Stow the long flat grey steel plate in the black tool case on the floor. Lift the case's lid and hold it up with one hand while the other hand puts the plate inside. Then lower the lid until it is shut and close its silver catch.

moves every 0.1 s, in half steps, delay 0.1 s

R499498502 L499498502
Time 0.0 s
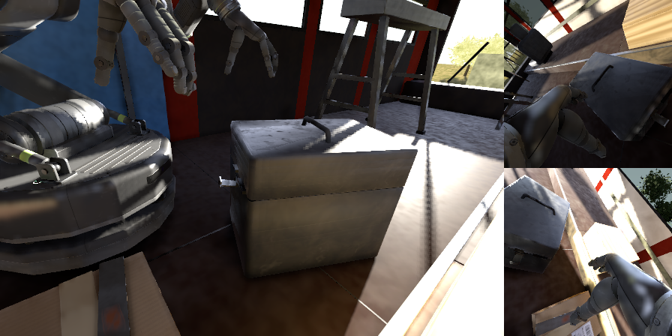C527 R468509329500600500599500488096t515488623i521606624m504606625r487607622l472604602e372475302 L501512415500600500401500512096t515512623i521394624m504394625r487393622l472396602e430492474

Rm500498500
Ri498500500m500481499r500489501l500498501
Ri496500500m500456485r500458494l502476507 L500498500
Ri495500500m502444462r502436467l506446496
R498498499m502457456r503448447l507438468
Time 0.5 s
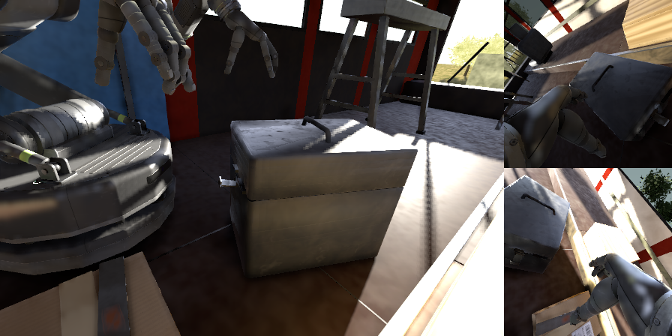C527 R468509329500600500599500488076t515488623i517605624m505553601r488551604l476564606e372475302 L502512415500600500401500512096t515512623i521394624m504394625r487393622l472396602e430492474

Ri498500500m502481468r502475456l504461454
Rl502488462
Rm500499494
Rm500500495r500501495l501500494
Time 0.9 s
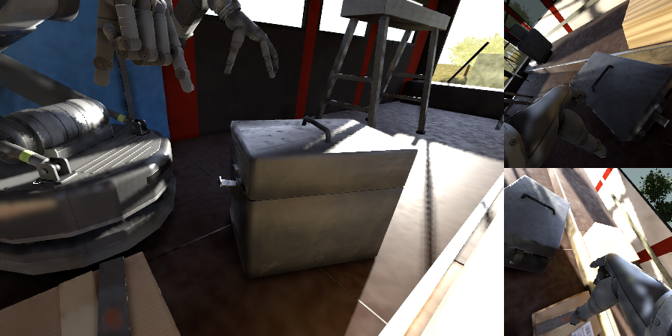C527 R468509329500600500599500488072t515488623i516605624m506543578r490539571l479539562e372475302 L502512415500600500401500512096t515512623i521394624m504394625r487393622l472396602e430492474

Rr500500498l500500498 Lm500502500
Rr500500498 Li498500500m500519499r500511501l500502501
Rr500500498 Li496500500m500544485r500542494l502524507
Rr500500498 Li495500500m501556462r502564467l506554496
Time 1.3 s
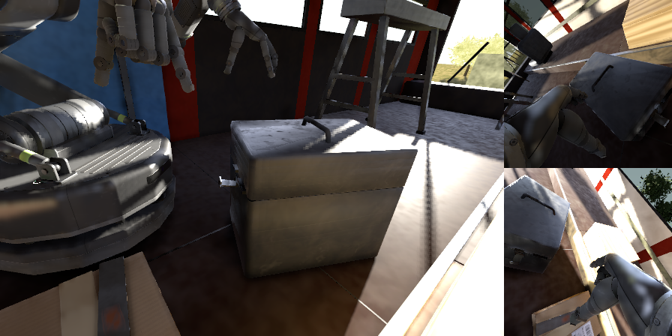C527 R468509329500600500599500488072t515488623i516605624m506544574r490540568l478539560e372475302 L502512415500600500401500512093t515512623i519394624m504415623r487408622l472402605e430492474

Lm502542456r503552448l507562468
R499496502r500501499 Li498500500m502519468r502525453l504539454
Ll502512462
Lm501502493
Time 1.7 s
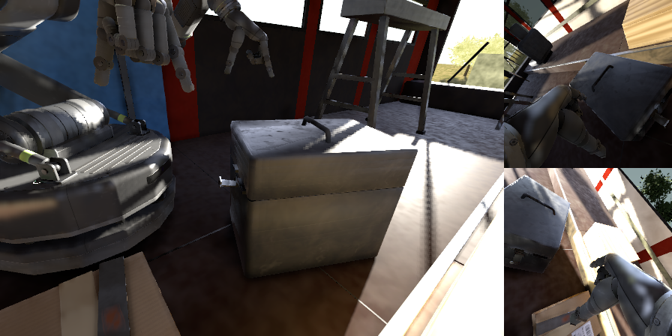C527 R468509329500600500599500488072t515488623i516605624m506544574r490540566l478539560e372475302 L502512415500600500401500512072t515512623i516395624m506456579r490460568l478461563e430492474

Li500501500m500500495r500499497
R496508499500498500500t500506501i499495501 L506500502498498501500t500494501i499506501l500500498
R490522497500494500500t500511501i499489501 L515504500493496502500t500489501i499511501
R480546496500488500500t500512501i500489501 L534510497485490502500t500488501i500514501
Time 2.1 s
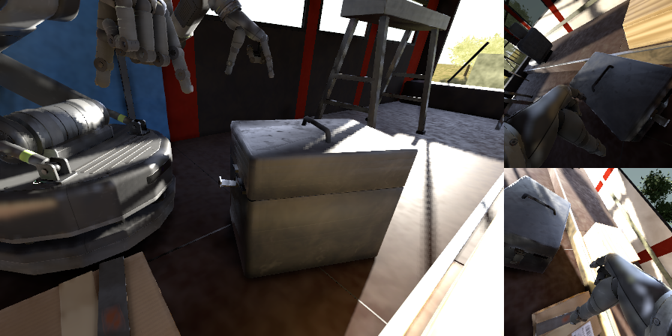C527 R468511329500600500599500490063t515493624i515600625m506544574r490540566l478539560e371474302 L503512415499600498401499511063t515507624i515401625m506456574r490459566l478461560e430492474

R473570494500480500500t500511499i500488496 L551518496478486504500t500487500i500514500
R465590492500474500500t500510494i500487488 L566524496471482506500t500487500i500513500
R461600491500472500500t500512487i501486483 L572526495469480508500t500487500i500512500
R458602492501472498500t500511484i500494490 L574526496467478507500t500486500i500513500e534494489
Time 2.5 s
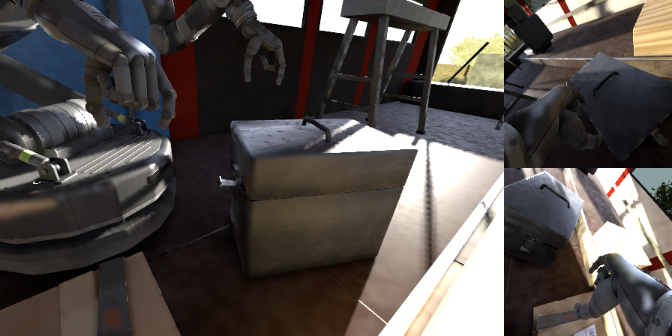C527 R462528327499600500600501506039t515509619i515581614m506544574r490540566l478539560e365467298 L515517413496598480400496500039t515491624i515418625m506456574r490459566l478461560e434493470

R459604490501472498500t500505491i501497493 L576528495467478507500t500488500i500505500e544490500
R459604490498472499500i500501500 L576528497467478507500i500505500e544490498
R461604491500472500500t500503500i501497499m500500499l501500499 L576528495467478507500t500499500i500505500l501500499e544488498
R460602493501472498500t500502497i500499499m501500500l501500500 L572526495469478508500t501489498i502517497m500500498r500500498l501500498e543486496
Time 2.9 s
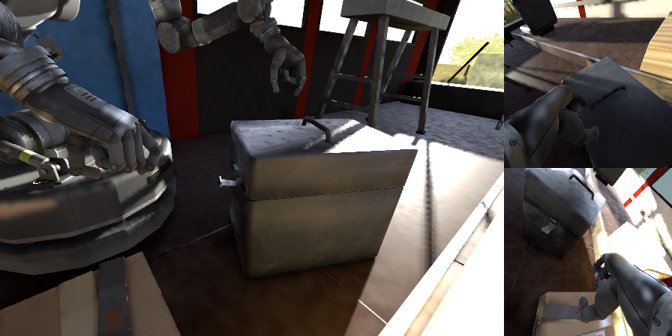C527 R454550325499600500597501525032t515514610i516579609m506544574r490540566l479539560e367464293 L530523411495591458402488487024t515480624i515426625m506456574r490459566l478461560e442491469

R459602490501472498500t500502500i500497499l500500499 L569526497471478506500t500501500i500501500m500500501r500501500l501500500e541486493
R461600491500472500500t500505499i500494497m500500497r500500497l500500498 L555522495476482506500t501489498i501509498m500500499r500500499l500500499e537488496
R463596490500474500500t500500499i500501500m499500500r500499500l500500501 L540516497482488503500t499504501i499492502m500500501r500500501l500500501e529488500
R469578491500478500500r500500501l500500501 L523508500489492501500i499495501e516492502
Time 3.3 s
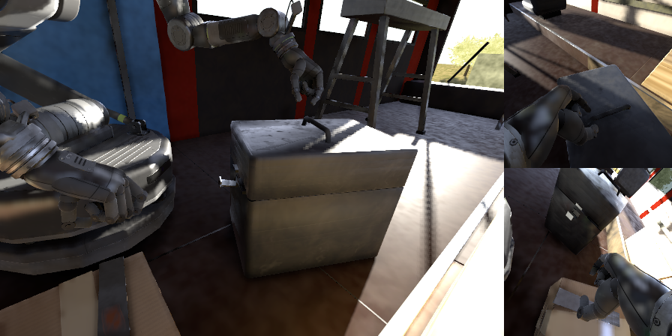C527 R446571323500600500590500543025t515519608i516574607m506544572r490540564l479539558e377465288 L542527409497582443405481478013t516473623i516435624m506456573r490460565l479461559e450488469

R477554493500484500500m500500502
R487528496
R494510500
hold
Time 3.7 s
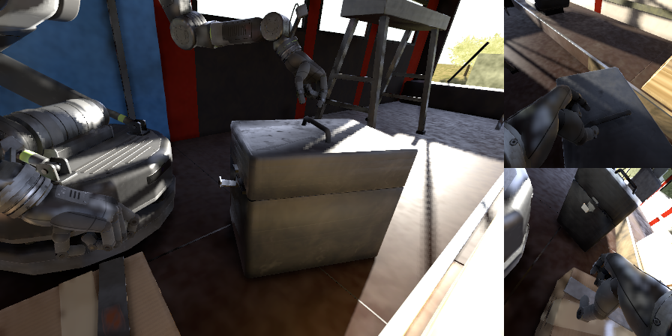C527 R443579322500600500587500549029t516516607i516578608m506544574r490540566l478539560e383467287 L543528409498581441405480476022t515479624i515428626m506456574r490460566l479461560e451487469

hold
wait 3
R501496502 L499496502
hold
R499496502
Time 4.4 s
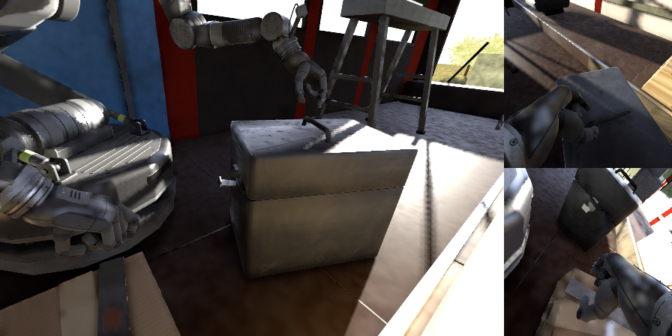C527 R443578323500600500587500549030t516516607i516578608m506544574r490540566l478539560e383467287 L543528409498581441405480476022t515479624i515428626m506456574r490460566l479461560e450487469

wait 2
R500500500 L498498499
R500508500 L499502496
R500520500 L499510489
R502536501 L500522479500502500500e510498494
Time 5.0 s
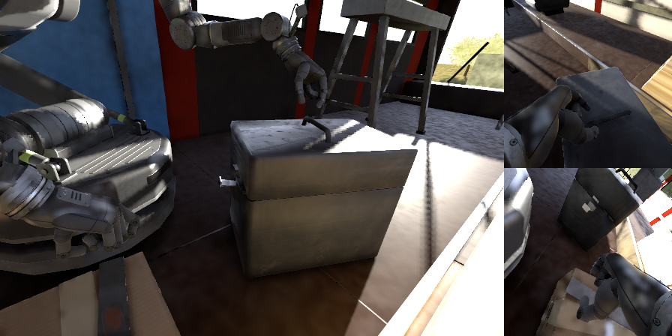C527 R443580322500600500587500549030t516516607i516578608m506544574r490540566l478539560e384468288 L543528408498581441405480476022t515479624i515428626m506456574r490460566l479461560e451488468

R500548500 L498532470e514494496
R501550502 L500536471e515494492
R500542500498498499500 L499530473e512494489
R499532502 L498526479e512496493
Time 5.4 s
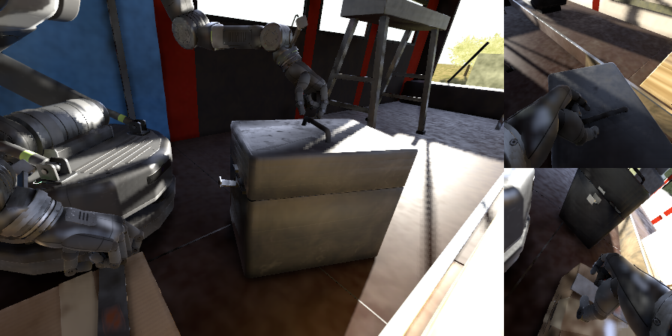C527 R443590323500600500587500550030t516516607i516578608m506544574r490540566l478539560e390474292 L543536402497581441405480477022t515479624i515428626m506456574r490460566l479461560e453487467

R500522500 L498518485e511496497
R500514500 L498512491e507496496
R500508500 L499506496
L499502498
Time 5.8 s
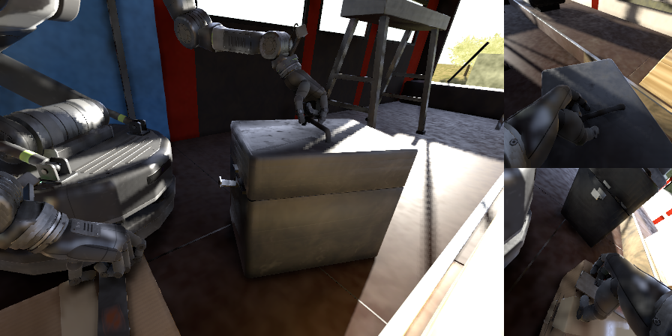C527 R443594322500600500587500550029t516516607i516578607m506544574r490540566l478539560e393476294 L543539400497581441405480477022t515479624i515428626m506456574r490460566l479461560e455486466

hold
hold
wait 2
Rt501506499i500495500 Lt500494500i500506500
R498496499i501490500
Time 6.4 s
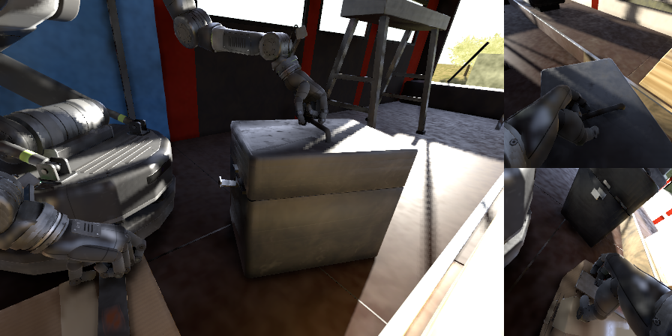C527 R443594323500600500587500550029t516517607i516577607m506544574r490540566l478539560e393476294 L543539400497581441405480477021t515478625i515429626m506456574r490460566l479461560e455486466

Ri501493500 Lt500494500i500506500
R498496499i501495500 Lt500495500i500506500
Ri500497499 Lt500495500i500506500
Rm500500498r500500498l501500498 Lt500496500i500506500
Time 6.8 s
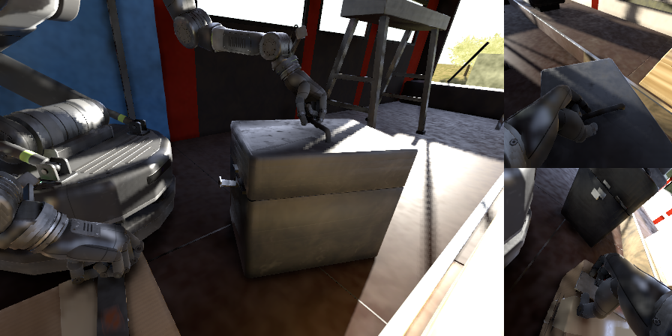C527 R443593322500600499587500550022t516521606i517571608m506544574r490540566l478539560e393476294 L543539400497581441405480477008t515470625i515438626m506456574r490460566l479461560e455486466

Rt500503500i500496499 Lt500496500i501507500
Rt500504499i501495499m500500497r500500497 Lt500495500i501507500
R499494502l500500499 Lt500495500i500501499
R499492504l500500499 Lt500495500
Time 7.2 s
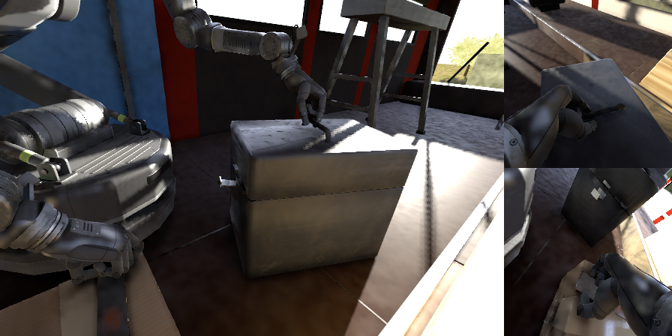C527 R443593322500600499587500550022t516521607i517571608m506544571r490540563l479539558e392476294 L543539400497581441405480477002t515465625i516440627m506456574r490460566l479461560e455486466

R499488512500502500500t500505498i501494498m500500499 Lt500495500i500500499
R497488524500506500500t501506498i501493498m500500499r500501499l500501499 Lt500495500
R498490543501508498500t501507498i501492497m500500498r500501498l500501498 Lt500495500
R497494555500510500500i501491497 L501496502t500495498i501507498
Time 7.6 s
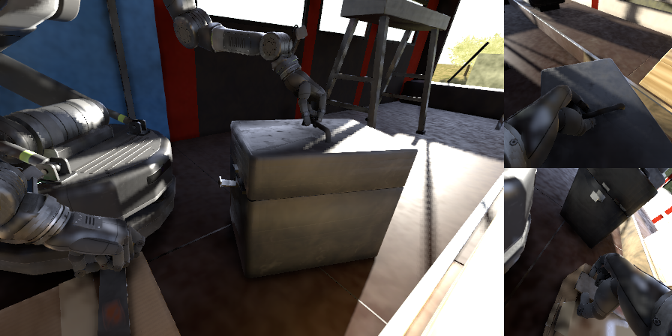C527 R443592327500600500588500547021t517521607i517571608m506544570r490541562l478540556e388477296 L543539400497581441405480477000t515461625i515439626m506456574r490460566l479461560e455486466

R497496555500510500500t500508497m500500498r500500498 L505490504t501487495i502516495m500500497r500500497l500500498
R498500545500508500500t500509497i501490496l501500499 L512482503t502485493i503518493l501500497
R497504526t500510497i502490496m500500498 L521466506t502482493i503518493m500500497r500500497
R499504512i502489496r500501498l500500499 L531452509t503479491i504520492m500500497r500500497l501499497
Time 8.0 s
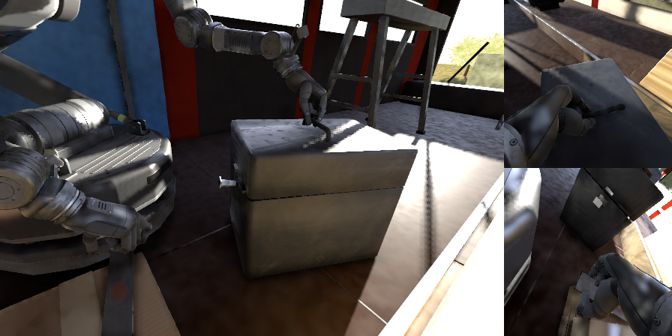C527 R442592336500600500591500542021t517521607i517571608m506544568r490541561l479540555e381481305 L544538400497581442405479477000t515460624i516442625m506456571r490460563l479461557e456485466

R499502502t500511496i502488495m500500498l500500499 L538444511t503475489i504522490m500500497r500500497
L540444511t503472487i504525488m500500497l500500498
Rt500512496i502487495m500501498r500501499l500501498 L547444511t503470485i503528485m500500497r500500497l500500498
Rt501513495i503487494r500501498 L547448511t503469483i504531483m500500497l500500498
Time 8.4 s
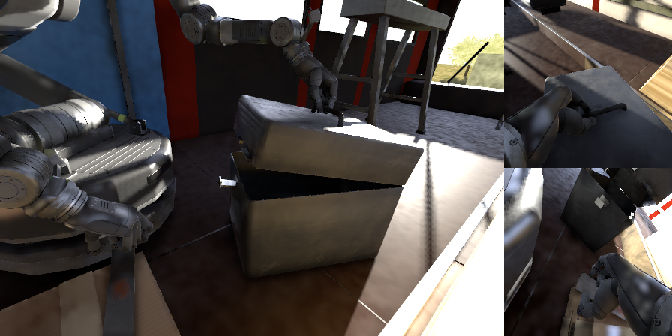C527 R442593336500600500591500542021t517521607i517571608m506544566r490542559l478541554e381481306 L552529402497581442405480477000t516458624i517443625m506456568r490460560l479460555e462482466

Rt501514495i503486494m500501498 L551450512i505530483m500500497r500499497l500499498
L550452514t504470483m500500497l500499498
Rt500515495i502485493r500500499l500500499 L554454515t504470484i506529484m500500497r500499498
L554456515
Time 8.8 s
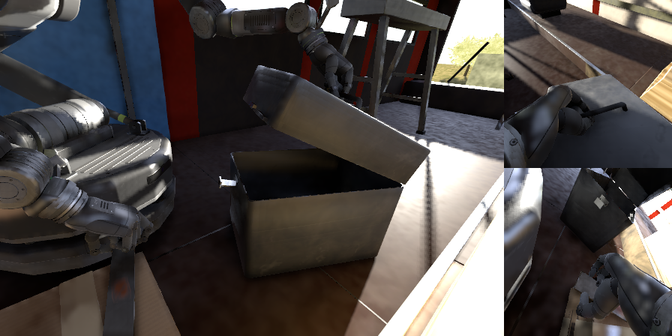C527 R442593336500600500591500542022t517521607i518571608m506545564r490543557l478541552e381481306 L561521404497581442405480477000t516456623i516444624m506456564r490459557l478459552e469477465

L554458515
L556462516m500499499r500499499l500499499
L557464518
L557466518
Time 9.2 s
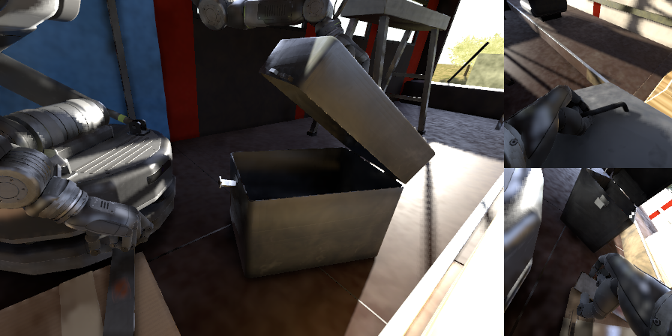C527 R442593336500600500591500542022t517521607i517571608m506545564r490542557l478541551e381481306 L571516407496581441405479477000t516455623i516444624m506455563r490458556l478458551e477470462

L555470518t504473485r499499499
L553472517
L544476514
L530478511
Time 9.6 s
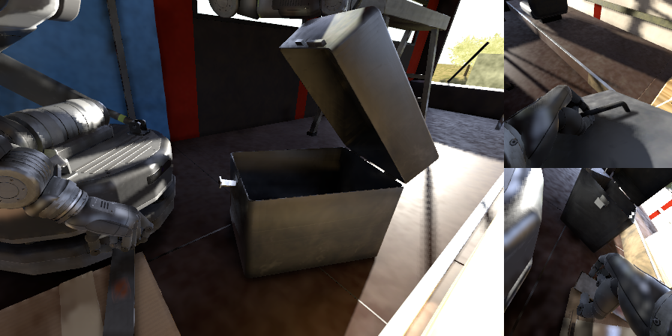C527 R442593336500600500591500542022t517521607i517571608m506545564r490542557l478541551e381481306 L581513409496581441405479477000t516454622i516444624m507455562r490458556l478458551e484462457

L516480509
hold
hold
hold
R499500502t500511496i502488495m500500499r500501499
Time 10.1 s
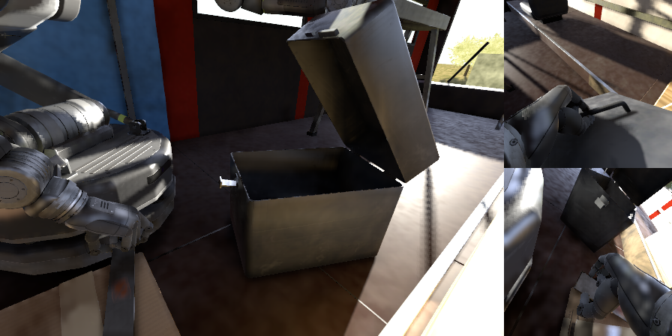C527 R442593336500600500591500542022t517521607i517571608m506545563r490543556l478541551e381481305 L583513410496581442405479477000t516454622i516444624m507455562r490457556l478458551e486460457

Rt500504499i501496499r500500499
Rt500499500i500501500m500500501r500499500
Rt500498500m500500501r500500501
Rt500497500i500503500
Rt499497500i499503500
R500498500t499496501i499506500m500500501r500499501l500499501
Rt499498500m500499505r500498504l501499504 Li506530484r500499500
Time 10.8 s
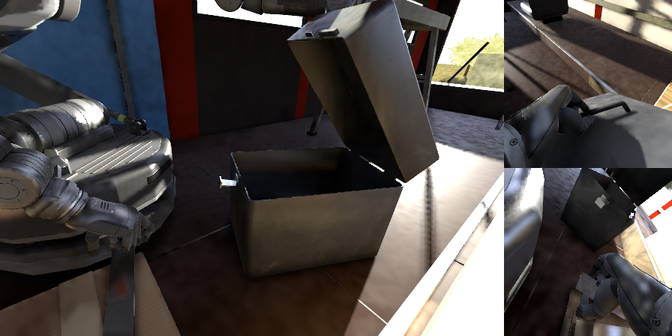C527 R442593336500600500591500542027t517518607i517574608m506545564r490543557l478541551e381481306 L583513410496581442405479477000t516454622i516444624m507455562r490457556l478458551e486460457

Rm500500506r499500504l500499503 Lt503475486i506529484
Ri500501499m500500506r500499504l501499506
R498496499m500499505
R498490499m500499504r500500502l501499504
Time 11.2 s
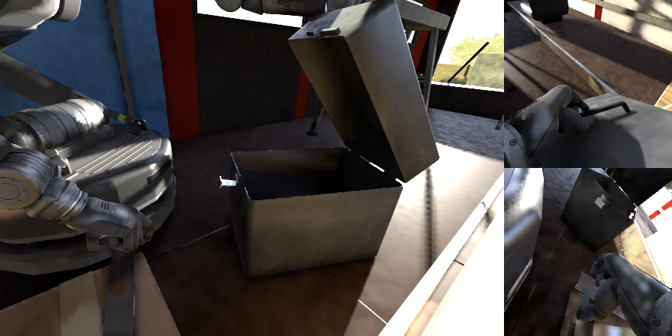C527 R443593336500600500591500542030t516516607i516578608m506544571r490541562l478539557e381481306 L583513410497581441405479477000t516454622i516444624m507455562r490457556l478458551e486460457

R498484499501502498500r500500502
R499478502
R498476501501500498500r500500502
R500476500r500500502
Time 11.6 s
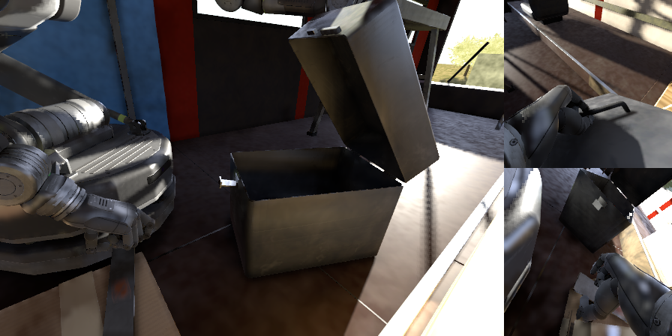C527 R443590336501600500591499542029t516516607i516578607m506543574r490541564l479539559e378479305 L583512410497581441405479477000t516454622i516444624m507455562r490457556l478458551e486460457

R498482501501500498500
R500488500r500499501
R498494499501500498500
hold
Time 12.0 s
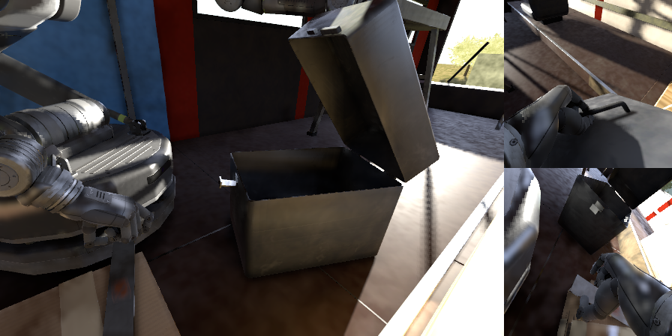C527 R443587336502600501591498542029t516516607i516578607m506543574r490540566l479539559e377478304 L583512410497581441405479477000t516454622i516444624m507455562r490457556l478458551e486460457

hold
hold
Lt504476487i506530483
hold
hold
R498498499
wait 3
Rt500500501i499501502
Rt502496508i499506510
Rt502487515i499517516
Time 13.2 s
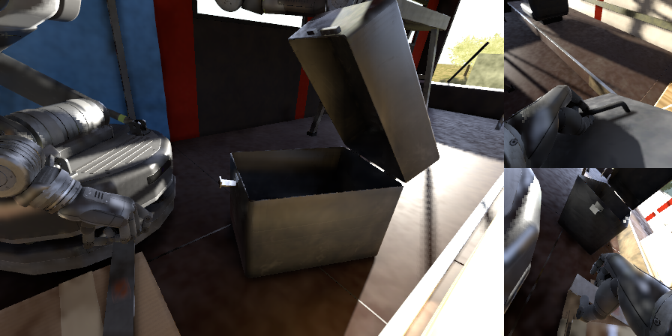C527 R442587336502600501591498542031t516516609i515580611m506543574r490540566l479539559e377478304 L583512410497581441405479477000t516454622i516444624m507455562r490457556l478458551e486460457

Rt498477515i499522514
Rt497478508i500517507
Rt499485502
Rt500494499i501504499
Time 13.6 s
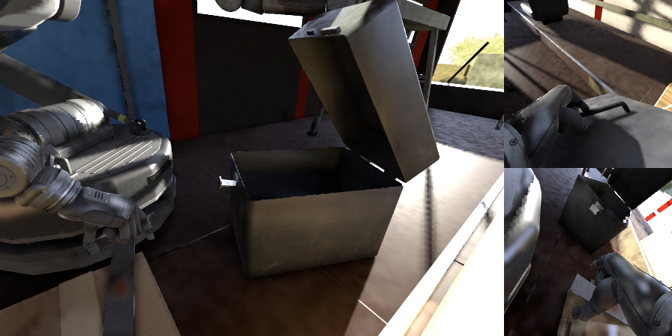C527 R442587336502600501591498542065t515493624i514603625m506543574r490540566l479539559e377478304 L583512410497581441405479477000t516454622i516444624m507455562r490457556l478458551e486460457

Rt500497499
Lt504477487i506529483
Rt500508501i500494501 Li507530483
Rt500514501i500488501
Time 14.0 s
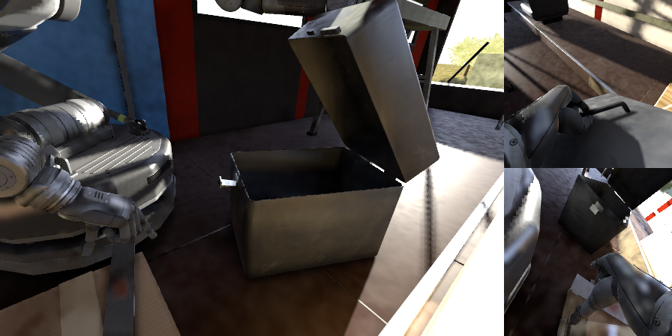C527 R442587336502600501591498542071t515488623i515604624m506543574r490540566l479539559e377478304 L583512410497581441405479477000t516454622i516444624m507455562r490457556l478458551e486460457

Rt500514502i500488501
Rt500509501i500493499
Ri500492499
Rt500501498i500490500
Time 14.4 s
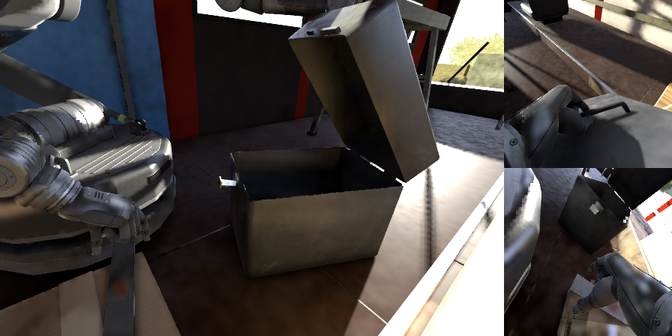C527 R442587336502600501591498542048t515504626i515590626m506543574r490540566l479539559e377478304 L583512410497581441405479477000t516454622i516444624m507455562r490457556l478458551e486460457

Rt500507499i500495500
Rt500510500i500495500
Rt500502500i500496500
Rt500512499i501483498m500500498r500500498l500501499
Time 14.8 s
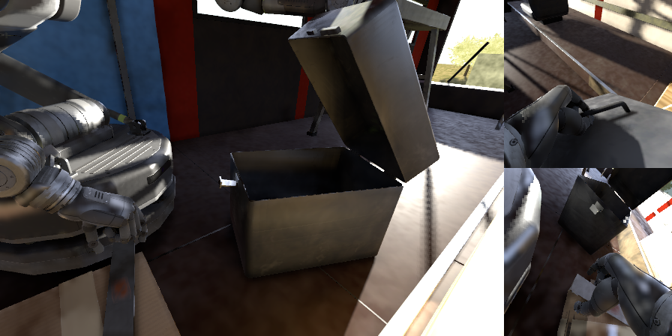C527 R442587336502600501591498542037t515511625i515582625m506543574r490540566l479539559e377478304 L583512410497581441405479477000t516454622i516444624m507455562r490457556l478458551e486460457

Rt500502500i500498500m500500501r500500501l500500501
Rt500503500m500500501r500500501l500500501
R499500502l500500501
R497506503500498500500 Lt505476488i507530483
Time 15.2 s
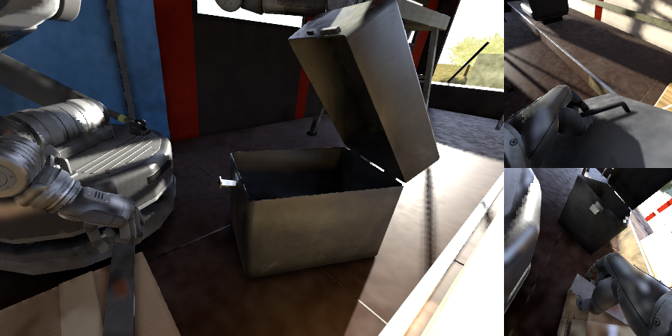C527 R442587336502600501591498542031t515515625i515578625m506543574r490540566l479539560e377478304 L583512410497581441405479477000t516454622i516444624m507455562r490457556l478458551e486460457

R497510503
R500512500501498498500
R500510500
hold
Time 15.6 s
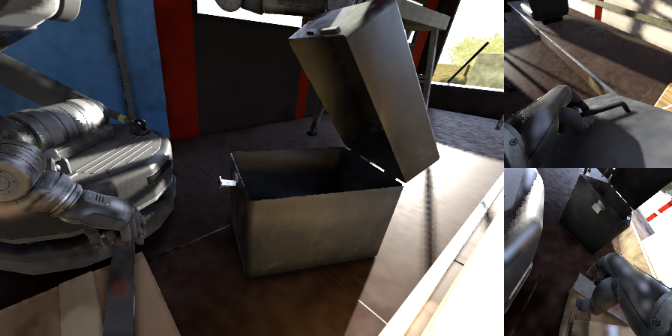C527 R442590336502600501590497543032t515514625i515579625m506543574r490540566l478539560e379479304 L583512410497581441405479477000t516454622i516444624m507455562r490457556l478458551e486460457

hold
hold
Rt500504500i500497500
Rt500506500i500495500
Rt500506500i500495500
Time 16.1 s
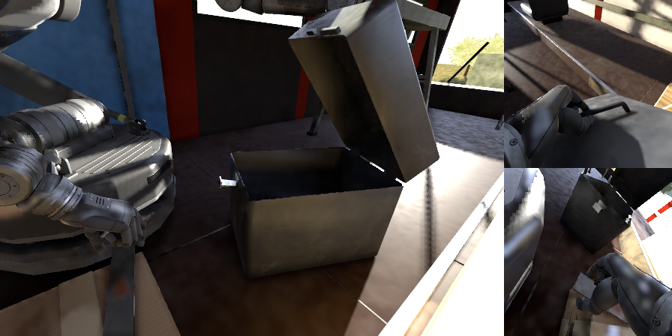C527 R442590336502600501590497543028t515517625i515577625m506543574r490540566l478539560e379479304 L583512410497581441405479477000t516454622i516444624m507455562r490457556l478458551e486460457

Rt500505500i500495500
Rt500505500i500495500
Ri500499500
Rt500506499i501493499m500500499r500500499
Rt501519495i502480495m500500497r500500497l500500498
Rt503531489i504468489l501500497
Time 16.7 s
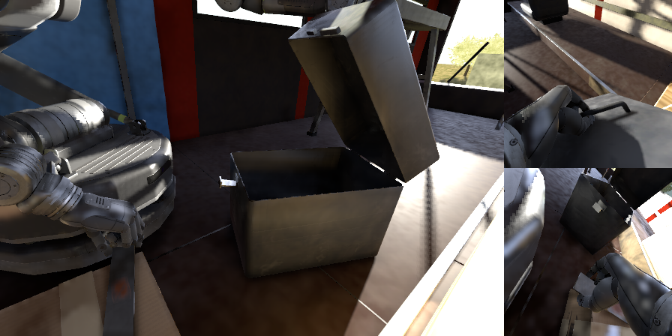C527 R442590336502600501590497543022t515522625i515573626m506544574r490540566l478539560e379479304 L583512410497581441405479477000t516454622i516444624m507455562r490457556l478458551e486460457

Rt503534487i505466487m500500497r500500497 L499486502
Rt503535487i506464486m500500497r500500497l501501497
Rm500500497r500500497
Rm500500497r500500497l500500498
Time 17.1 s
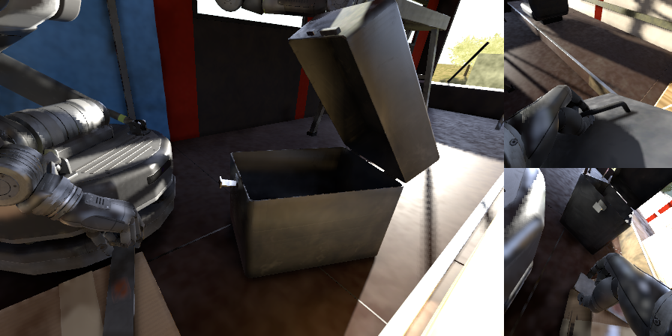C527 R442591336502600501590497543019t515524624i514572625m506544570r490540562l479540556e379479304 L583513410497581441405479477000t516454622i516444624m507455562r490457556l478458551e486459456

Rm500500497r500500497l500500498
hold
Rm500500497r500501497l500501498
R500494500
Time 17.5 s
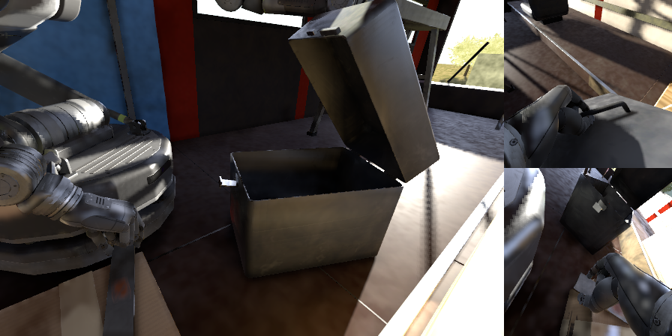C527 R442590336502600501590497543019t515523624i514572625m506544566r491540559l479540553e379479304 L583513410497581441405479477000t516454622i516444624m507455562r490457556l478458551e486459456

R500488500
R500476500m500501498r499501499l500501498
R501460498
R502444494
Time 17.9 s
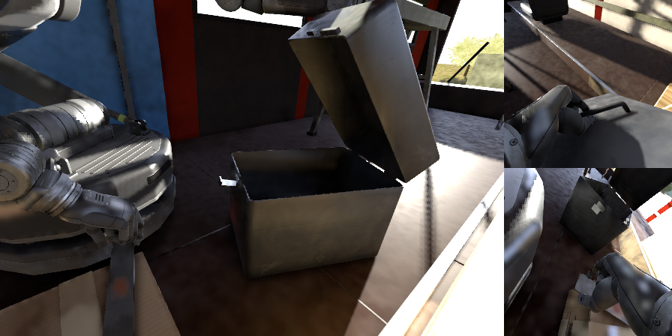C527 R442585336502600501590497543020t515523624i514572625m506545563r490541557l478542551e377478303 L583512410497581441405479477000t516454622i516444624m507455562r490457556l478458551e486459456

R504430493m500501499r500502499
R505420489 Lt504477488i507531482
R506416487
R507416483
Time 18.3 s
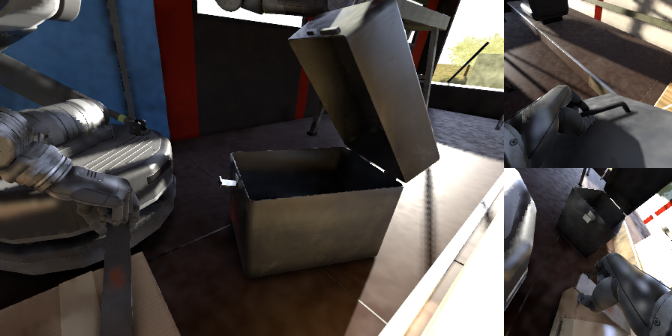C527 R443572334502600501590497543020t515523624i514572625m506545563r490543556l478542551e370470298 L583512410497581441405479477000t516455622i516444624m507455562r490457556l478458551e486459456

R507416481
R509416482
R509416482
R507416483
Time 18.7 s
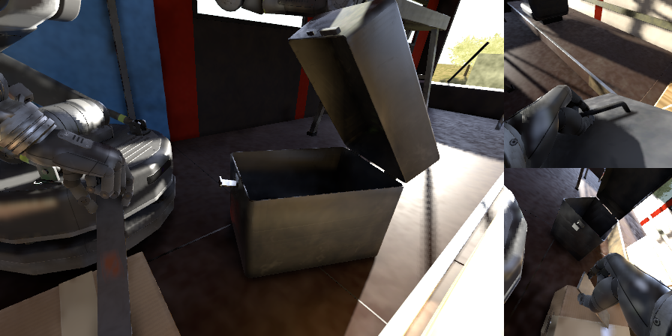C527 R445556330502600501590497543020t515523624i514572625m506545563r490543556l478542551e367461291 L583513410497581441405479477000t516455622i516444624m507455562r490457556l478458551e486459456

R506416487
R502418494
R499422502
R501430498
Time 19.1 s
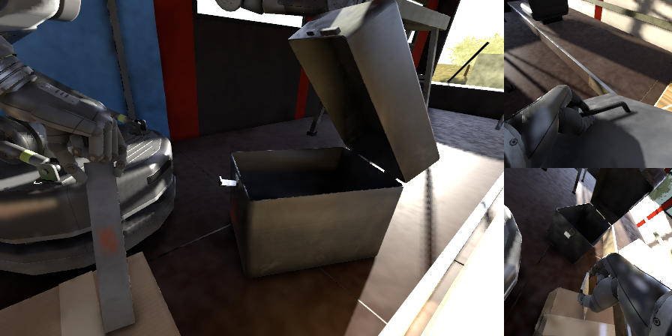C527 R446541329502600501590497543020t515523624i514571625m506545563r490543556l478542551e364452285 L583513410497581441405479477000t516455622i516444624m507455562r490457556l478458551e486459456

R509436484498500499500
R519444476
R530448483
R541452503500502500500
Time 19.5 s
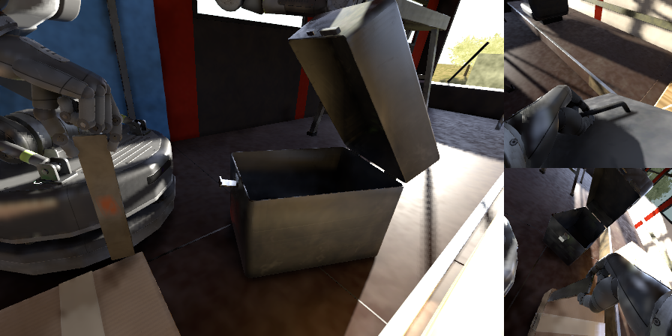C527 R449530325502600501590498543020t515523624i514571625m506545563r490543556l478542551e367444280 L583513410497581441405479477000t516455622i516444624m507455562r490457556l478458551e486459456

R551454531
R556456553500504500500t501535487
R558456566
R557456570500504500500
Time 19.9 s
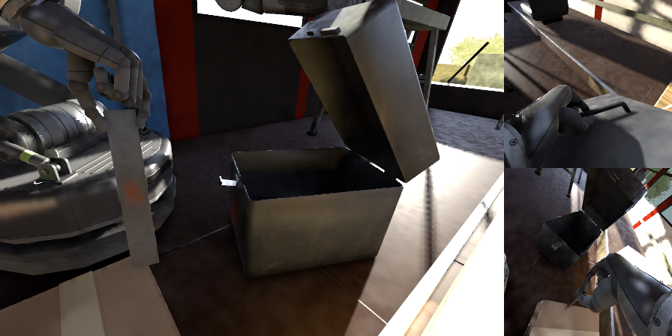C527 R460522334502600501591498541020t513523624i514571625m506545563r490543556l478542551e373455282 L583513410497581441405479477000t516455622i516444624m507455562r490457556l478458551e486459456

R558456573500504500500
R557456570
R558458568499504498500
R560458569499504498500t505535487
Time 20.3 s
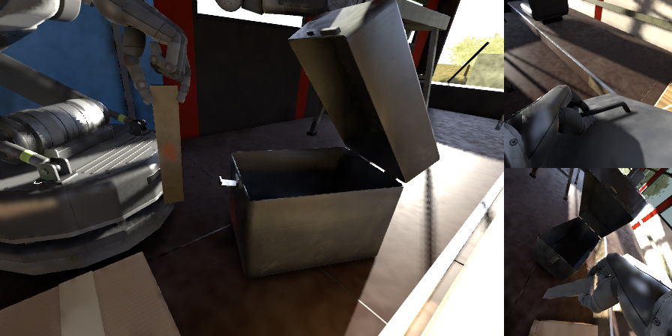C527 R472515348501600500592499539020t513523624i514571625m506545563r490543556l478542551e385472292 L583513410497581441405480477000t516455622i516444624m507455562r490457556l478458551e486460456

R559458571500504500500
R558458568500504500500
R557462570
R556470568500504500500
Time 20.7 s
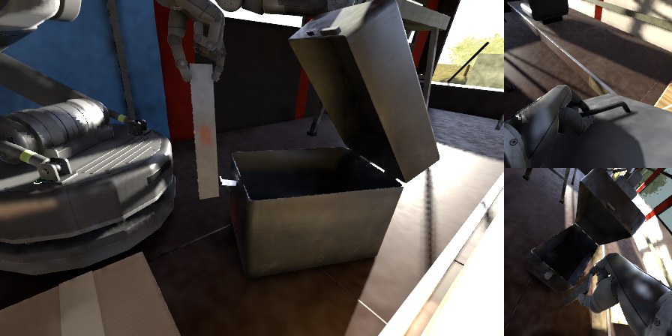C527 R485507363501600500593499536020t513523624i514571625m506545563r490543556l478542551e402485306 L583513410497581441405480477000t516455622i516444624m507455562r490457556l478458551e486460457

R556478568500506500500
R556486568500508500500
R556490566500508500500
R556494566500508500500
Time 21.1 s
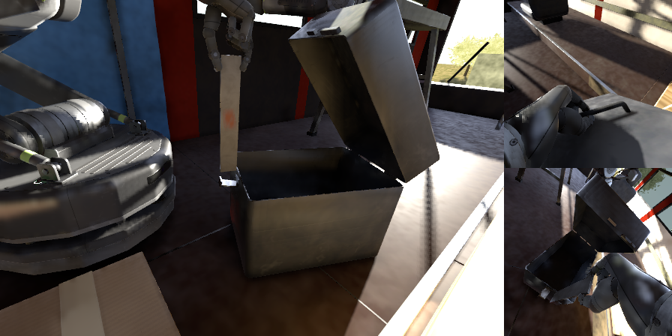C527 R496506375500600500595500532020t514523624i514571625m506545563r490543556l478542551e418490321 L583513410497581441405479477000t516455622i516444624m507455562r490457556l478458551e486460457

R556494568501508498500
R552494567501508498500e572492545
R550492564500506500500e583478523
R544492550500506500500e579472506
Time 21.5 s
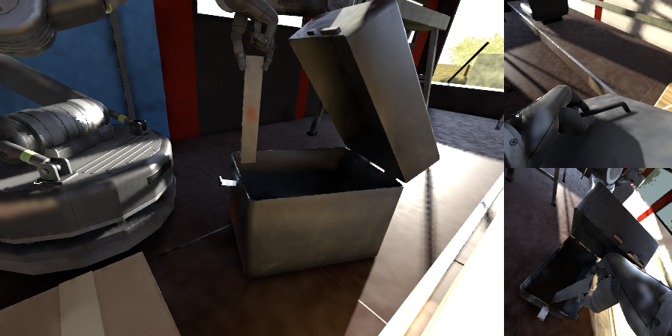C527 R508505390500600499596500526020t514523624i514571625m506545563r490543556l478542551e432489331 L583513410497581441405479477000t516455622i516444624m507455562r490457556l478458551e486460457

R531492536e560474500
R517496521501504498500e539482494
R508494508
hold
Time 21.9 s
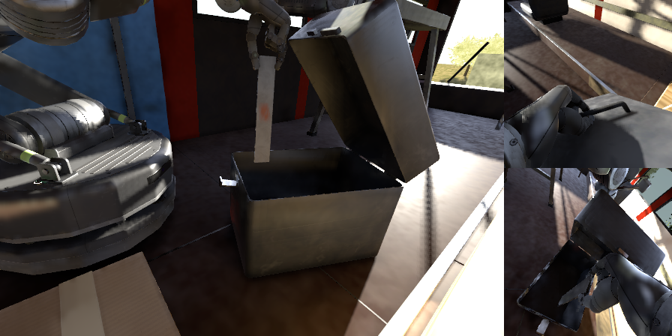C527 R512506394500600499597500524020t514523624i514571625m506545563r490543556l478542551e441485331 L584513410497581441405479477000t516455622i516444624m507455562r490457556l478458551e486460457

hold
R496494499
R496496499
R498508501
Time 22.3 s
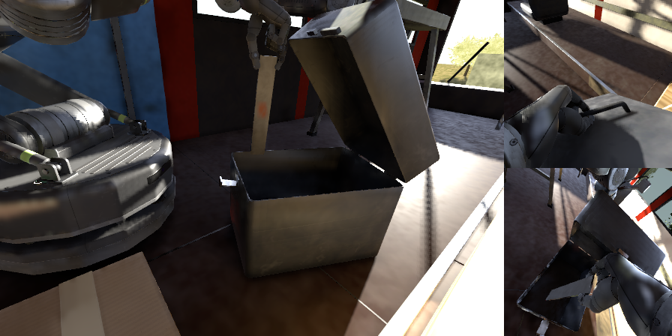C527 R511506394500600500597500524020t514523624i514571625m506545563r490543556l478542551e440485331 L583513410497581441405479477000t516455622i516444624m507455562r490457556l478458551e486460457

R496522505
R495546511
R494564515
R493580519 Lt504478489i507532481
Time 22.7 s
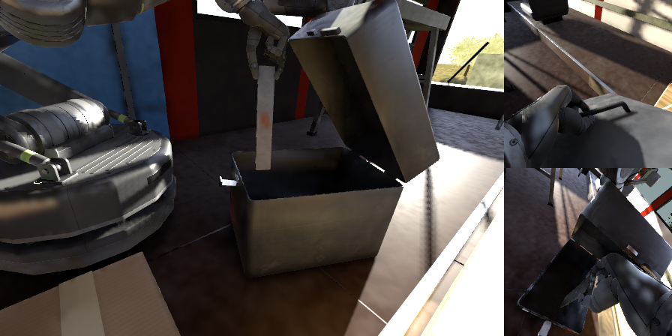C527 R511517396500600500597500524020t514523624i514571625m506545563r490543556l478542551e437487332 L583513410497581441405479477000t516455622i516444624m507455562r490457556l478458551e486460457

R493586519
R493588519
R493588519e487506517
R495584519
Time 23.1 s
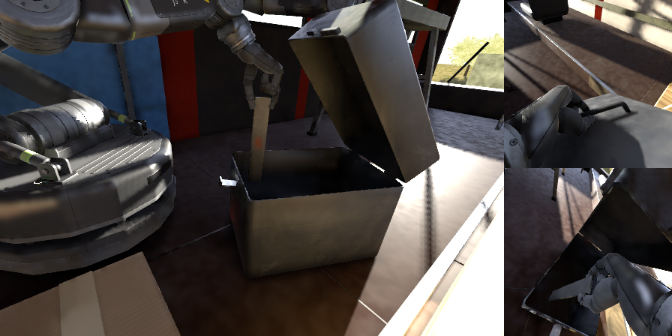C527 R510533399500600500597500524020t514523624i514571625m506545563r490543556l478542551e433490335 L583513410497581441405479477000t516455622i516444624m507455562r490457556l478458551e486460457

R494584515
R494582513
R496578507
R497576503
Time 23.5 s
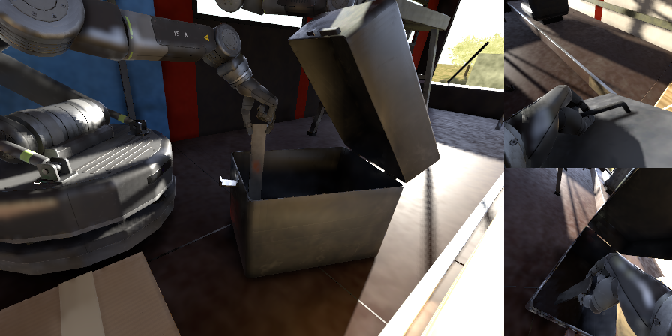C527 R510551402500600500597500524020t514523624i514571625m506545563r490543556l478542551e431491340 L583513410497581441405479477000t516455622i516444624m507455562r490457556l478458551e486460457

R498574501
R498566499
R500556500
R500542500
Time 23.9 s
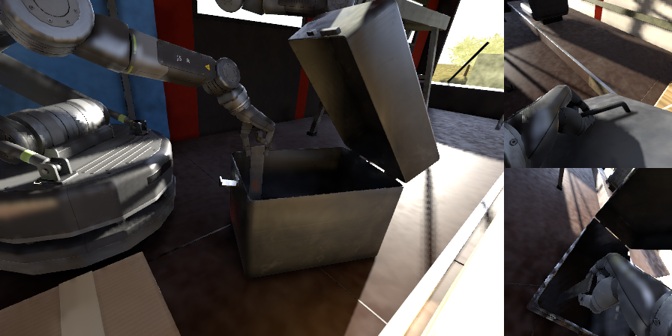C527 R509566402500600499597500524020t514523624i514571625m506545563r490543556l478542551e431491345 L583513410497581441405479477000t516455622i516444624m507455562r490457556l478458551e486460457

R499530502e516494517
R498518508t505535487e517494513
R493510517e517494515
R489512524e517494519 Lt503473484i506529484
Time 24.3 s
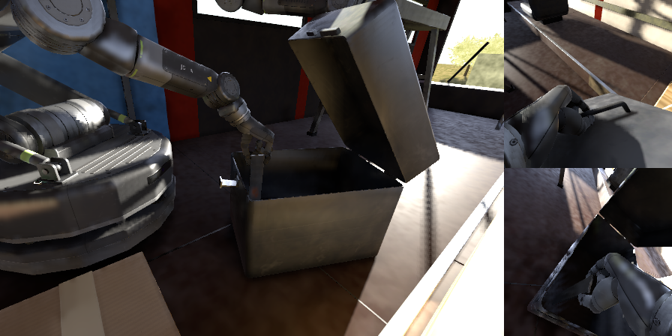C527 R510571405501600500597499524020t515523624i514571625m506545563r490543556l478542551e433490348 L583513410497581441405479477000t516455622i516444624m507455562r490457556l478458551e486460456

R487514525e521492521
R487518525e518492524
R488518521e516494525
R489518516e514494525 Lt504475486
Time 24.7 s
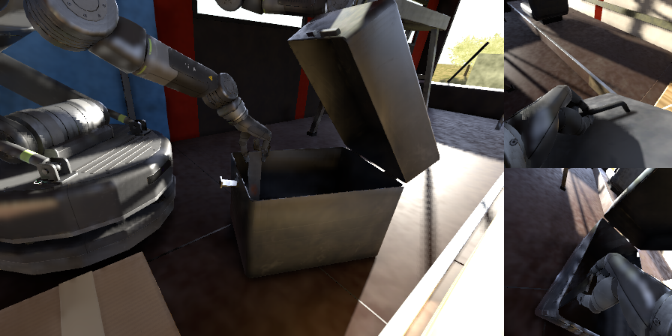C527 R508572411501600501597499525020t516523624i514571625m506545563r490543556l478542551e436488352 L583513410497581441405479477000t516454622i516444624m507455562r490457556l478458551e486459456

R490516512e513494520
R491514504498500501500e512494516
R492514498e512494510
Rt500535486i506466487
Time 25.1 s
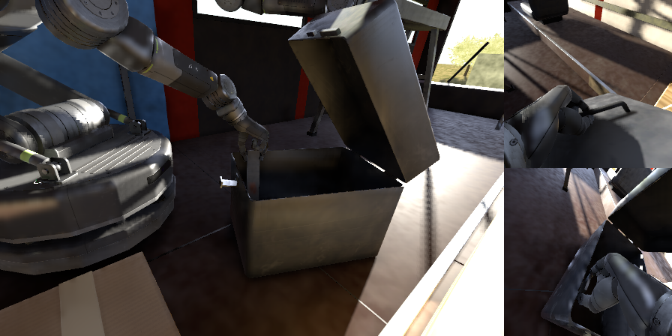C527 R507573415501600501597499525020t518523625i514571625m506545563r490543556l478542551e438487354 L583513410497581441405479477000t516454622i516444624m507455562r490457556l478458551e486459456

R494510490
hold
hold
R497504481
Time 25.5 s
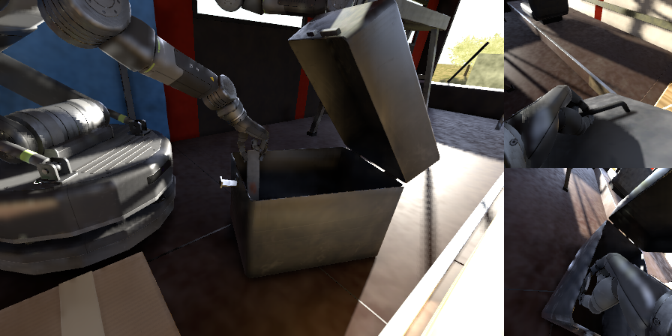C527 R507573415501600501597499525020t516523624i516571625m506545563r490543556l478542551e439487354 L583513410497581441405479477000t516454622i516444624m507455562r490457556l478458551e486459456

R499498473e508498477
R503492459e515496461
R508486450e514496452
R509484444e508496450
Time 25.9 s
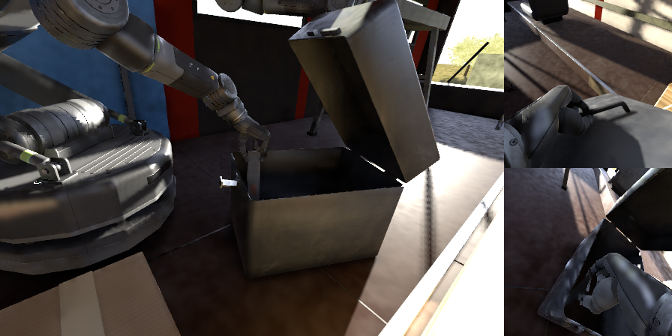C527 R508572409501600500597499525020t514523624i516571625m506545563r490543556l478542551e440487347 L584513410497581441405479477000t516454622i516444624m507455562r490457556l478458551e486460456

R509482444e505496452
R511480445e505494452
R512478449t506535487
R511486453
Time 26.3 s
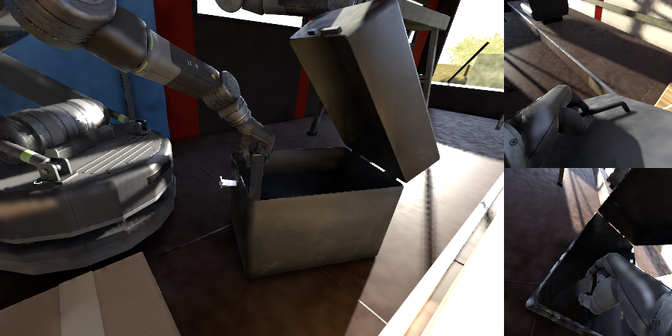C527 R511569398500600500597500525020t513523624i516571625m506545563r490543556l478542551e440486337 L584512410497581441405480477000t516454622i516444624m507455562r490457556l478458551e486460457

R510494459
R506502473
R501508488
R495506509
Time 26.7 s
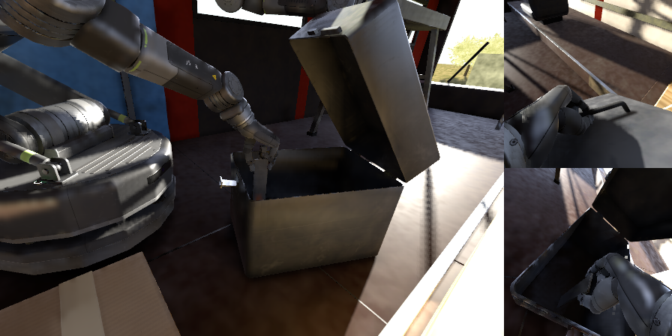C527 R512571392500600500597500525020t515523624i516571625m506545563r490543556l478542551e441486334 L584512410497581441405479477000t516454622i516444624m507455562r490457556l478458551e486460457

R492504523
R491500533
R489500540
R487502546
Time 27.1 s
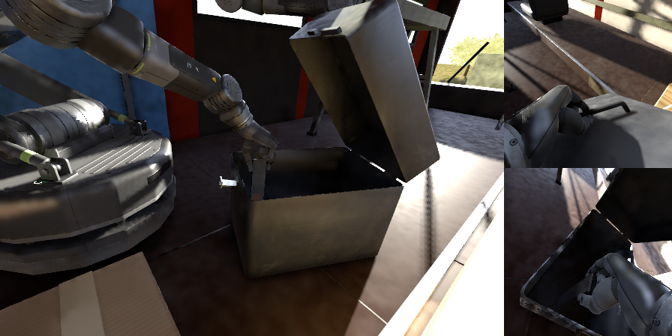C527 R511572398500600500597500525020t515523624i516571625m506545563r490543556l478542551e440487339 L583513410497581441405479477000t516454622i516444624m507455562r490457556l478458551e486460457

R486504548
R486506548e505498547
R486508544e513494543
R489508538e518490538
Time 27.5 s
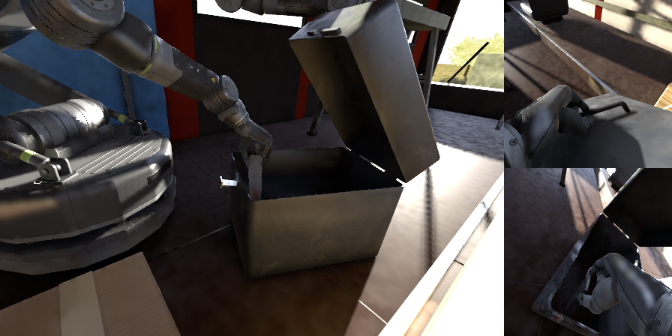C527 R508574408500600500597500524020t515523624i516571625m506545563r490543556l478542551e441487347 L583513410497581441405479477000t516454622i516444624m507455562r490457556l478458551e486460457

R491508533e520488533
R493504523t506535487e517490528
R493502517e512492522
hold
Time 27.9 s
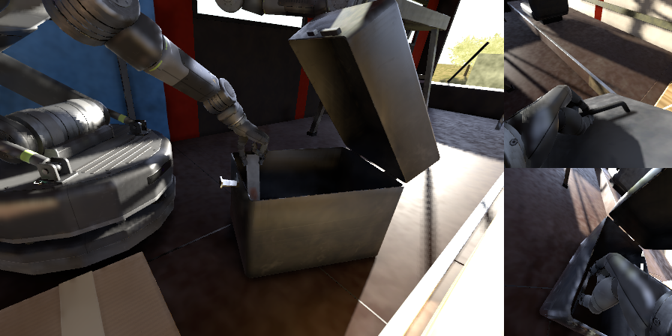C527 R507576413500600499597500524020t517523624i516571625m506545563r490543556l478542551e443485352 L583513410497581441405479477000t516454622i516444624m507455562r490457556l478458551e486460457

hold
hold
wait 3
R498492499
hold
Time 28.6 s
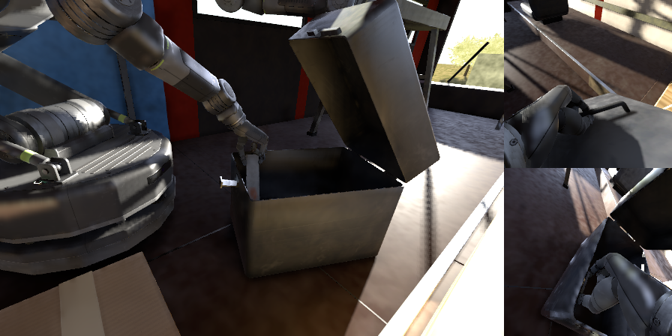C527 R507576413500600499597500525020t517523624i516571625m506545563r490543556l478542551e444485353 L583513410497581441405479477000t516454622i516444624m507455562r490457556l478458551e486460457

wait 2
Rt499513497i501485496
Rt494481500i498515501
Rt494478500
Rt495479499 Lt505475487i507530483
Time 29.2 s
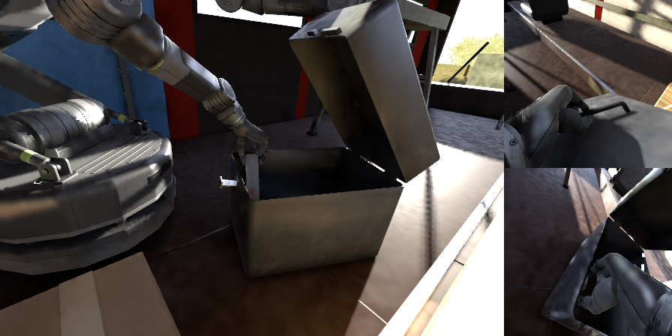C527 R507575414500600500597500525043t512507625i514583626m506545563r490543556l478542551e444485352 L583513410497581441405479477000t516454622i516444624m507455562r490457556l478458551e486460457

R499498498t497490499i503515499
Rt499500499i506515498
Rt500505500i507515498
Rt501506501i506515497
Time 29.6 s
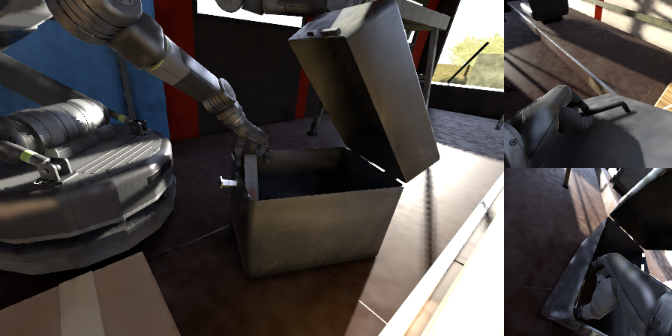C527 R507576413500600500597500525054t511503624i520598625m506545563r490543556l478542551e444485353 L583513410497581441405479477000t516454622i516444624m507455562r490457556l478458551e486460457

Ri504514496
Rt500502500i503514495
Ri502512495
Ri501511494
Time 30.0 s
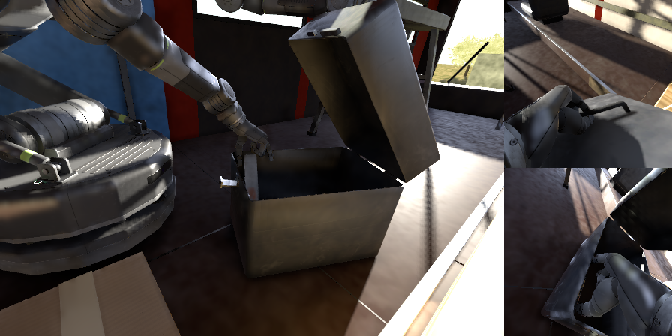C527 R507576413500600500597500525059t511507624i524616619m506545563r490543556l478542551e444485353 L583513410497581441405479477000t516454622i516444624m507455562r490457556l478458551e486460457

Ri501508495
R501492498i501507495
R499484498i501509493e509496490
R499470496i501510493e513494477
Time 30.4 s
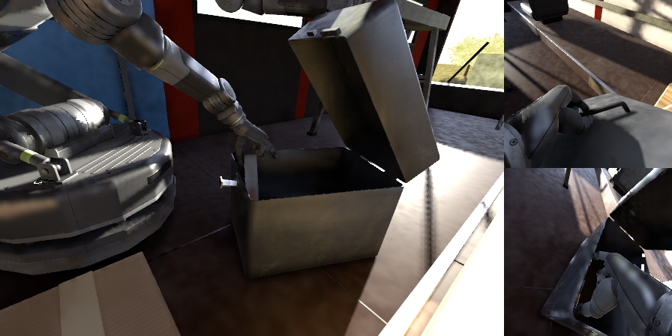C527 R507575413500600500597500525064t511507624i525626613m506545563r490543556l478542551e444485351 L583513410497581441405479477000t516454622i516444624m507455562r490457556l478458551e486460457

R500454492i501510492
R501436490i501509492
R498426485
R484432477500498500500 L494486500
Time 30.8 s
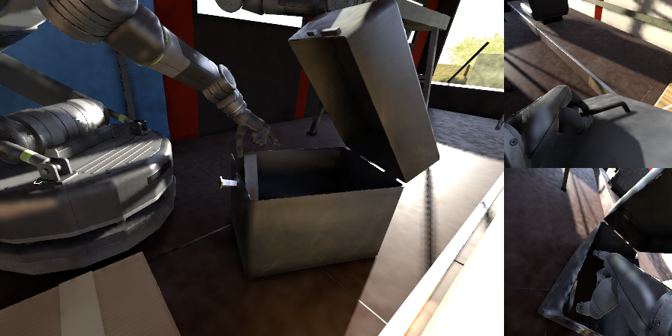C527 R507564411501600500597500524068t511507624i526635606m506545563r490543556l478542551e445484342 L583513410497581441405479477000t516454622i516444624m507455562r490457556l478458551e486460457

R466452465500496500500i500505495 L486488498
R445476451500494500500i500505495e478500425 L474492497
R427498442500492500500i500505495e466502422 L462494493
R419510435500492500500i501504495e456502421 L454490493
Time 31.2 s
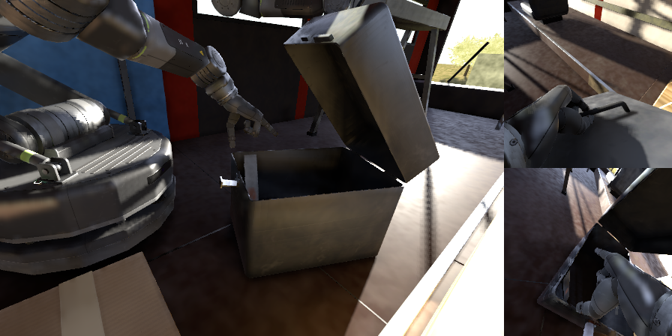C527 R498558403501600500596499528071t511507624i526640601m506545563r490543556l478542551e441484328 L579513409497581441405480477000t516454622i516444624m507455562r490457556l478458551e482464459

R413516434500492500500i501504495 L448494492e468536526
R415514432500492500500i501504495 L449498490e469532522
R415514434499490502500 L449506490e468530516
R415516434499490502500i500504495 L449510488e467530514
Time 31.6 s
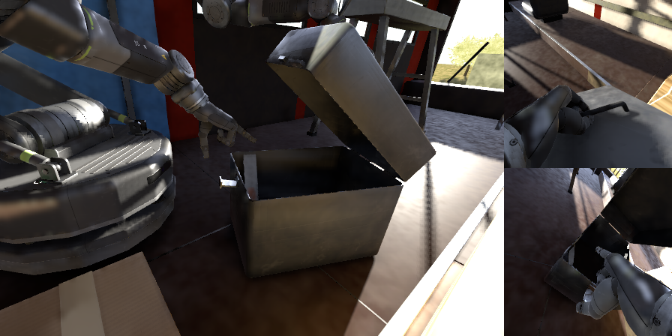C527 R480562389500600500594500534072t511507624i527644597m506545563r490543556l478542551e430484312 L570516407497581441405480477000t515454622i516444624m507455562r490457556l478458551e475472464

R417516435500492500500 L451512488e470528512
R415516434500492500500 L451516488e468526510
R417516435500490500500i500500499 L451518488e469524506
R430524439500490500500i500499500 L455520489e470522504
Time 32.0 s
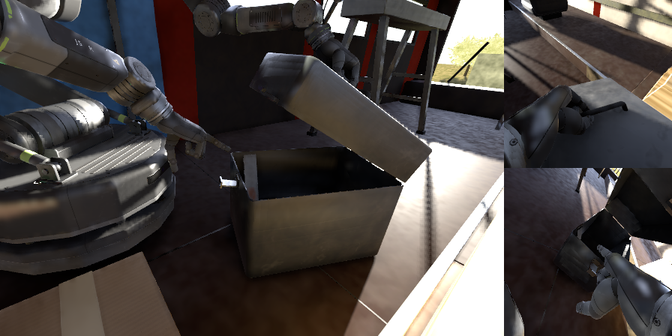C527 R464565376500600500592500539074t511507624i527646594m506545563r490543556l478542551e419480300 L561521405498581441405480476000t515454622i516445624m507455562r490457556l478458551e468477466

R445540439500490500500i500498502 L455522489e470522504
R468556443500492500500i500498502 L455526489e470520502
R489568449500492500500 L458528488e470518502
R503566461500492500500 L460528489e473518499
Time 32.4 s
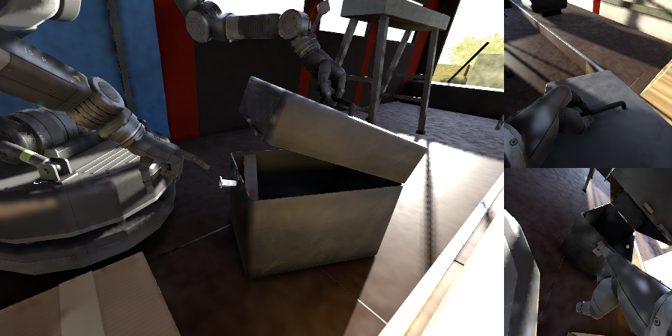C527 R457576365500600500589500545072t511507624i527643596m506545563r490543556l478542551e413478296 L553528403498581441405480476000t515454622i516445624m507455562r490457556l478458551e462482467

R504552472500494500500 L460532489e473518499
R503530482 L463530490e476514497
R502510492 L469524491t507475486i506529484e480510496
L477518493e487508496
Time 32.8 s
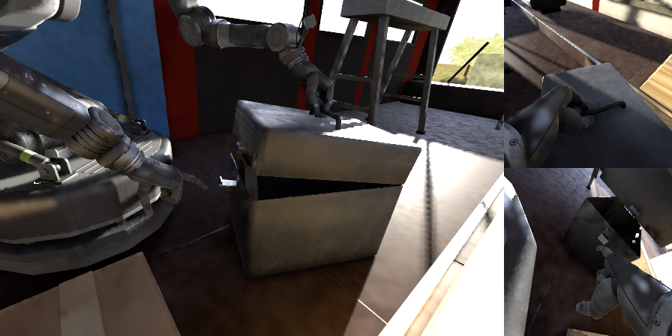C527 R457584361500600500588500547072t511507624i527643597m506545563r490543556l478542551e412480299 L546535401498581442405480477000t514454622i516445624m507455562r490457555l478458551e457485466

L481514495498500499500e488508497
L483512495e491506495
L485510496e493504496
L487508496e495504496
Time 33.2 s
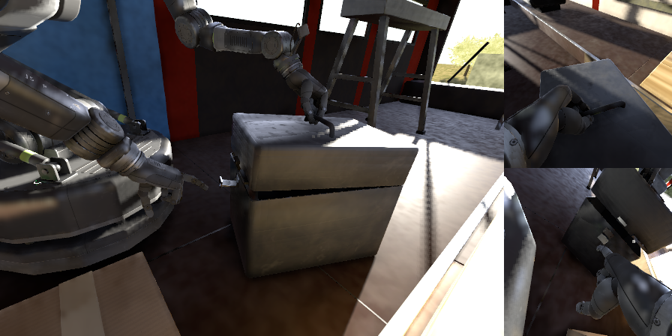C527 R457584361500600500588500547072t511507624i527643597m506545563r490543556l478542551e412480299 L544539401498581441405481477000t514454622i516445624m507455562r490457555l478458551e455486466

L487506496e497504497
Lt508474485e499504498
hold
L494494498
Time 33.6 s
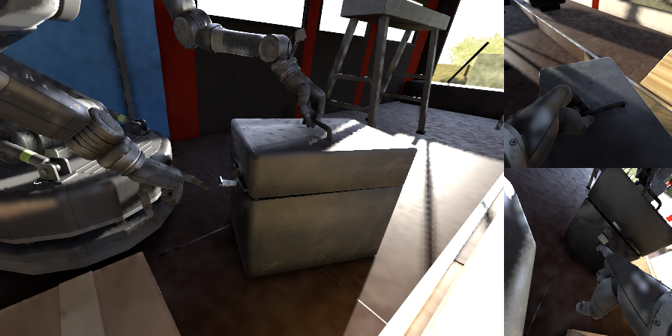C527 R457584361500600500588500547072t511507624i527643597m506545563r490543556l478542551e412480299 L543540400498581442405481477000t515454622i516445624m507455562r490457555l478458551e454486466

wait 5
R502498501
Lt509474485i506528485
hold
hold
L496496499
L498498499
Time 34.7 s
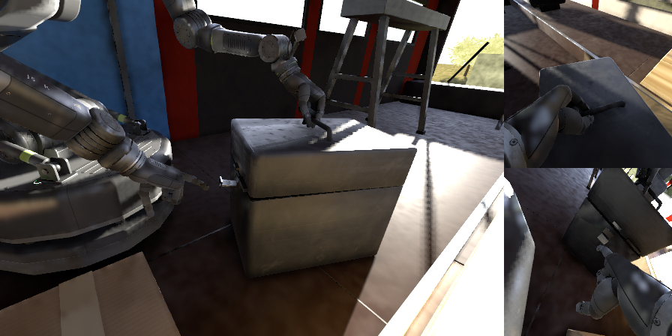C527 R458584361500600500588500547072t511507624i527643597m506545563r490543556l478542551e412480299 L543540400498581442405481477000t515454622i516446624m507455562r490457555l478458551e454486466

L501500498
L502500499
hold
L500498500t508472484
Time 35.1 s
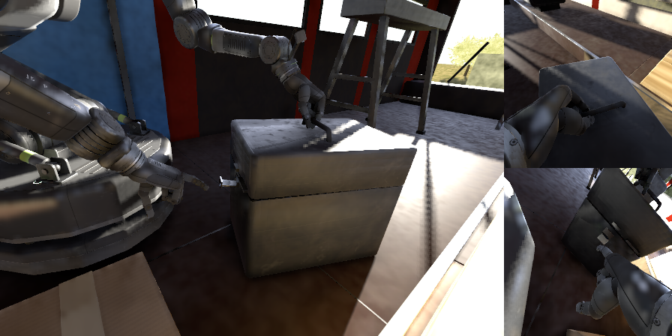C527 R458584361500600500588500547072t511507624i527643597m506545563r490543556l478542551e412480299 L543541400498581441405481477000t515456623i517447623m507455562r490457555l478458551e454486466

hold
hold
R505502504 L501504498t504485494i502514494
R512508508 Lt500500501i500501500
R523516515 Lt500501500i500499500
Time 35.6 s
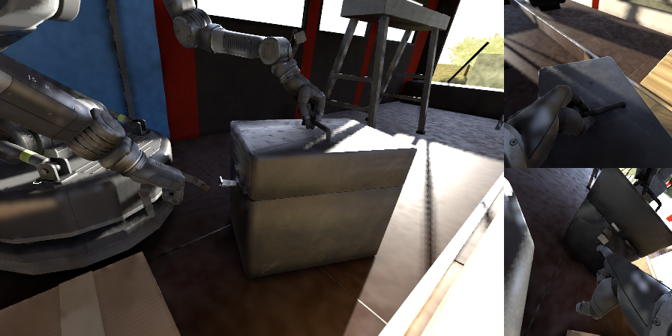C527 R459585362500600500588500547072t511507624i527643597m506545563r490543556l478542551e413481300 L543541400498581441405481477000t515458624i517447624m507455562r490457555l478458551e454486465

R531520517 Li500498500
R534516520 Lt501500499i500498500
R534508520 Lt501501499i499497500
R526500518 L496502501t501512500i499490501m500501504r500502503l500501503
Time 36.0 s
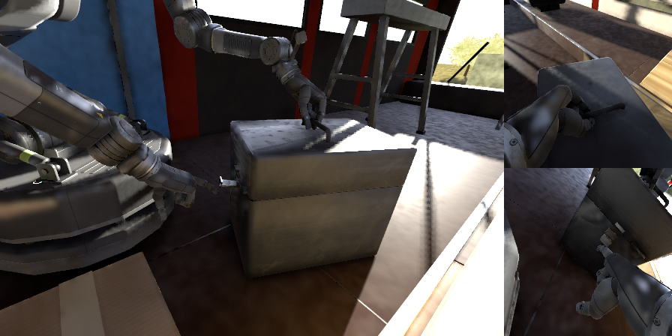C527 R466588366500600500588500547072t511507624i527643597m506545563r490543556l478542551e417484306 L544541400498581441405481477000t514460623i516444624m507455563r490457556l478458551e455486465

R519496514 Lt502521500i499483501r500501503
R510496507 Lt501518501m500501508r500502507l501502506
Ri499500500 Lt500510501i499486501m500500505l501501503
Ri499500500 Li498489501m500500506r501503507
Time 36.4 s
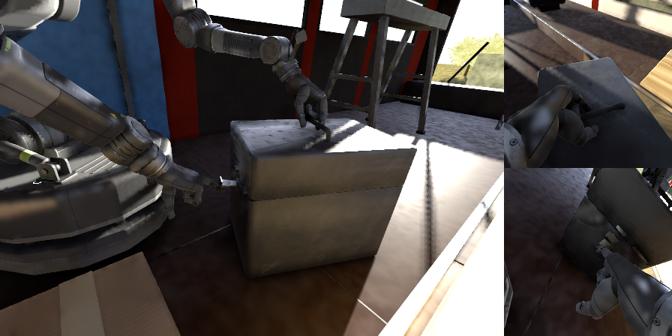C527 R467589367500600499588500548071t511507624i527641599m506545563r490543556l478542551e419484307 L544541400498581441405481477021t515479624i516430624m507456570r490459561l478460556e455486465

Ri499500500 Li499491501m500501504r500502507l500500502
Ri498501500 Li499492501m500501505r500501507
R502492501 L495506503i499493501m499500504r500499506
R502486501i499503497 L495500509r500498506l500500502
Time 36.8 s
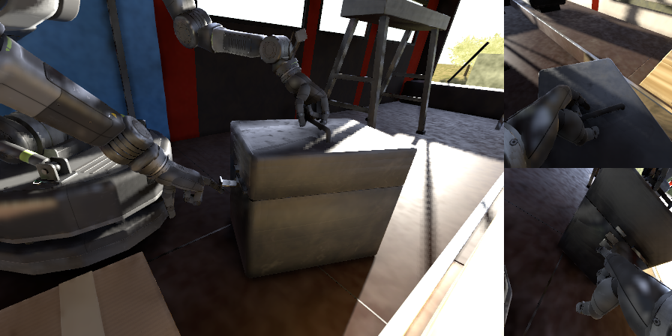C527 R468588367500600500588500548071t511507624i526641600m506545563r490543556l478542551e419484307 L544540400498581441405481477024t515479625i515424625m506457574r490461566l478460558e455486465

R502476499500500500500i500506492 L495488517m499499503l501501502
R504466499i501506492 L497474526i499499501m500499502
R506458502i501507491 L500458531i500503500m500499499r500500498
R505458504i501507490 L498450535i501507500m500500498r500500498
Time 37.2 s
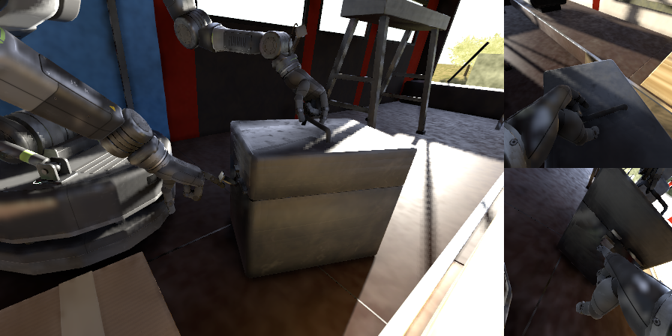C527 R468583367500600499588500548073t511507624i527645595m506545563r490543556l478542551e421482303 L544536404498581441405481477026t515479625i514421626m506456576r490459570l479461560e454486469

R503462503i501505493e516482480 L494448536m500500498
R508464502i501502498 L484446535r500500498e494492544
R510470503i500496505 L471446529
R513474504i499496506 L455444527r500500498
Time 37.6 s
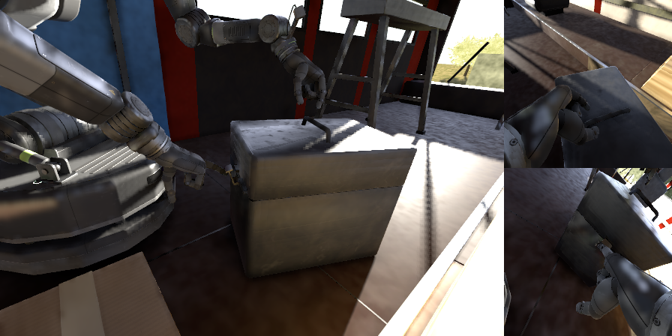C527 R470576368500600500588500548073t511507624i528644596m506545563r490543556l478542551e423478300 L540524412498581441405481476023t515479625i516427626m506456574r490460567l479461560e452485478

R513480504i498493508 L453450520
R514484502i497495506 L463464514r500500499
R514488502i496498502 L479478509
R510492503i496504495 L491490504
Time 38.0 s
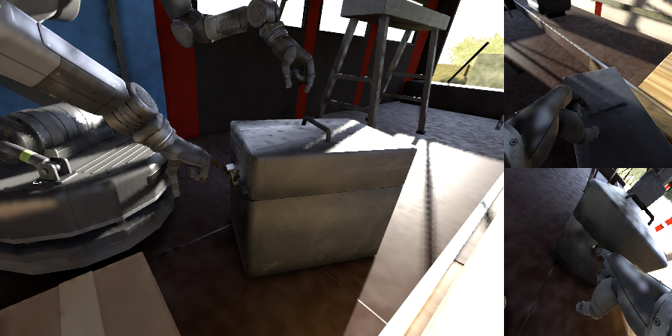C527 R472573368500600500588500548069t511507624i527637604m506545563r490543556l478542551e425477299 L533518414498581441405481476023t515479625i516427626m506456574r490460567l479461560e447485484

R508494502i496505494
Ri496506493 L498498499
Ri498508491
Ri500510488
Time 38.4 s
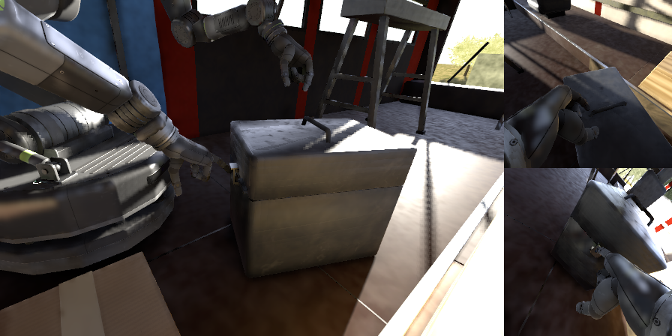C527 R472573368500600500588500548070t511507624i524639602m506545563r490543556l478542551e426477299 L533518414498581441405480477023t515479625i516427626m506456574r490460567l479461560e447485484

Ri502510488
Ri503509488
Ri504509488
Ri504509488
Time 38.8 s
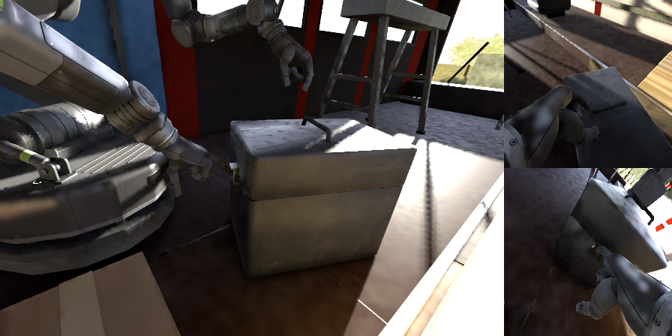C527 R472573368500600499588501548071t511507624i527641599m506545563r490543556l478542551e426477299 L533518414498581441405480477023t515479625i516427626m506456574r490460567l479461560e447485484

R499496502i503507491
R490496499i501506494
R475496493i497503497
R463492485i494500500
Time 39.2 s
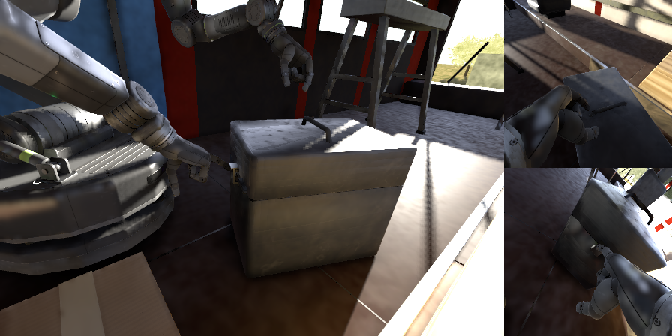C527 R470573367500600499588500548073t511507624i529646594m506545563r490543556l478542551e424477298 L533518414498581441405480477023t515479625i516427626m506456574r490460567l479461560e447485484

R450482478
R445468474i499499502
R442452471i502499501e466466451
R446442472
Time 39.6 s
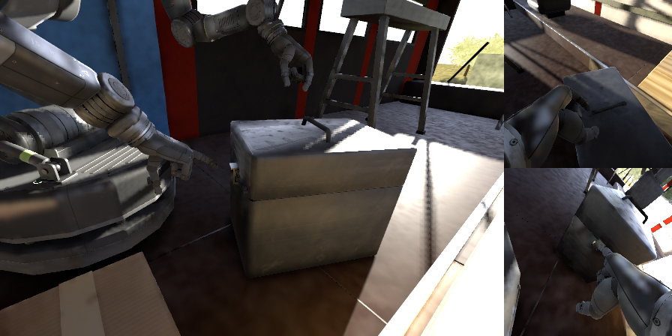C527 R460567362500600500588500548073t511507624i525644596m506545563r490543556l478542551e417473291 L533518414498581441405480477023t515479625i516427626m506456574r490460567l479461560e447485484

R457450477i501499501
R471464486
R483482493
hold
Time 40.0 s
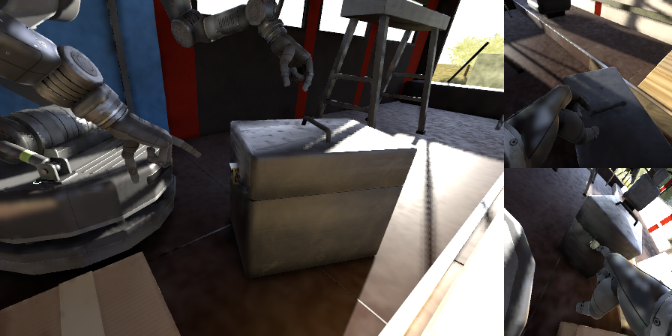C527 R453560359500600500588500548072t511507624i526643597m506545563r490543556l478542551e412467285 L533518414498581441405480477023t515479625i516427626m506456574r490460567l479461560e447485484

hold
hold
R500498500
hold
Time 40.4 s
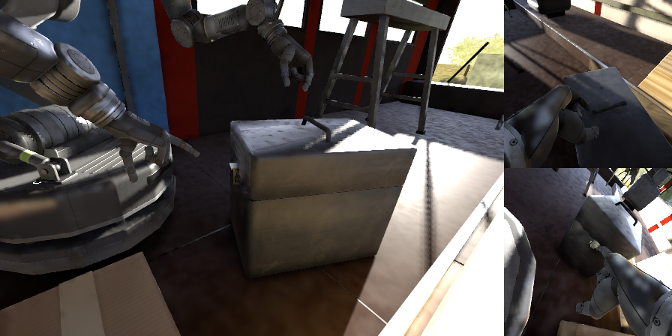C527 R453560359500600500588500548072t511507624i526643597m506545563r490543556l478542551e412467285 L533518414498581441405480477023t515479625i516427626m506456574r490460567l479461560e447485484

hold
hold
hold
hold
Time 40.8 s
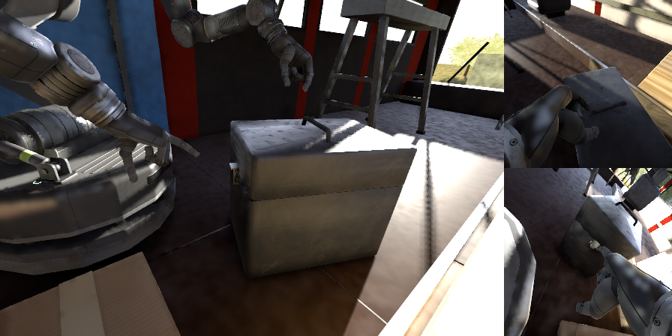C527 R453560359500600500588500548072t511507624i526643597m506545563r490543556l478542551e412467285 L533518414498581441405480477023t515479625i516427626m506456574r490460567l479461560e447485484

done
